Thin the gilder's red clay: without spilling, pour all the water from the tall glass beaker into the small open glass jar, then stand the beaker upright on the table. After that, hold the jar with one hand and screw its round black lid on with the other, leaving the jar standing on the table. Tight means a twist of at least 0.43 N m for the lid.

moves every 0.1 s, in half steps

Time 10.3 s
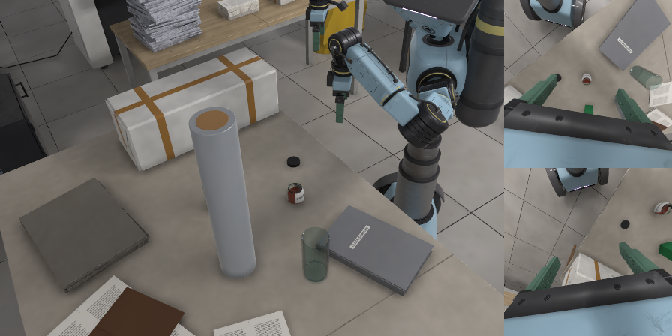C541 R544707646500600500474500403110e598666696 L550711546501600500475500403110e593690496

hold
hold
L496504501500502500500
L489508502500504502500
L483514504499506504500
L478520505501508506500
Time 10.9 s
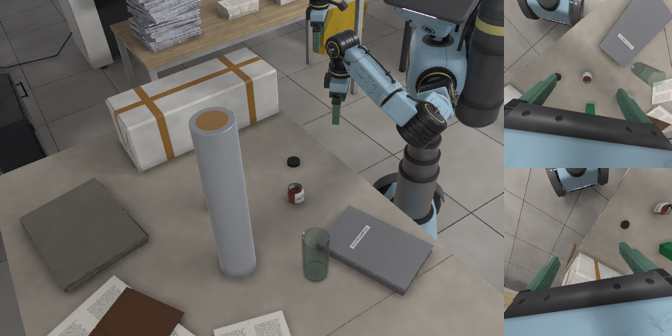C541 R544707646500600500474500403110e598666696 L547713547499600499471499404110e592691496

L474526506500510508500
L468530507498512510500e485516501
L461536507498516510500e483520502
L455542508499520512500e485522501
L453544507497522514500e485522501
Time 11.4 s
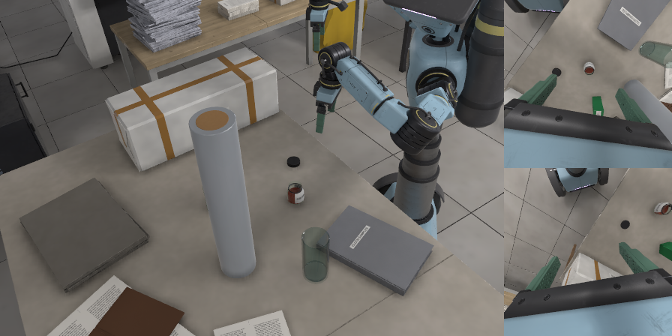C541 R544707646500600500474500403110e598667696 L537723548489599499457494410110e589695496

L451548507496524516500e485524501
L449552508495526519500e488528499
L447556508493530521500e488530499
L447558508491534520500e488530499
L447558508489536520500e490532498
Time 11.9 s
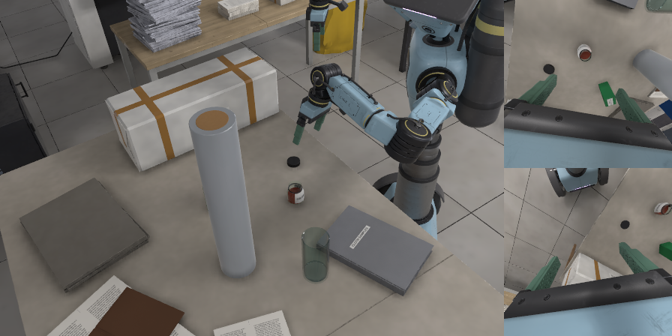C541 R544706646500600500474500403110e598666696 L524737550473596498438481424110e585702496

L447558506489538522500e492534498
L451560507486540525500e497536495
L455558508483544527500e499536496
L459556507479546526500e501538494
L463556508477548525500e506536491
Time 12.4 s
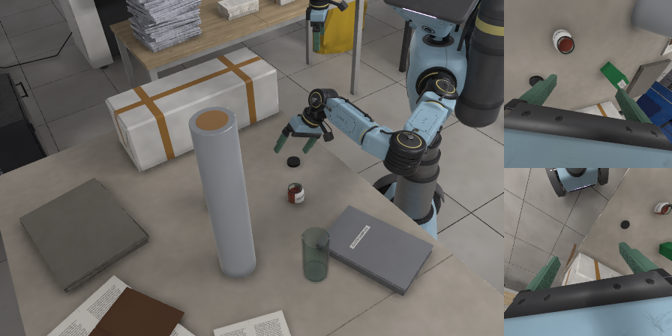C541 R544707646500600500474500403110e598666696 L510755552450587499420453463110e584712495

L469554509475550525500e508530492
L475550510473550526500e511530490
Re500504500 L481546510471550526500e514532491
Re500502502 L488544507469550525500e517530490
Re499500504 L496542501467548525500e521524489
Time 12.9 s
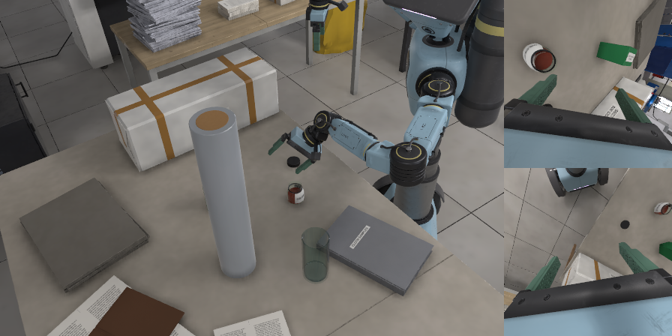C541 R544706646500600500474500403110e598667696 L504767555433574505427433512110e587721493

L501540494465544524500e525520490
L505540489461540524500e525516490
L508536483460538521500e525510490
L511534480460536521500e528504488
L516530477458534519500e528500488
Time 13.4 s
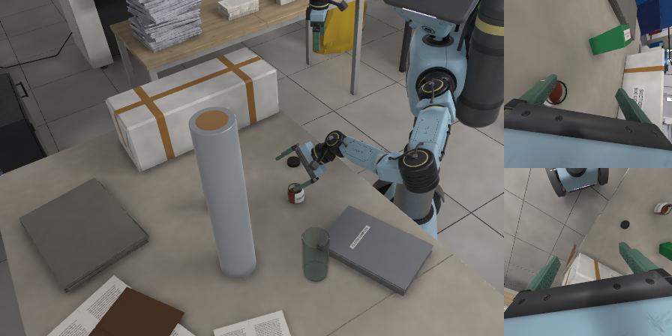C541 R544707646500600500474500403110e597667696 L507778551421560509459437566110e594724489

L520528478457534516500e525498490
L519526482459532515500e523496491
L522524485462532513500
L523522489462532513500
L525520492464530512500
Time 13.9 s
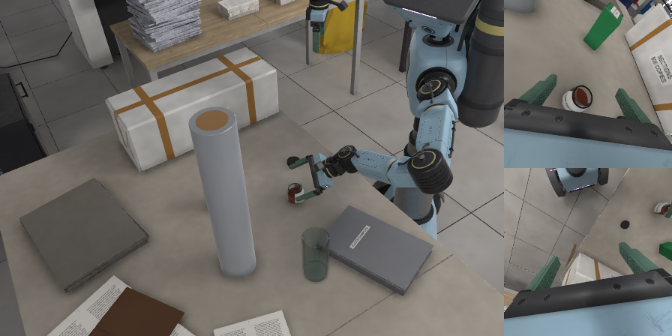C541 R544706646500600500474500403110e597667696 L513785546416553513492464593110e600723487

L524518495467528508500
L523516497469526507500e514490495
L523516499473524508500e511490497
Re500498500 L520514501476522506500e504484499
L518512500480520505500
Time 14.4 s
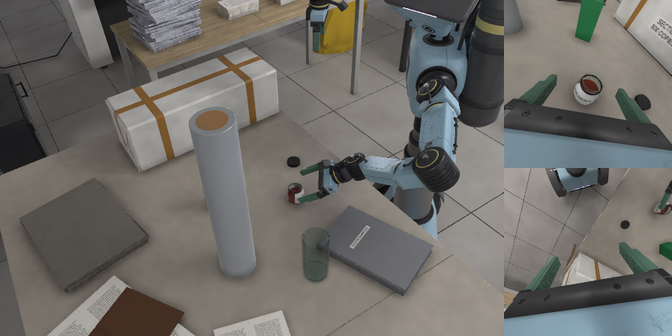C541 R544707646500600500474500403110e597666696 L519789546417552519515489598110e603721486

L520512501481520504500
L514508501485514503500
L510506502491510502500
L506504501496506501500
hold
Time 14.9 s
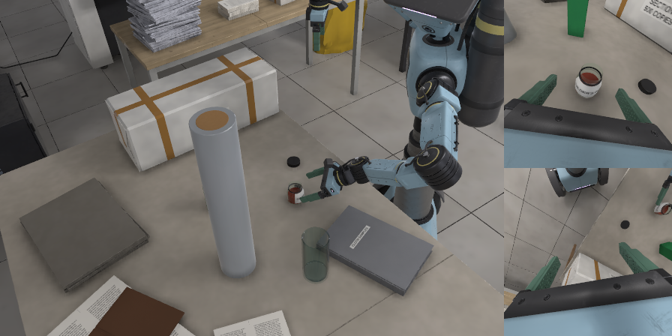C541 R544707646500600500474500403110e597666696 L522790546418552523526500596110e604719486

L502502500
hold
hold
L496504501500500500490
L489510503
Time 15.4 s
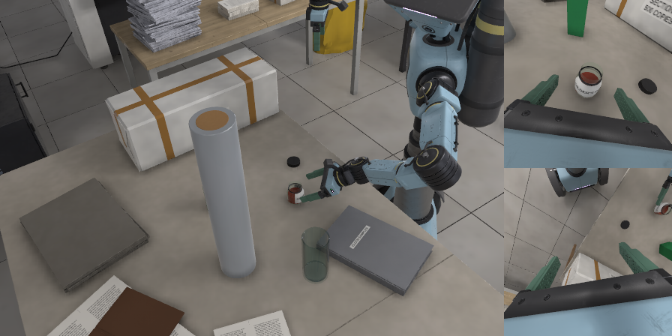C541 R544706646500600500474500403110e597666696 L521791547418552523527500596100e604719486

L480520507
L472526512
L468530513
L466530512
L473524510
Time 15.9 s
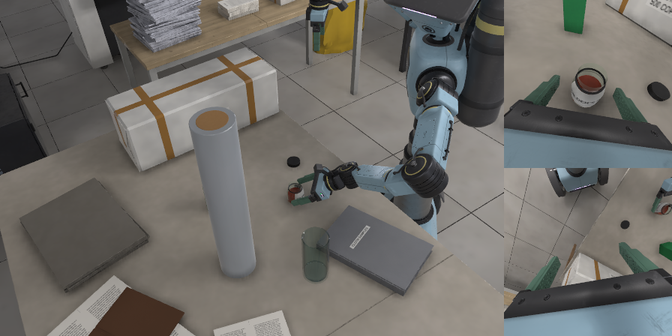C541 R544707646500600500474500403110e597666696 L513799550418552523527500596100e598728488

L482516508e495528505
L489510503e497518503
L496508501
hold
hold
hold
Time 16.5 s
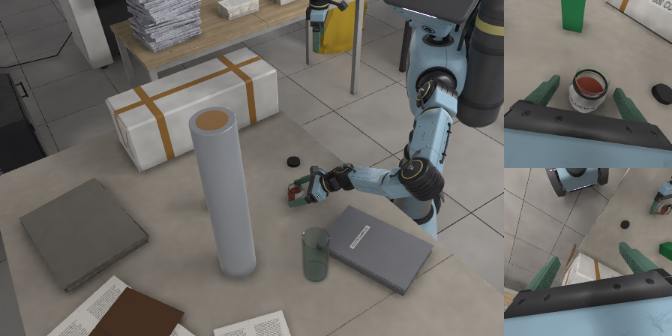C541 R544707646500600500474500403110e597667696 L511801550418552523527500596100e596732489

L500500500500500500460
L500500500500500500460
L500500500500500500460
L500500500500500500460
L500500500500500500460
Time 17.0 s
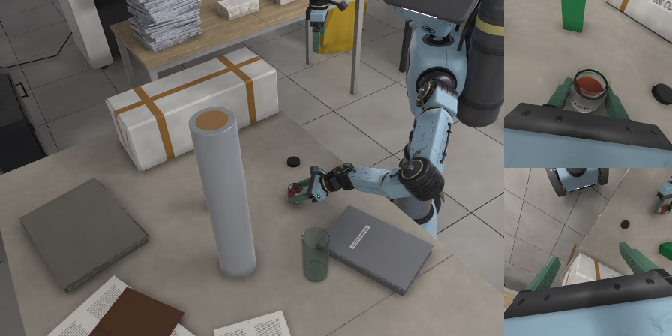C541 R544707646500600500474500403110e597667696 L511801550418552523527500596058e596732489

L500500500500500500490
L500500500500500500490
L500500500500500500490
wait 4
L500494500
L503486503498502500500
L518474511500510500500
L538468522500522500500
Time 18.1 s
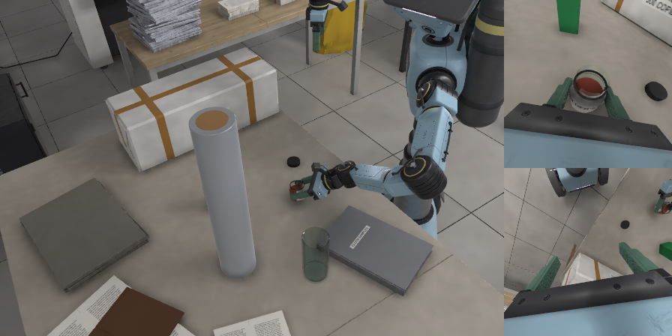C541 R544707646500600500474500403110e597667696 L513798551419552525530500595058e597730488

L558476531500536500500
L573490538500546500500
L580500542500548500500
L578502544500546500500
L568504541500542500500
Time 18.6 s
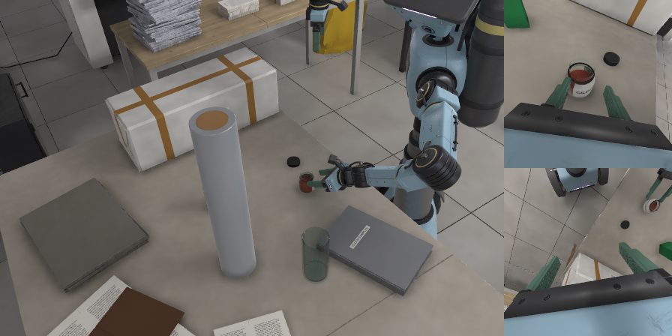C541 R544707646500600500474500403110e597667696 L534795563437552558567500574061e604719486

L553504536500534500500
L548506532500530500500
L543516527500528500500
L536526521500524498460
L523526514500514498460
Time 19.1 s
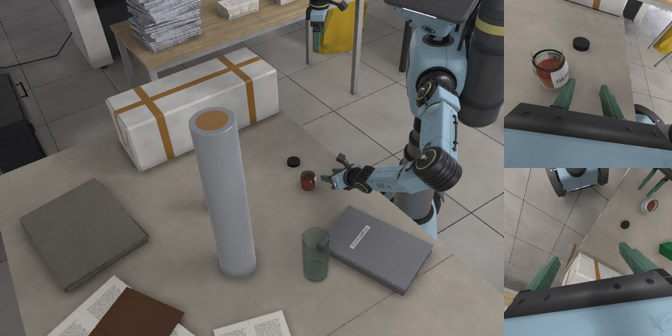C541 R544707646500600500474500403110e597667696 L545799570454552572584500555038e604720486

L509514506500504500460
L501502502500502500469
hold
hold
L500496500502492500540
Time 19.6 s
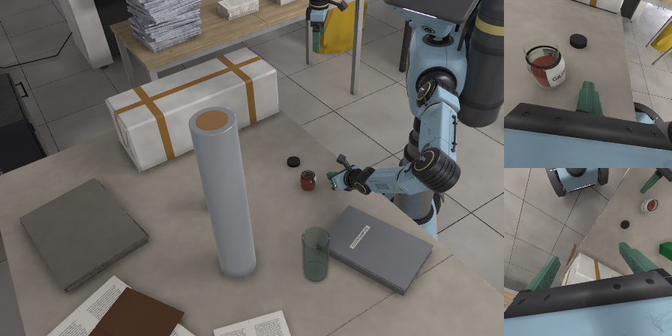C541 R544707646500600500474500403110e597667696 L546800570454552572584500554000e603721486

L500494500503486503540
L498494500505480505540
L496492499507470506540
L493490496508460508540
L491488494510450511540
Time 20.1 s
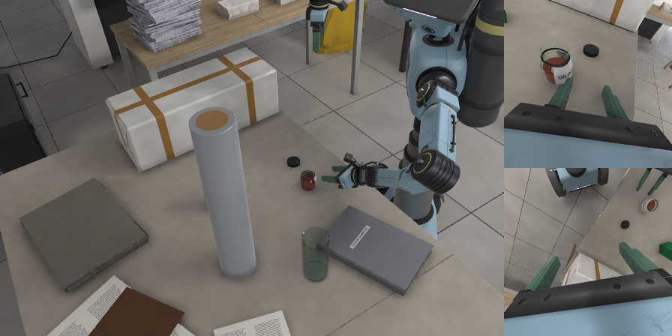C541 R544707646500600500474500403110e597667696 L545797570432544558565500576062e603723486

L489486493511440513540
L486486490508438516531
L482488489506438518500
L473490491506438518500
L467492492506438518500e457606558
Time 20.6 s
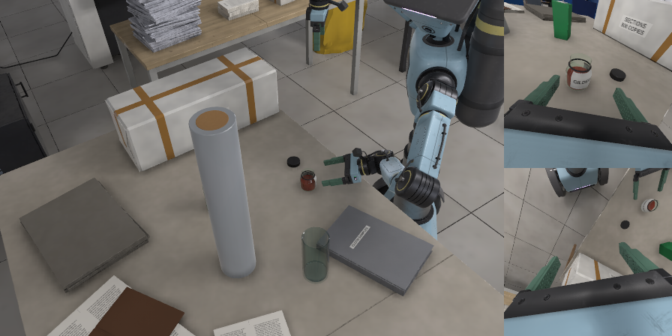C541 R544706646500600500474500403110e597667696 L539794567405529512512500599100e596743492

L459498490502442517500e455596565
L453504491500450516500e462580565
L449510492500470510500
L450514492
L458514494
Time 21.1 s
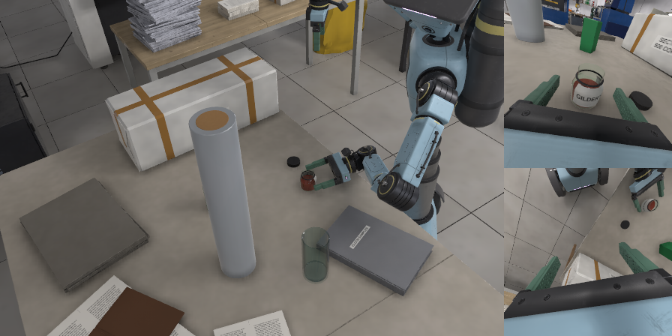C541 R544707646500600500474500403110e597667696 L528797565404521483483501599100e587759504

L466512496
L478508497
L490504498
hold
hold
L500500500500500500460
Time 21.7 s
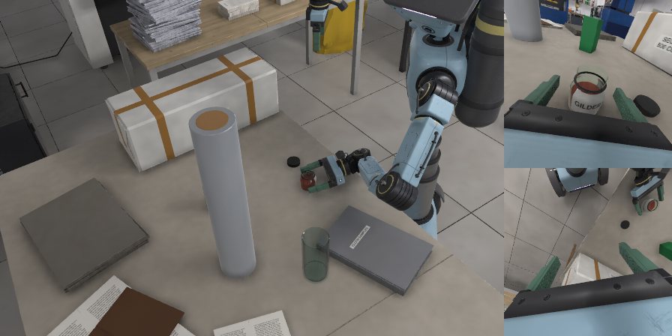C541 R544707646500600500474500403110e597667696 L523799564404521484483500599100e587759505

L500500500500500500460
L500500500500500500460
L500500500500500500460
L500500500500500500460
L500500500500500500460
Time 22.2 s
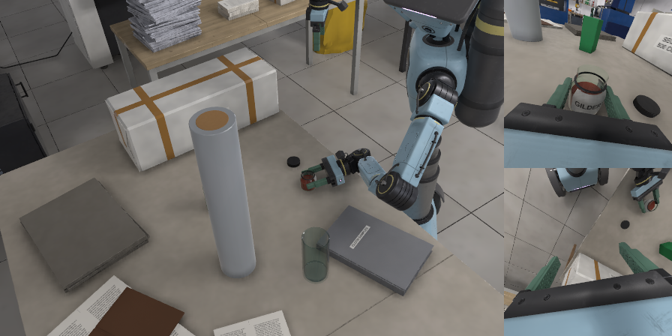C541 R544707646500600500474500403110e597667696 L523799564404521484483500599058e587759505

L500500500500500500490
L500500500500500500490
L500500500500500500490
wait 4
L500492502
L502482500500504500500
L512472501500518500500
L524470502500534500500
L533478498500544502500
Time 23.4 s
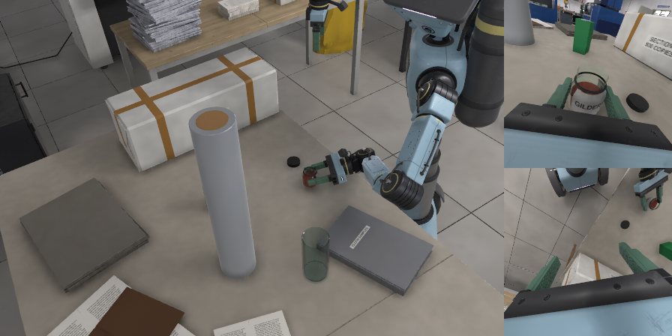C541 R544707646500600500474500403110e597667696 L526794564402521497497500600058e590751499

L538490495500550502500
L541498502500552500500
L543498510500554500500
L544502521500552500500
L545506527500552500500
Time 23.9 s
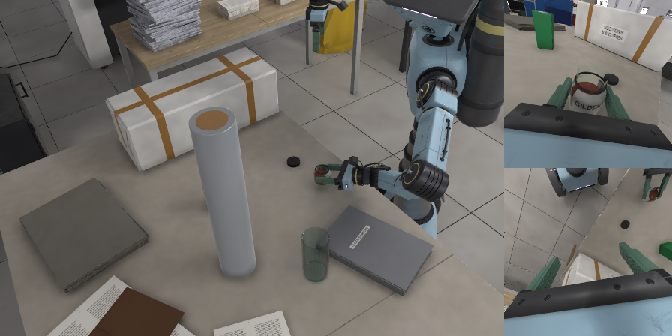C541 R544707646500600500474500403110e597667696 L536792566410521539539500592058e600732488

L543516525500548500500
L539528518498542500500
L524530510498526500500
L507524504500510500500
L500514502
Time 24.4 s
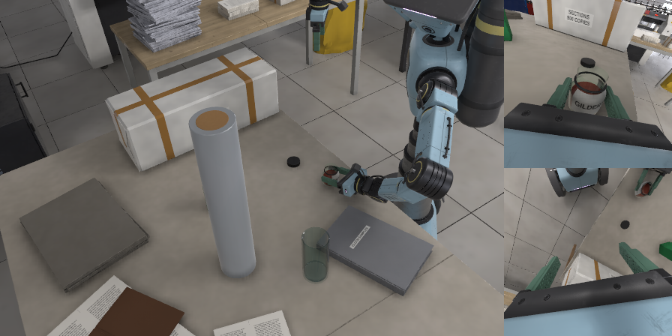C541 R544707646500600500474500403110e597667696 L545798571429521567569500572058e601731487

L500506500
hold
hold
L500508498498500500540
L500508498498500500540
L498504500500498500540
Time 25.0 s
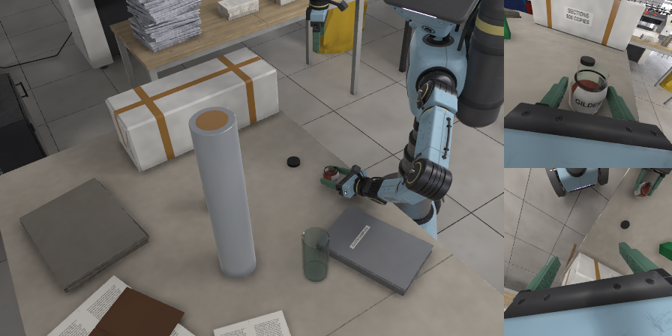C541 R544707646500600500474500403110e597667696 L545799571429521568569500572078e601732488

L500500500500498500532
L500498500
hold
hold
hold
R496504499498504501500 L502498499
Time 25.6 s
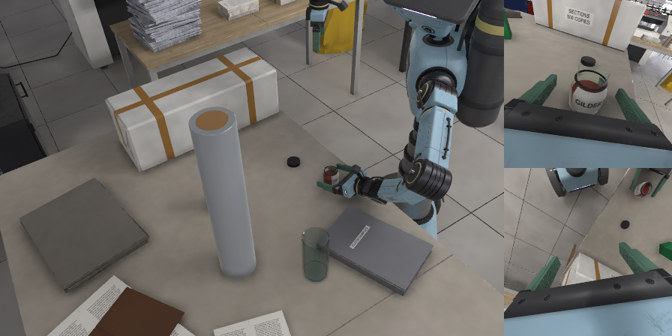C541 R544707646500600500474500403110e597667696 L545799571429521567569500573110e601732488

R489514495493510502500 L508494494
R476528490486520507500 L518484484
R463546485477532509500 L529474472
R456558479471540509500 L534464455500498500500
R452568476465546510500 L532456438500490500500
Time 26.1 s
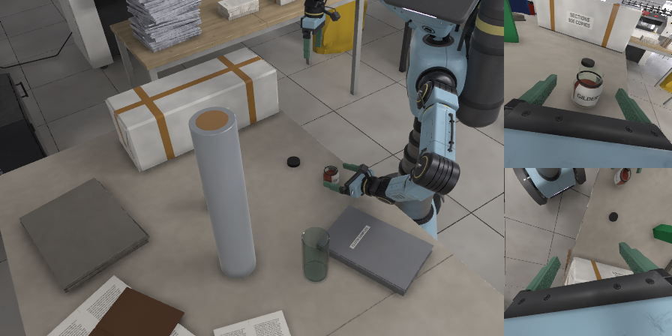C541 R536716642492598484453483414110e595672701 L551794564428521566568500573110e605722485

R456574471459548509500e492536543 L519454420500480500500
R462576470456548504500e494536542 L500456405498470500500
R466578469456546502500 L486462396499462498500e537436501
R473580467455544499500 L478466394500456498500
R482580465452544494500 L477468393500454498500
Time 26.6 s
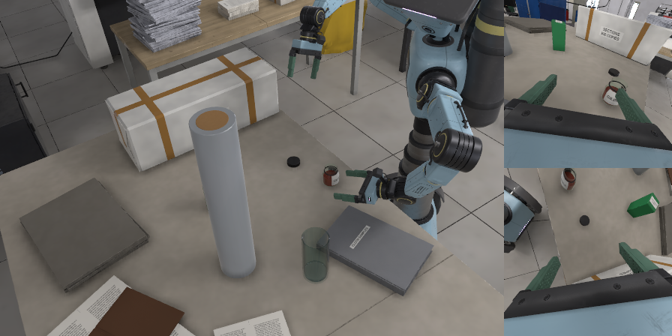C541 R526738634476586454423455456110e592683711 L551782538412523541543500590110e614703485

R486582464450542492500 L475472391499452498500
R492584463451538490500 L473478392499448498500
R499586461449536488500 L471484392499446498500
R506588460446532485500 L468490393500444498500
R512590458444530484500 L465496397501440496500
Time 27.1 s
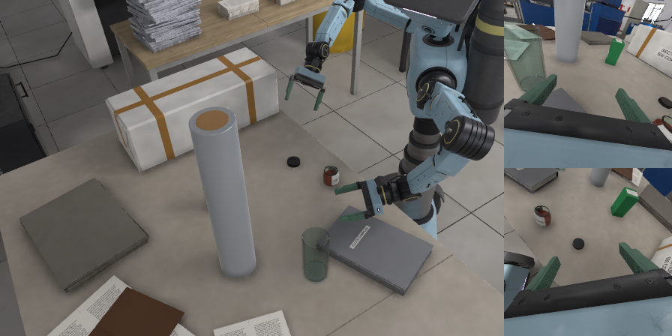C541 R525761623463561429410457509110e588699716 L544777508404526495494500600110e619696486

R519592457445526482500 L464502403501440496500
R525594457446522479500 L463510407501438496500
R528590461447520479500 L466514420503444497500
R527578465453516482500 L473514442503454497500
R526564471463510485500 L479512458500464498500
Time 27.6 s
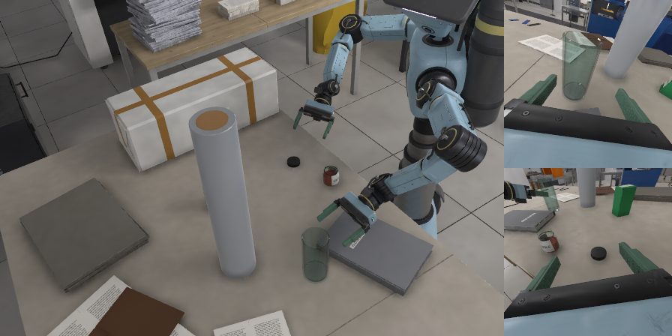C541 R532785612456529415410488543110e588738718 L535779484420529447445500583110e615704485

R521548480474506489500 L483512469500474498500
R512532493483506492500 L489510479502482499500
L494504490
R502502499 L498500500500498500500
L500500500
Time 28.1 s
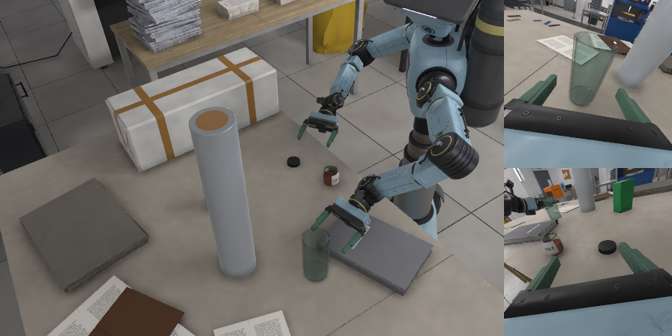C541 R535792609454520414412500547110e599761718 L532781479429531437433500575110e612708484

hold
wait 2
R500500498
hold
hold
L493502494
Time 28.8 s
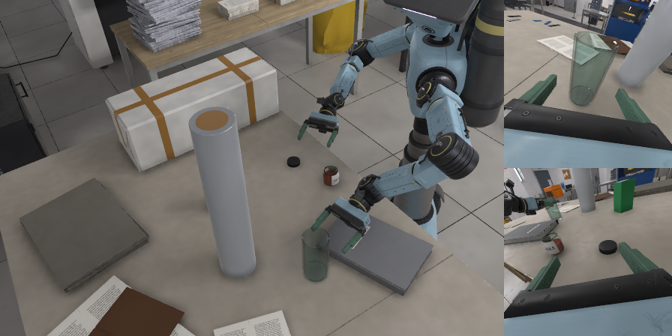C541 R535792609454520414412500547110e599761717 L533781479429531437434500575110e612708485

L485502486
L473506475
L463508466
L458508463
L459508465
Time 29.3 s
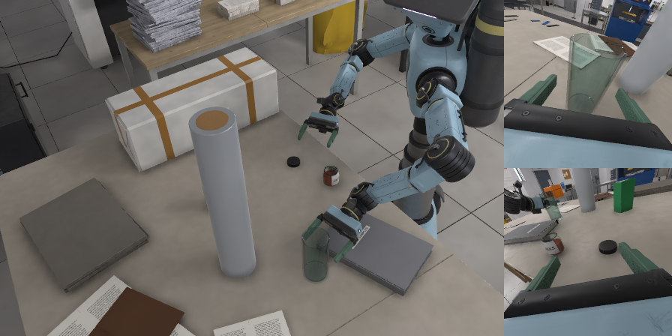C541 R535792609454520414412500547110e599761717 L526782473429531437433500575110e610711485

L466506469
L475504477
L485502486
L491502494
L497500497
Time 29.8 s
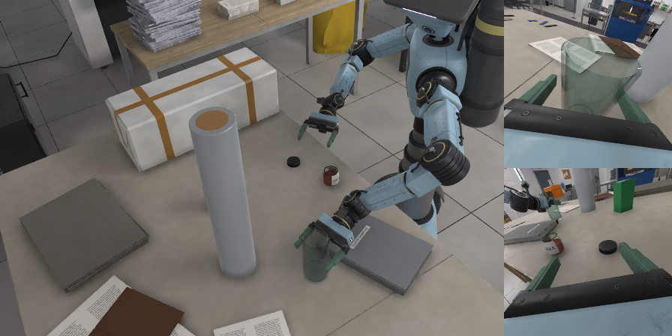C541 R535792609454520414412500547110e599761717 L518784466429531437434500575110e608714485

hold
hold
L500500500500500500460
L500500500500500500460
L500500500500500500460
L500500500500500500460
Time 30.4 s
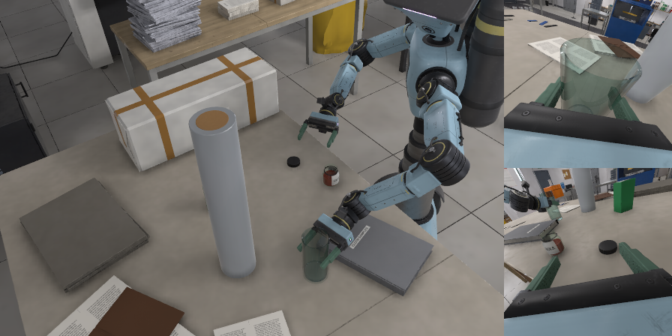C541 R535792609454520414412500547110e599761717 L518784466429531437434500575080e608714485

L500500500500500500460
L500500500500500500490
L500500500500500500490
L500500500500500500490
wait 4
L500492500
L500482502
L496464509500504502500
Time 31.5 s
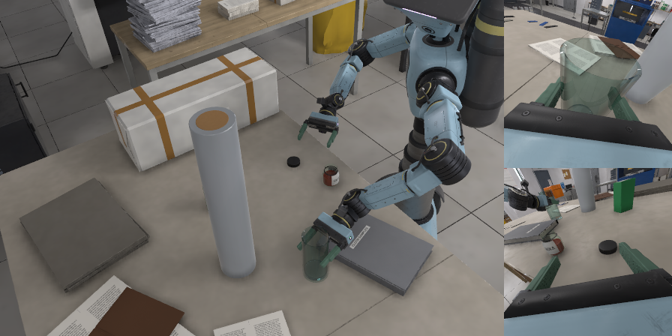C541 R535792609454520414412500547110e599761717 L518781467429531437434500575080e608713485

L491452520500512502500
L483446535500522500500
L477448552498530500500
L472450565496536499500e523478499
L472456573495542497500
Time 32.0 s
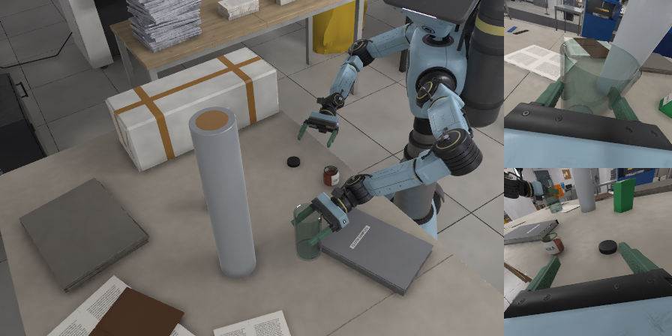C541 R535792609454520414412500547110e599761717 L512768480415530457456502590080e614705485

L473464578493546494500
L474472582489548493500
L476482583485548494500
L480492582481548495500
L483500578479546495500
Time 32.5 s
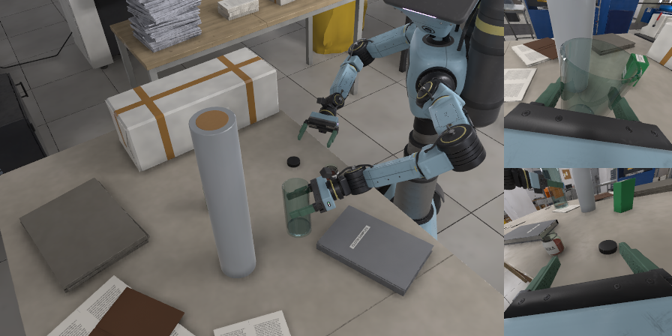C541 R535792609454520414412500547110e599761717 L506763500406533491496514599080e616702485

L484506576476544496500
L486512575476544498500
L491514572475544502500
L498516569472542504500
L502520568472540506500
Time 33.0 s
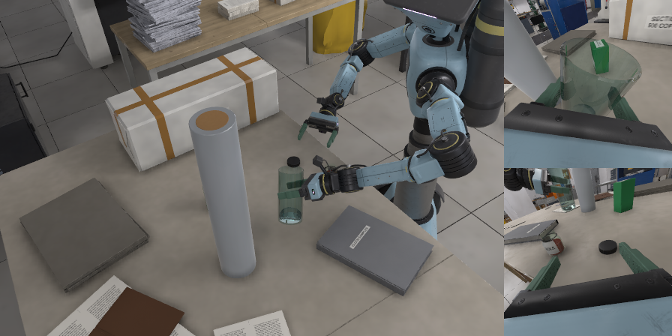C541 R535792609454520414412500547110e599761717 L503767522410535525539540583080e611707485

L506520567473540508500
L514518563473538510500
L521518559472536512500
L523520557474536514500
L526520554473534516500
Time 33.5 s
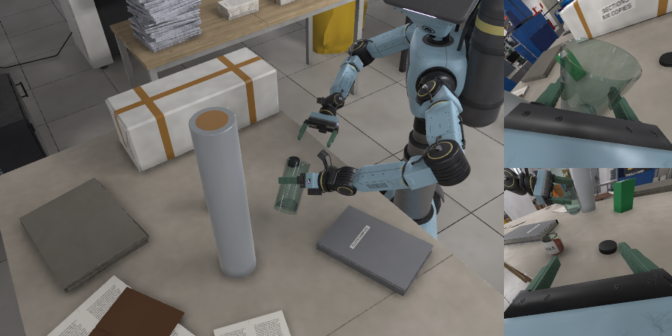C541 R535792609454520414412500547110e599761717 L507773539419535547558563552080e609714485

L531520551475532517500
L535520550477530519500
L536520546476530521500
L537518542478528521500
L540518540483526520500
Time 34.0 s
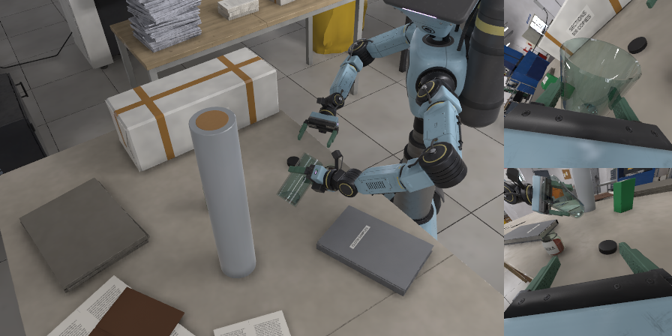C541 R535792609454520414412500547110e599761717 L517778552428533561554582520080e607716485

L538516538485524521500
L533514533485520519500
L524510520489514512500
L516506512494508507500
L507502506497504503500
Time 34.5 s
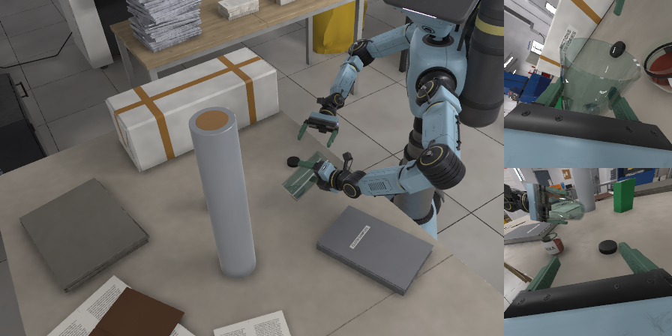C541 R535792609454520414412500547110e599761717 L523781558433530568545589505080e606718485

L501500502500502502500
hold
hold
L502498500497500503500
L501498502496500507500
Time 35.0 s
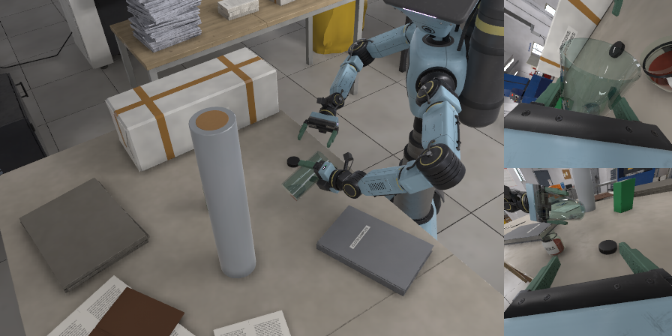C541 R535792609454520414412500547110e599761717 L524781558433530568543590503080e606718485

L502496507493498511500
L503496511490498514500
L503496511489500518500
L503496511489500518500
L504496507490500516500
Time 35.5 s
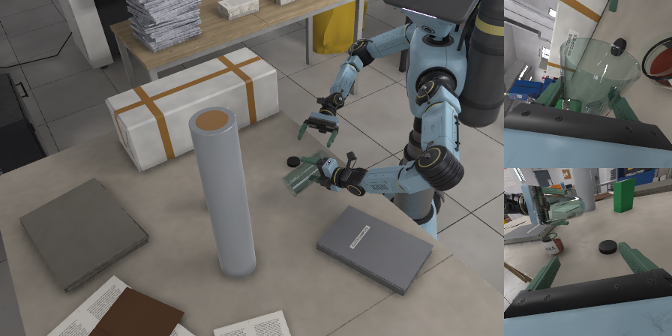C541 R535792609454520414412500547110e599761717 L524781561429526565531595496080e605719485

L503494505490500514500
L503494503493500511500
L503496503496500509500
L502496500496500507500
L502496500497500505500
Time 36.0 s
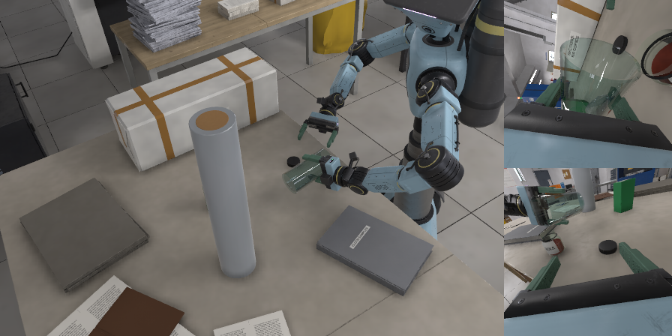C541 R535792609454520414412500547110e599761717 L525780562426523564521597490080e605719485

L502496500497500505500
L502496500497500505500
L502498500497500503500
L502498500497500503500
L502496500497500503500
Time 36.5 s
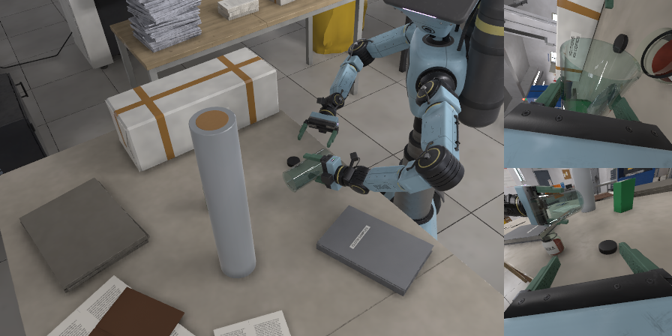C541 R535792609454520414412500547110e599761717 L525779562425522563518598487080e605719485

L500496500497500503500
L500496500499500504500
L501496502499500504500
L502498500497500503500
L502498500497500503500
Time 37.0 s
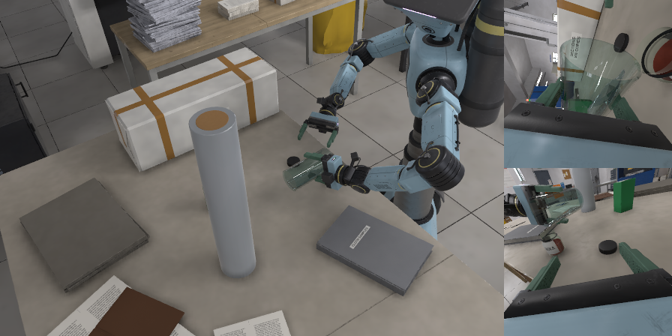C541 R535792609454520414412500547110e599761717 L526778562425521563515598485080e605719485

L500498500499500504500
L500498500499500504500
L502498500
L502496500498500501500
L500496500497500503500
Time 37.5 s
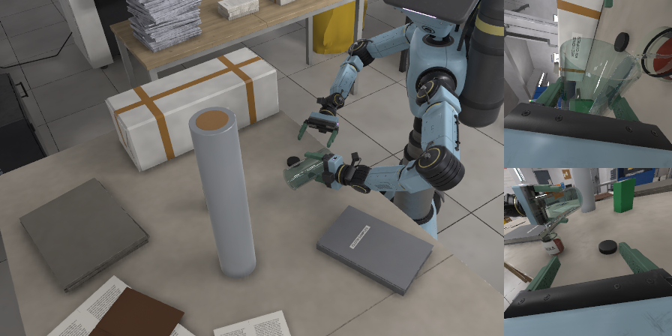C541 R535792609454520414412500547110e599761717 L526778562424520562513598484080e605719485

L500496500
L502498500499500504500
L502496500
L501496502497500503500
hold
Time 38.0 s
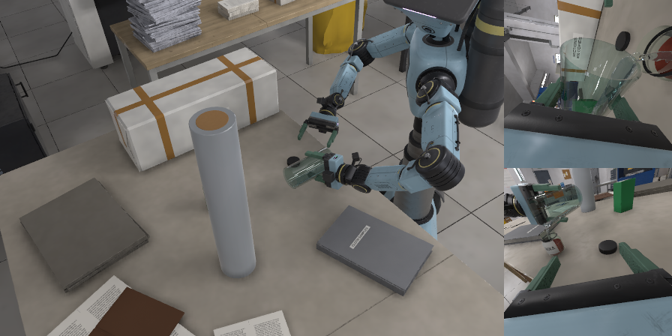C541 R535792609454520414412500547110e599761717 L526777562424519562510598482080e606719485

hold
L502498500500500502500
L502496500499500504500
L502496500497500503500
L500498500497500503500
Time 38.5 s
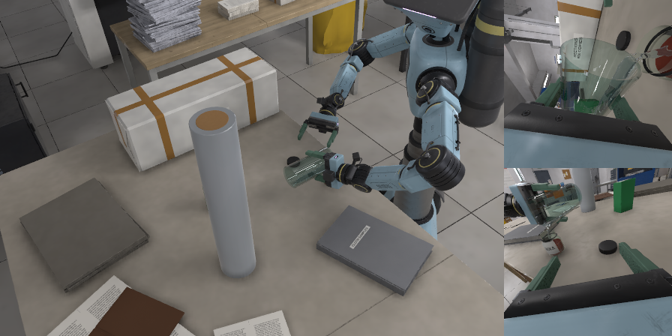C541 R535792609454520414412500547110e599761717 L526777562423518562508598481080e606719485

L500498500
L502498500499500504500
L502496500497500503500
L501496502497500503500
L501496502499500504500
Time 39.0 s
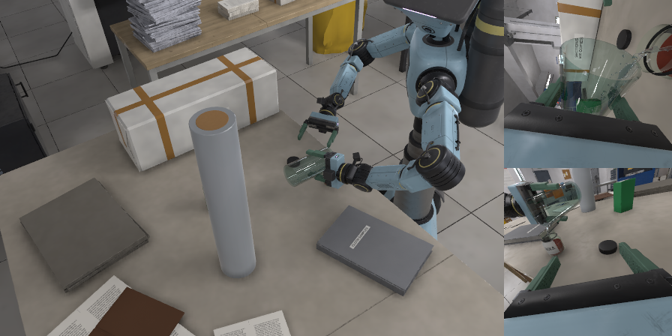C541 R535792609454520414412500547110e599761717 L526776563423517561505598479080e606719485

L502496500499500504500
L502496500497500505500
L502496500497500505500
L501496502497500505500
L503496503497500505500
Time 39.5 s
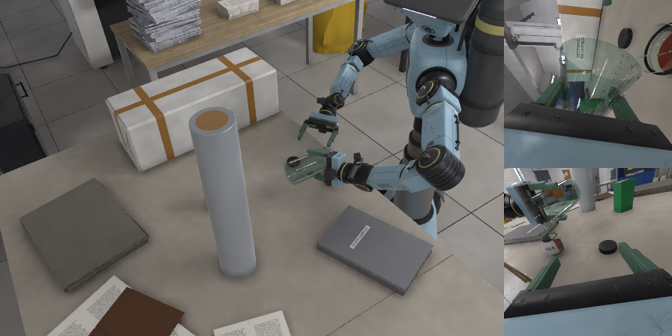C541 R535792609454520414412500547110e599761717 L527775563422515561501597477080e606719485

L504494501497500505500
L504494501494500507500
L505492503494500509500
L507490504493500511500
L507490504493500513500
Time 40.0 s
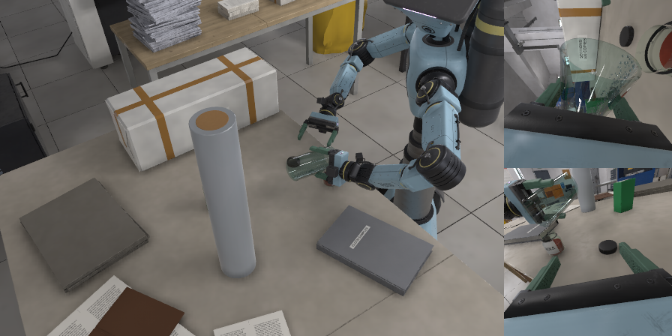C541 R535792609454520414412500547110e599761717 L529773564421512560493596471080e606718485

L507490506492500515500
L509490506492500517500
L511490507490500516500
L509490506490500514500
L505492503493500511500
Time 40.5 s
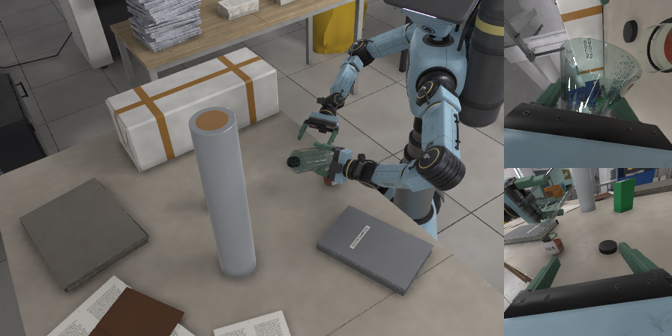C541 R535792609454520414412500547110e599761717 L531771565420507559481591464080e606719485

L503496503
L501498502499500504500
L502498500500500502500
hold
hold
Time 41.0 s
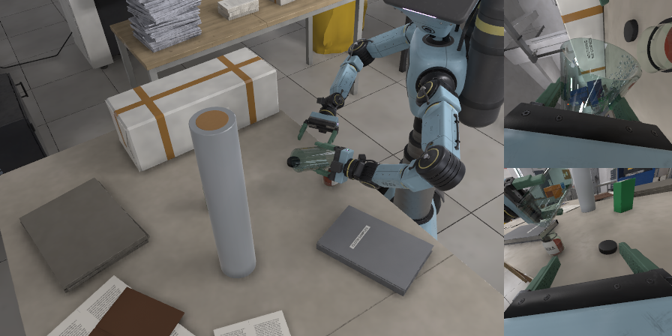C541 R535792609454520414412500547110e599761717 L531771565420505559478590463080e606719485

hold
L496500499503500497500
L495504497507500489500
L491506494511500480500
L487508493517500471500e509496496
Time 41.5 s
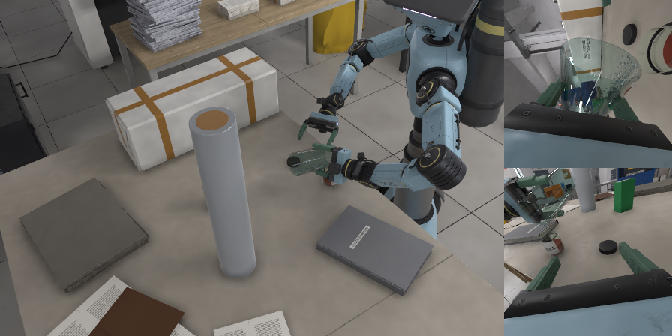C541 R535792609454520414412500547110e599761717 L530772565421511560489595469080e606718485

Re511516498 L483512492523500464500e511498498
R500500500 L481514487526500459500
L481516487527502455500
L479518487528500453500
L472512479530494454500
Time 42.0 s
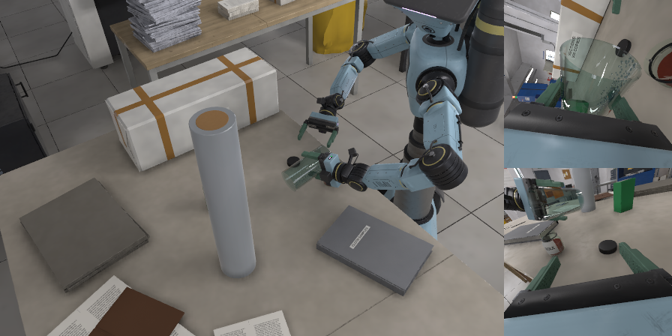C541 R535792609454520413412500547110e600762717 L524776561428526565530595495080e607718485

L464506471532488454500
L453496456533478457500
L444484443535468459500
Re506510499 L440476434535460465500
L445474429534456469500
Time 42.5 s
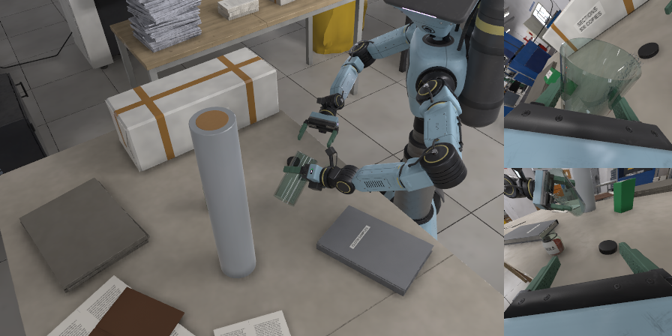C541 R535792609454520413412500547110e600762717 L510774547423534554558572537080e607717485

L454474425533456473500
L465476426534456479500
L474476422535454484500
L481476417534450486500
L492476414536448488500
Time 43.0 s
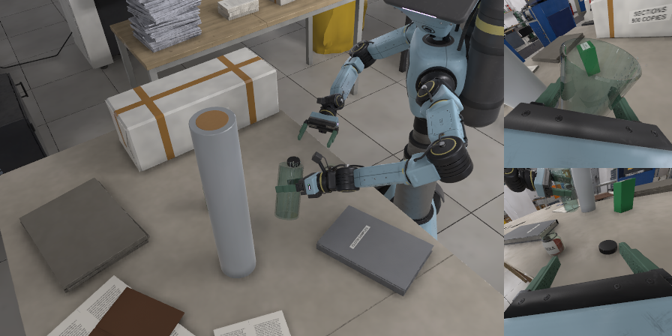C541 R535792609454520413412500547110e600763717 L502767525411535528542542580080e610711484

L500478414535448492500
L508478409533448498500
L514480407531446501500
L519488406528446503500
L523498405528446505500e516494500
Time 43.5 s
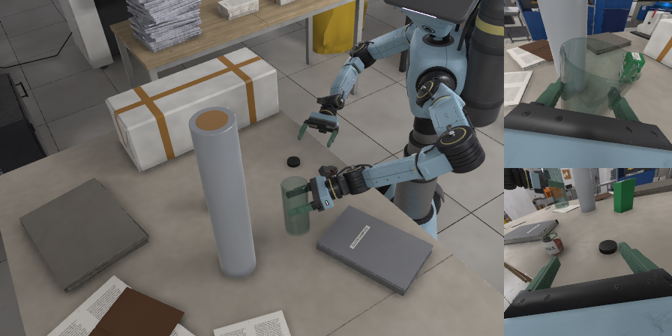C541 R535792609454520413412500547110e600763717 L506763499406532490495514599080e615703485

Re498498500 L526508403523444508500
L528518404517444508500
L530532411511448507500
L532542419507452506500
L529546431503460503500
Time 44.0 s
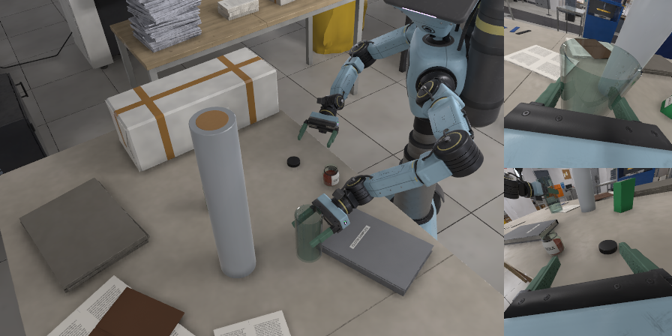C541 R535792609454520413412500547110e600763717 L514770475419530450448500585080e614706484

L524548442502466500500
L519546457500474500500
L513542472500482500500
L508536485
L503526497500498500500
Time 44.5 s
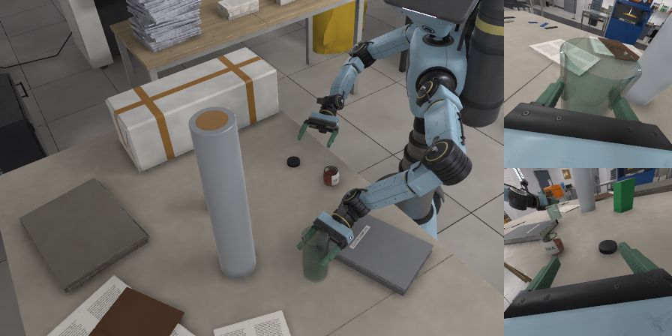C541 R535792609454520413412500547110e600763717 L518781466429530437433500575080e609713485

L502514500
L500508502
hold
hold
hold
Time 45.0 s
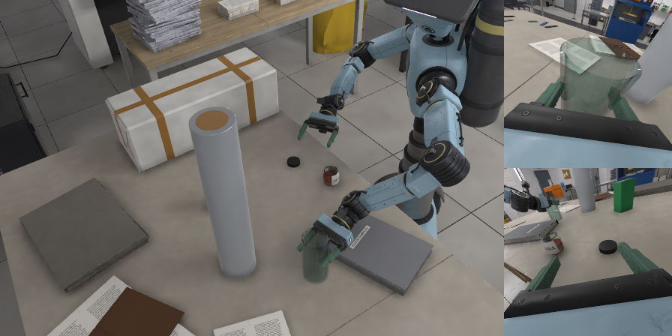C541 R535792609454520413412500547110e600763717 L518784466429530436433500575080e608715485

hold
hold
hold
hold
hold
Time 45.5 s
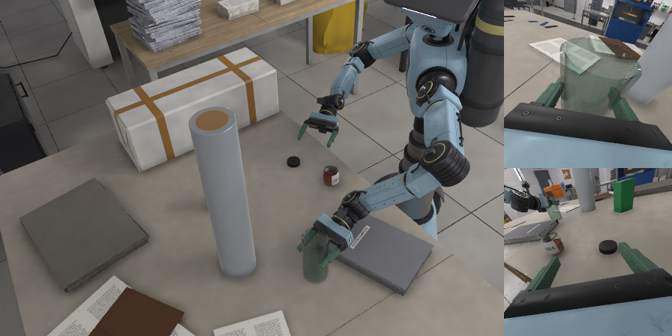C541 R535792609454520413412500547110e600763717 L518784466429530436433500575080e608715485

hold
hold
hold
hold
hold
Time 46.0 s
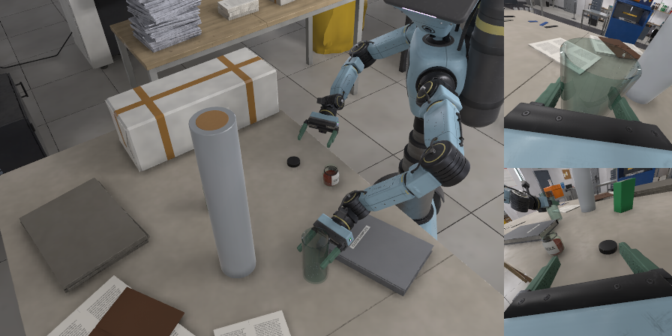C541 R535792609454520413412500547110e600763717 L518784466429530436433500575080e608715485

hold
hold
hold
hold
hold
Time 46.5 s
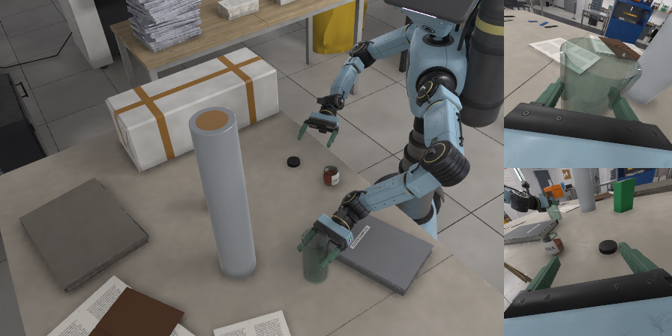C541 R535792609454520413412500547110e600763717 L518784466429530436433500575080e608715485

hold
hold
R500500500500500500485 L500500500500500500530
hold
hold
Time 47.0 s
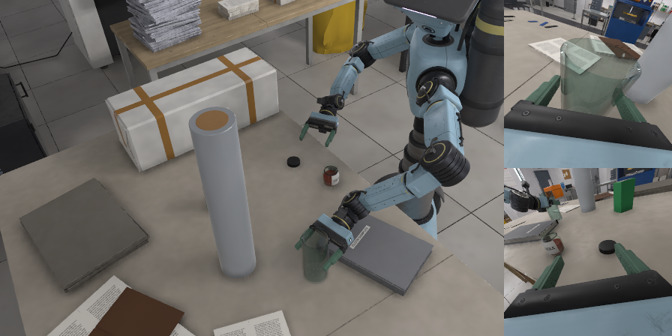C541 R535792609454520413412500547095e600763717 L518784466429530436433500575105e608715485

hold
hold
hold
hold
R503496497e487486503 L507498506
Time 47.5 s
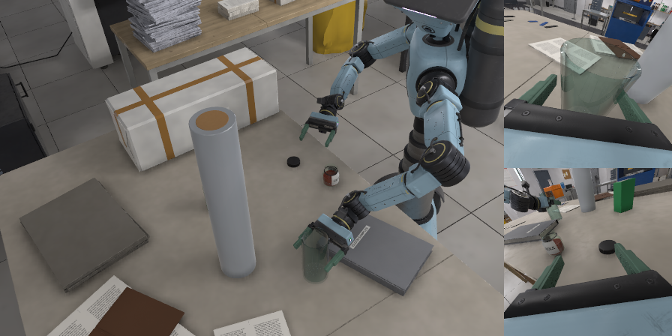C541 R536792609454520413412500547095e600763717 L518784466429530436433500575110e608715485

R503496495e479466503 L516496512
R502496499e477466503 L531490526
R502498499e485478503 L545484542
R502496499e488482499 L557478555504498501500
R503494495e488482497 L561474564511496505500
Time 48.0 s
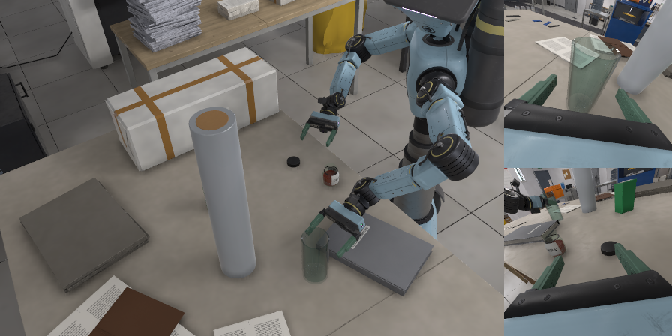C541 R536791608454520414412500547095e595756717 L530779477429531436433498574110e612710484

R504492491e486478497 L539476559528490511500
R506492491500498500500e484476496 L509480547545484519500
R507490489e483474496 L487482538554478523500
R508488485e483474494 L477484536556474522500
R510488484e484476490 L477486536556472522500
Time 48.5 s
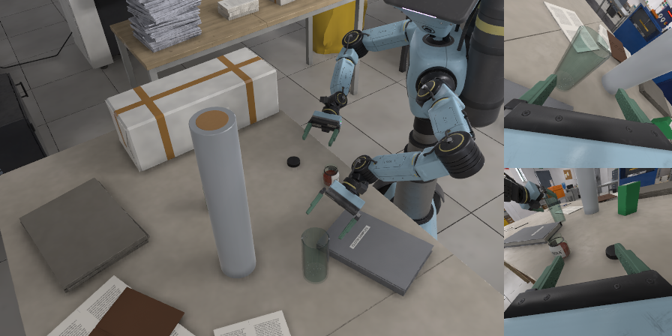C541 R538788605455520413411500546095e591749716 L530774489434546440425455549110e615707484

R510488484e484476490 L476488538556470522500
R511488482e482476488 L476488539554468521500
R511490478500498500500e483478484 L477492542553466521500
R512490476 L481494545553462519500
R512490474 L482494549553460519500
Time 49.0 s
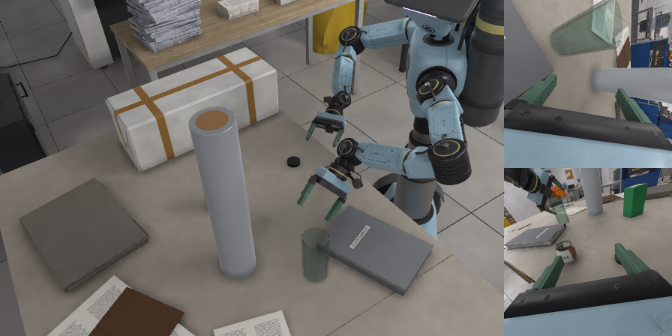C541 R541785599455520413411500546095e587743712 L524771501442563447430429491110e610713484

R515496473 L483498553551458519500
R513496472 L482500557552456517500
R513500472498498500500 L483502560550454514500
R511500472 L487502563548452514500
R511502472 L487504569548448514500
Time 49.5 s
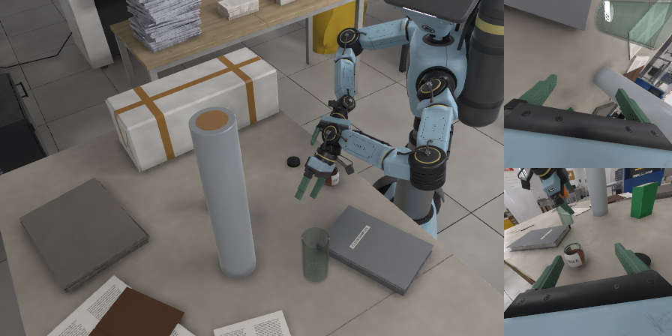C541 R545785591456520412411501545095e584741706 L519771518453577457460438432110e598720487

R511504472 L487508571546446513500
R511508474 L488510573545444511500
R511510474 L490510576543442508500
R509510473500498500500 L491512580542438506500
R508512475 L492514584540436506500
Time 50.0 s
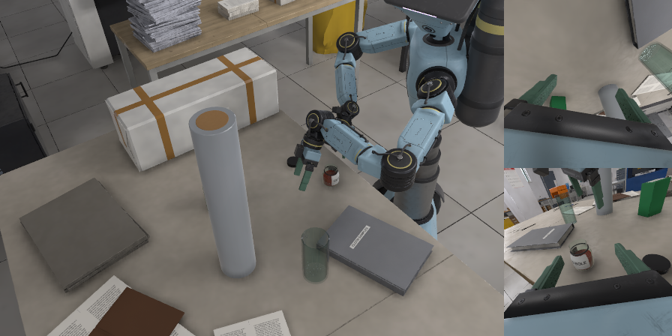C541 R548787584457520412410501544095e582743699 L516774539467589469513472405110e582729496

R508510477 L493514587538436505500e445526546
R507510479 L497516590536436503500
R507510481 L497518590535434500500
R504512484 L498522592532432497500
R503510486 L497522596530432495500
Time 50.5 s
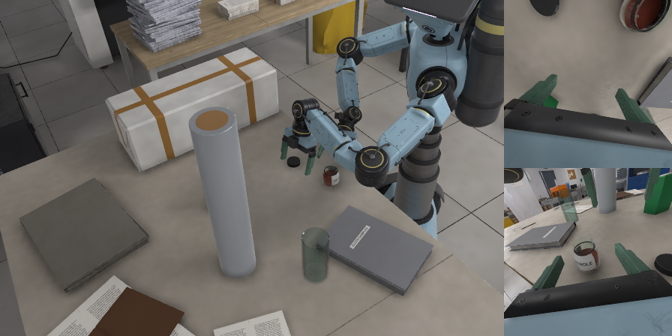C541 R549790579457520412410500544095e581745694 L515779564482597483569500428110e567738511

R505508487 L499522597528432494500e459528566
R502508490 L500522595524434494500e463512561
R502506492 L499520590520436493500e466512562
R501504494 L500516576516446492500e476518556
R503504495 L501516562512458493500e485520546
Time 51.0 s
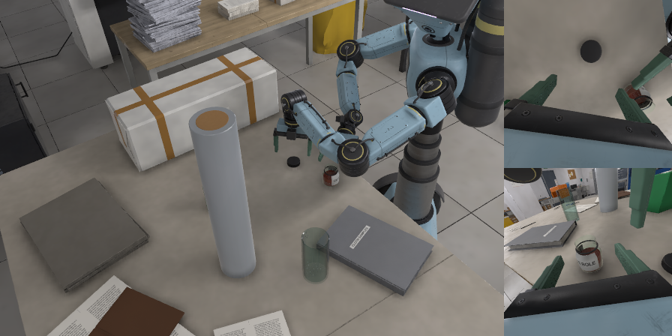C541 R550792576457520412410500544095e581747691 L514784588496600495598503478110e558744529

R503504495500498500500 L502514552510464494500e488516540
R501504494 L502514550508466494500e489512536
L500508535505478495500e494510525
L499502514502492499500
hold
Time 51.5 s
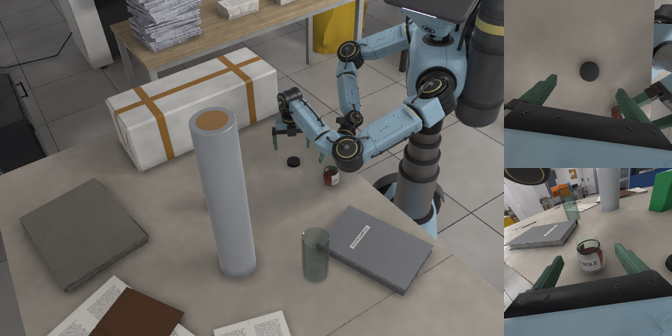C541 R550793575458520412410500543095e582748690 L514787597500600499600500499110e555747537

hold
hold
hold
R500500502
hold
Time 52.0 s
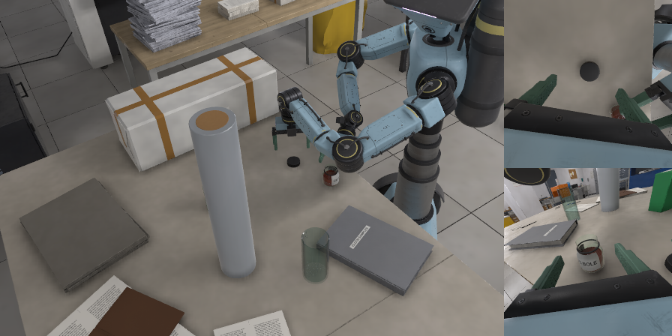C541 R550793576457520412410500543095e582748690 L514787597500600500600500499110e555747537

hold
R497502497 L500508500500500500468
R496504493 L502516500
R494508484 L502528500
R491512479 L502540500
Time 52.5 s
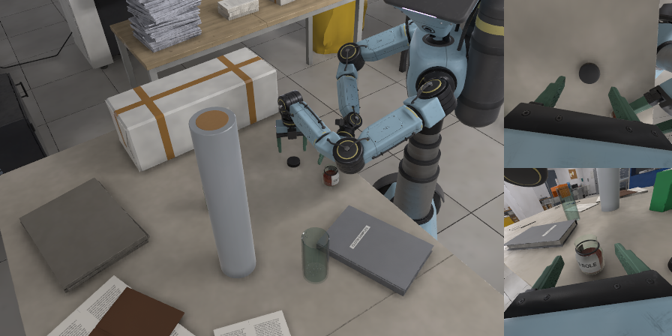C541 R549793574457520412410500543095e582749689 L514790597500600500600500499081e556748537

R488514472 L504548501
R487516470 L501548502
R488516472 L501546502
R489514479e503510472 L502540500
R492508484 L500532500
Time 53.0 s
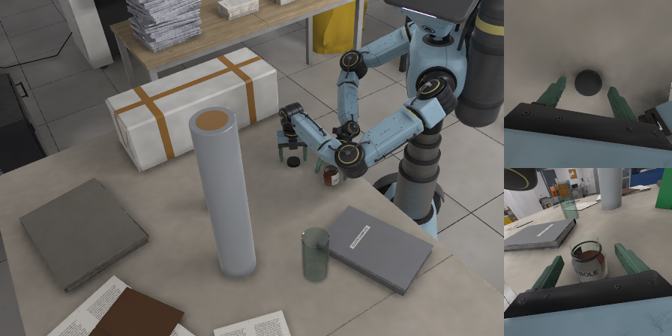C541 R546798567458519412410500543095e583754681 L515803598500600500600500499078e558754537

R495506488 L500522500
R496506493 L502514500
R497502495 L500508500
hold
hold
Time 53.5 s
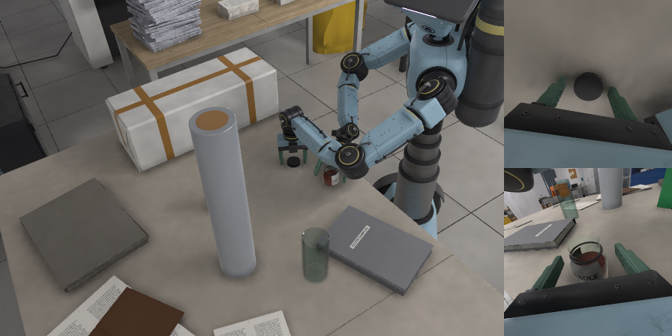C541 R545799565458520412410500543095e584755678 L515807597500600500600500499078e559755537

hold
R500500500500500500460 L500498500500500500460
R500500500500500500460 L500500500500500500460
R500500500500502500460 L500500500500500500460
R500500500500502500460 L500500500500500500460
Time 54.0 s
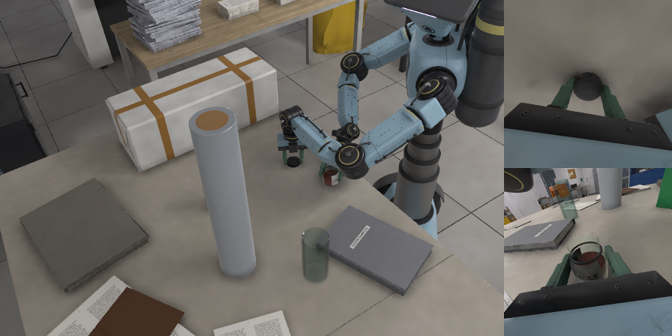C541 R545798565457520412410500544059e584754678 L515806598500600500600500499050e559755537

R500500500500500500460 L500500500500500500490
R500500500500498500490 L500500500500500500490
R500500500500500500490 L500500500500500500490
R500500500500500500490
hold
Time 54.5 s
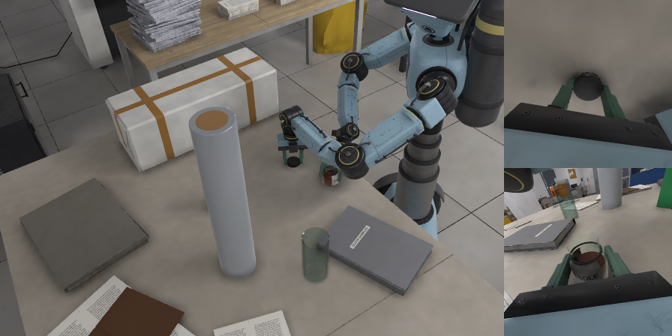C541 R545798565457520412410501543059e584755678 L515806598500600500600500499049e559755537

hold
hold
hold
L500490500
L502480499
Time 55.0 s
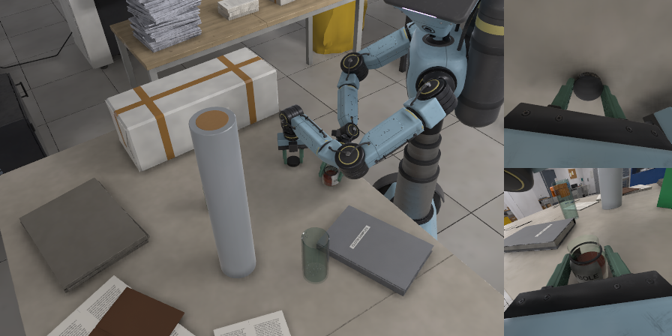C541 R545798565457520412410501543059e584755678 L515805598500600500600500499049e559755537

L513466487
L529454472
L541446459e514476444
L549446452e517472438
L556446448
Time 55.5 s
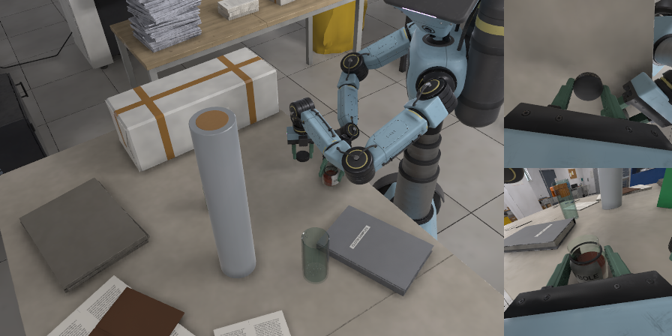C541 R545798565457520412410501543059e584755678 L524793589499600500600501499049e561750526

L561446443
L562450439500500498500
L565458437
L561468443
L552478449
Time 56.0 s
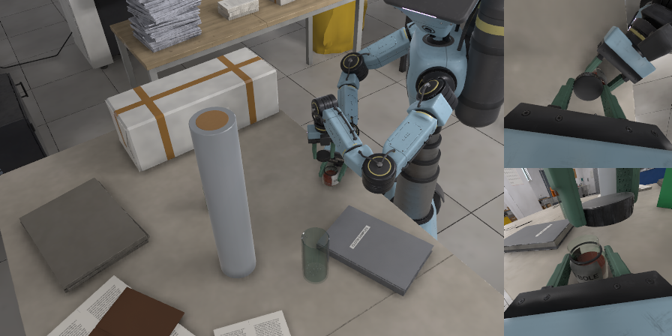C541 R545798565457520412410501543059e584755678 L542780572500600500600500499049e572742508

L536488463
L524496479
L510498492500500500500
hold
hold
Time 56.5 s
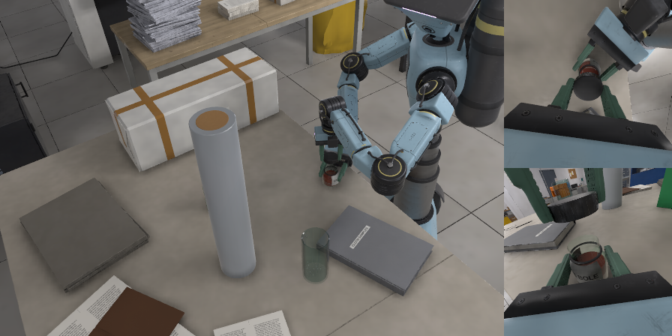C541 R545798565457520412410501544059e584755678 L547779568500600500600500499049e577738502

L500506500
L500514498
L502522499
L504528501
L502528500
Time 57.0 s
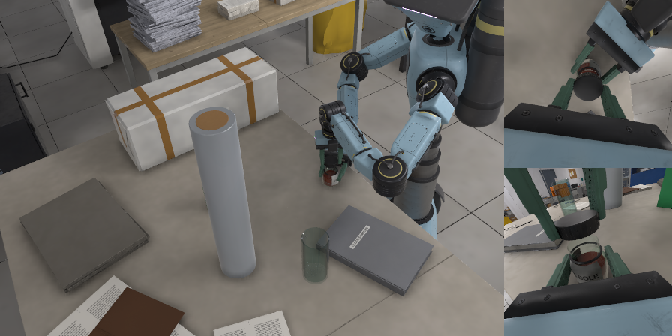C541 R545798565457520412410501543059e584755678 L547783568500600500600500499049e578740501

L500526498
L500524500
L500520500
L500516500
L500512500
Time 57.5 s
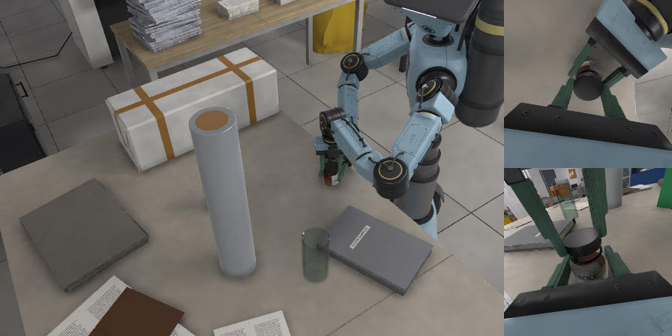C541 R545798565457520412410501543059e584755678 L547790568500600500600500499049e580741501

L500508500
L498506500500502502500
L500504500500518502500
L498504500500540502500
L498504500500562500500
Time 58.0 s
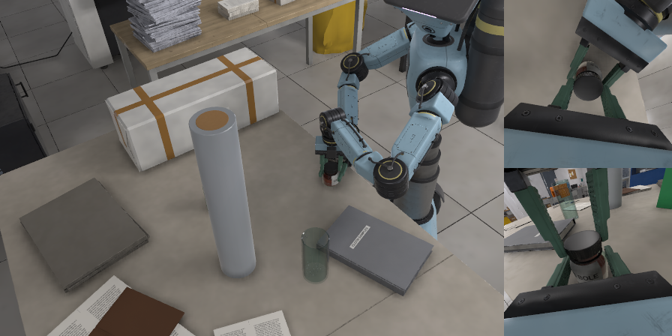C541 R545798565457519412410500544059e584755678 L547790568500600500598500478049e580742501

L498504500500578500500
L500504500500586502500
L500504500500588502500
L500504500500586500500e498490500
L500502500500586500500
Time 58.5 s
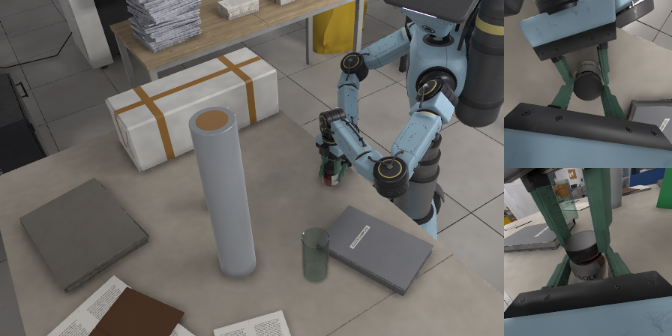C541 R545798565457519412410500544059e584755678 L547790568500600500552500415049e579740501

L500502500500586500500
L500502500498588500500
L500502500498586501500
L500502500500586502500
L500502500500586500500
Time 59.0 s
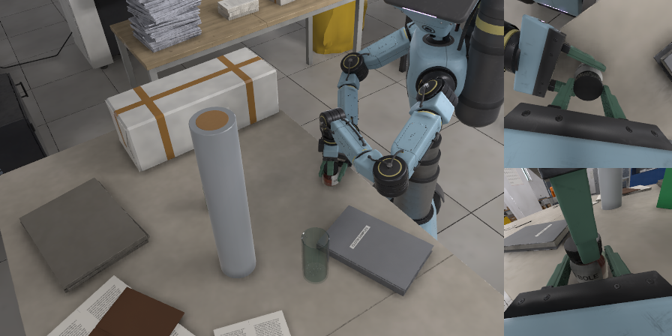C541 R545798565457519412410500544059e584755678 L547791568500600500480500402049e579739501

L500502500498586500500
L500502500498586501500
L500502500500586502500
L500502498500586500500
L500502498498586501500
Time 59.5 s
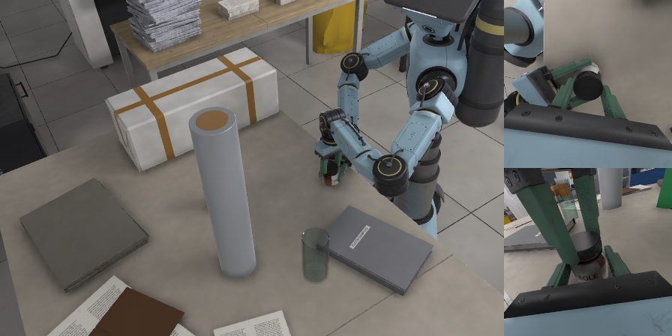C541 R545798565457520412410500544059e584755678 L547791569500600501411501455049e579738501

L500502498498586501500
L500502498498586501500
L500502498498586501500e499490498
L500502498498586501500
L499502498498586501500
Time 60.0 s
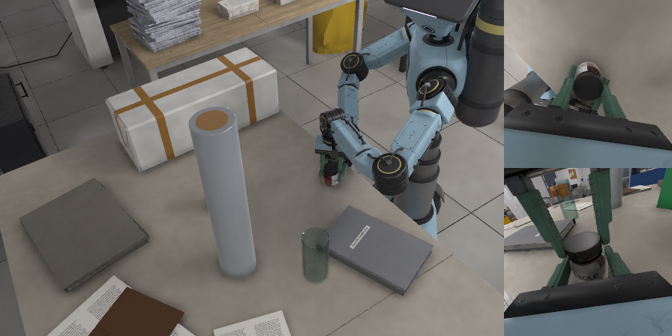C541 R545798565457519412410500544059e584755678 L548791569500600500407500536049e579737501

L499502498500586502500
L499500498500586502500
L499500498498586501500
L498500500498582501500
L498500500500578502500
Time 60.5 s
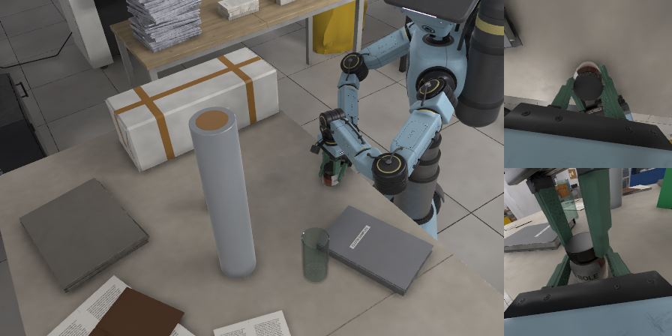C541 R545798564457519412410500544059e584755678 L548791568501600500461500592049e578736501

L498500500500564502500
L498500500500550502500
L498500500500540502500
L500500498500534502500
L500500498500530502500
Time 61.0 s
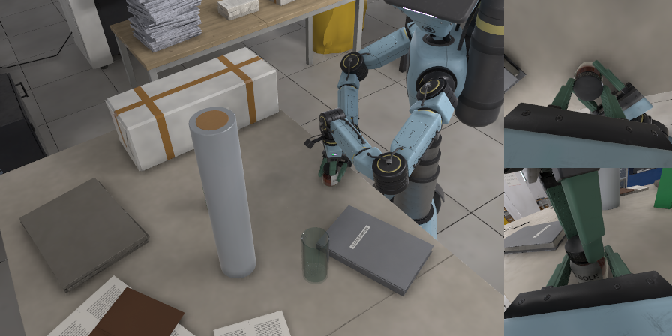C541 R545798565455519413411500546059e584754678 L547791568500600500498500600049e578736500

L500500498500528502500
L500500500500522500500
hold
L500500500
hold
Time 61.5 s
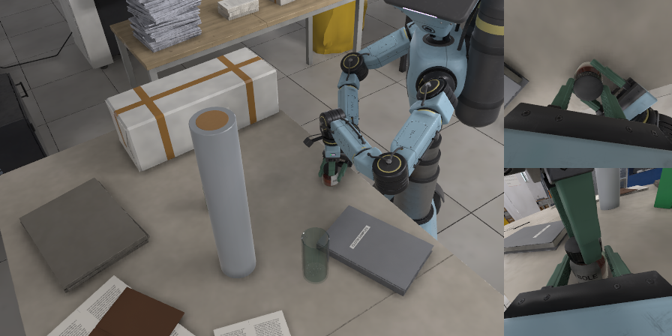C541 R545799565455519413411500546059e584754678 L547791568500600500508500600049e578736500

hold
R504500501500496500540
hold
hold
hold
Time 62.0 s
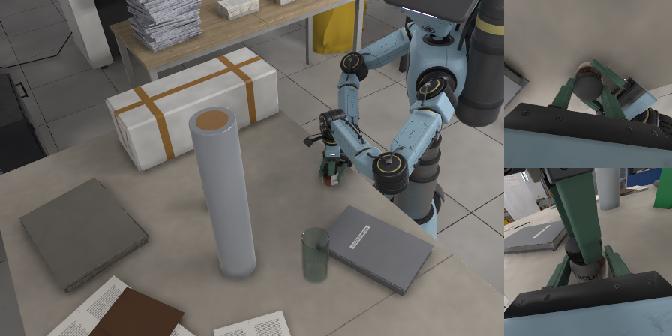C541 R545799565455519413411500546059e584754678 L547791568500600500508500600049e578736500

hold
hold
R500498498
hold
hold
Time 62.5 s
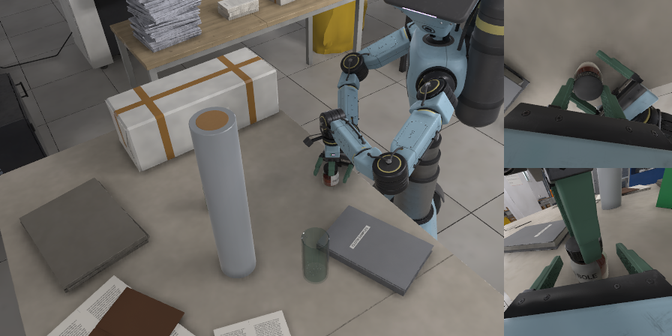C541 R545799565457519412410500544099e584755678 L547791568500600500510500599049e578736500

hold
hold
hold
R503500505
R507498514
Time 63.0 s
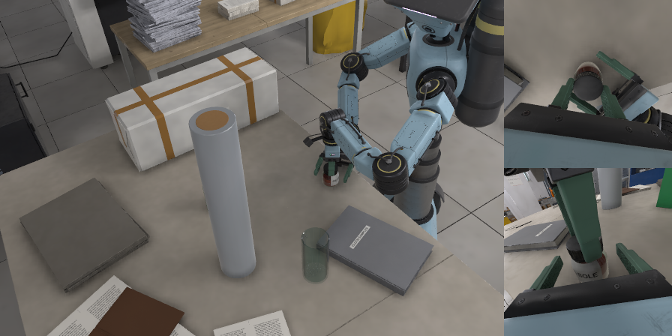C541 R546798565457519412410501544099e584755679 L547791568500600500510500600049e578736500

R514494528
R522492546
R530488565
R534484580
R525480584e507474582 L500496500
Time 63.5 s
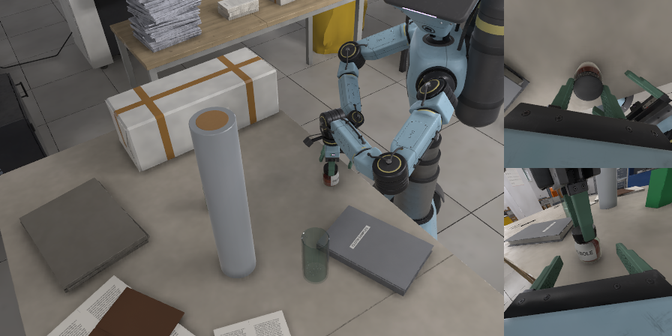C541 R552796580457520412410501544099e583750694 L547791568500600500510500600049e578736500

R503476579 L500490500
R492476560 L491480496
R493484537 L476470488
R495492519 L455472475500502500500
L435480464
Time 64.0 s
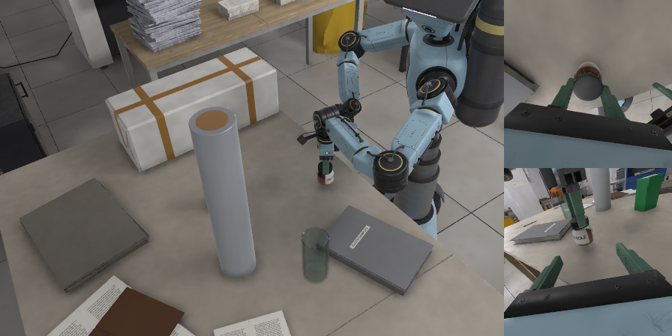C541 R551791594457520412410501544099e586746708 L540786564501600500511500599049e578734500

L422490458500502500500
L416496457500504502500
L418502455500504502500
L424506459
L436512468500502502500e482500516
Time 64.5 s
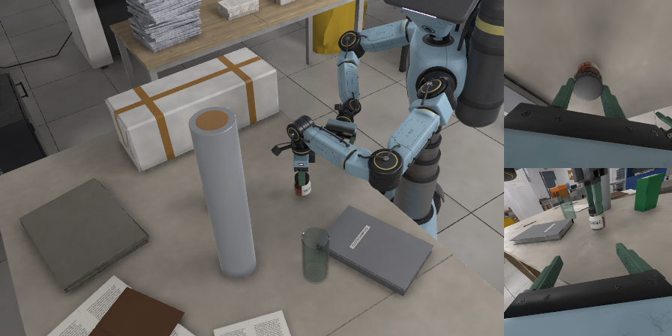C541 R551791594457520412410501544099e586746708 L518786552500600500513500599049e575734503

L456522477
L476526488500502502500
L491522496
L496514499
L500508500
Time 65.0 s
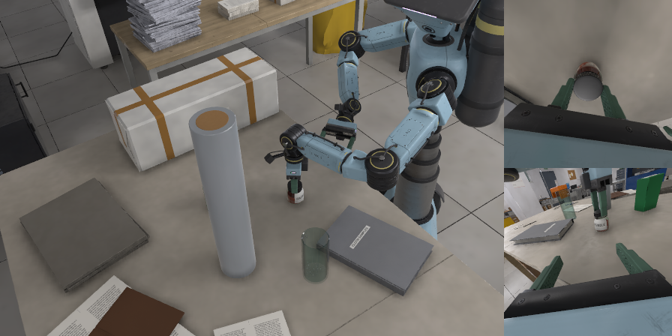C541 R551791594457519412410501544099e586746708 L514791550500600500514500599049e573735505

hold
hold
L500508500500500500532
hold
hold
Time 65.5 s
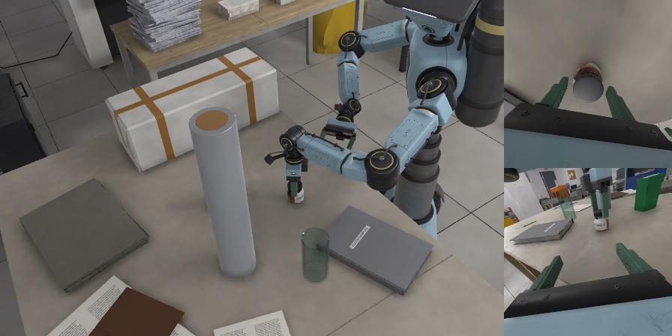C541 R551791594457520412410501544099e586746708 L513792550500600500514500599078e573735505

hold
L502498500
hold
hold
hold
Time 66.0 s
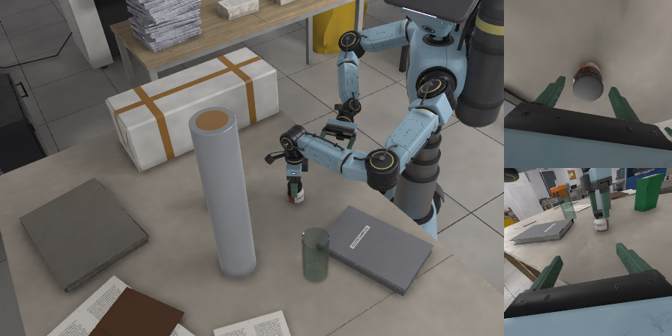C541 R551791594457519412410501544099e586746708 L514792550500600500514500599081e573735505

L500496500
L500488500
L500472500
L500454500
L500444500
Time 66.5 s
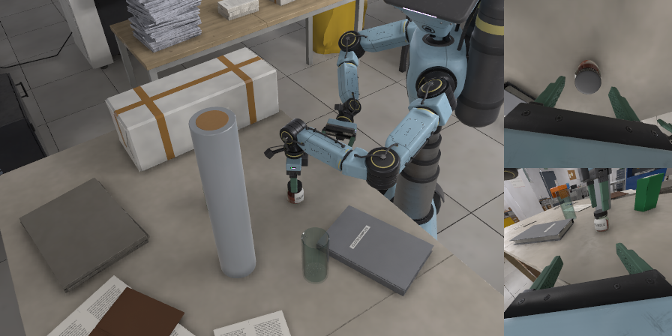C541 R551791594457519412410501544099e586746708 L514784550499600500514500599081e573734504

L500442500
L500450500
L500466500
L500484500
L500494500
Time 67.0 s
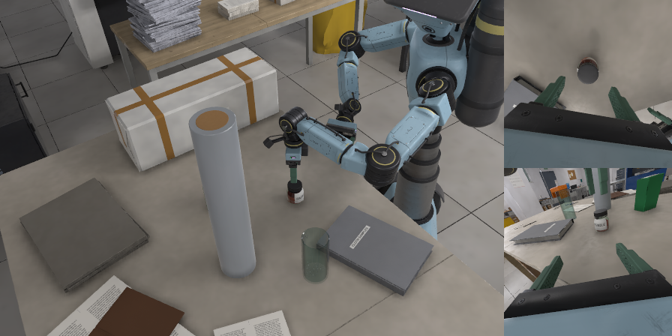C541 R551791594457519412410501544099e586746708 L514775550500600500514500599081e572731504

hold
hold
hold
hold
hold
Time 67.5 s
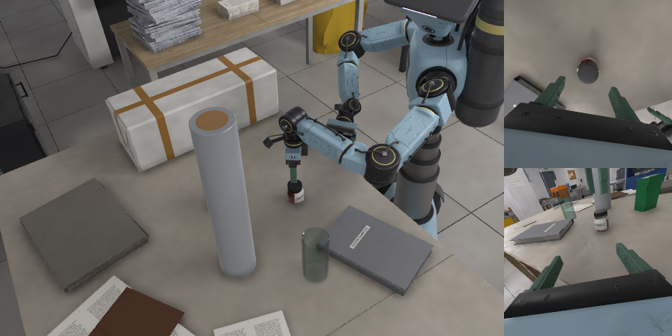C541 R551791594457520412410501544099e586746708 L514775550500600500514500599081e572731504

hold
hold
hold
hold
hold
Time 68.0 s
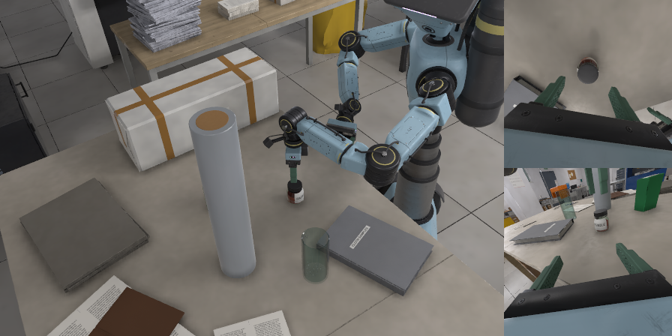C541 R551791594457519412410501544099e586746708 L514775550500600500514500599081e572731504

hold
hold
hold
hold
hold
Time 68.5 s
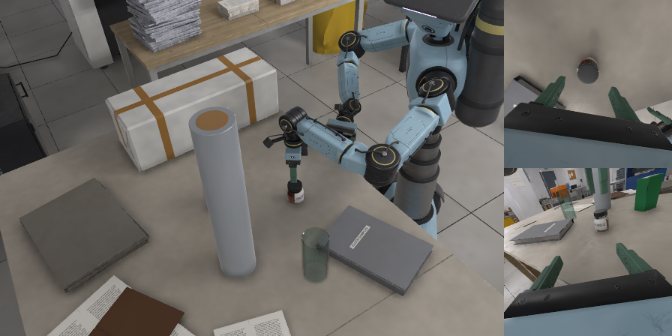C541 R551791594457519412410501544099e586746708 L514775550500600500514500599081e572731504

done
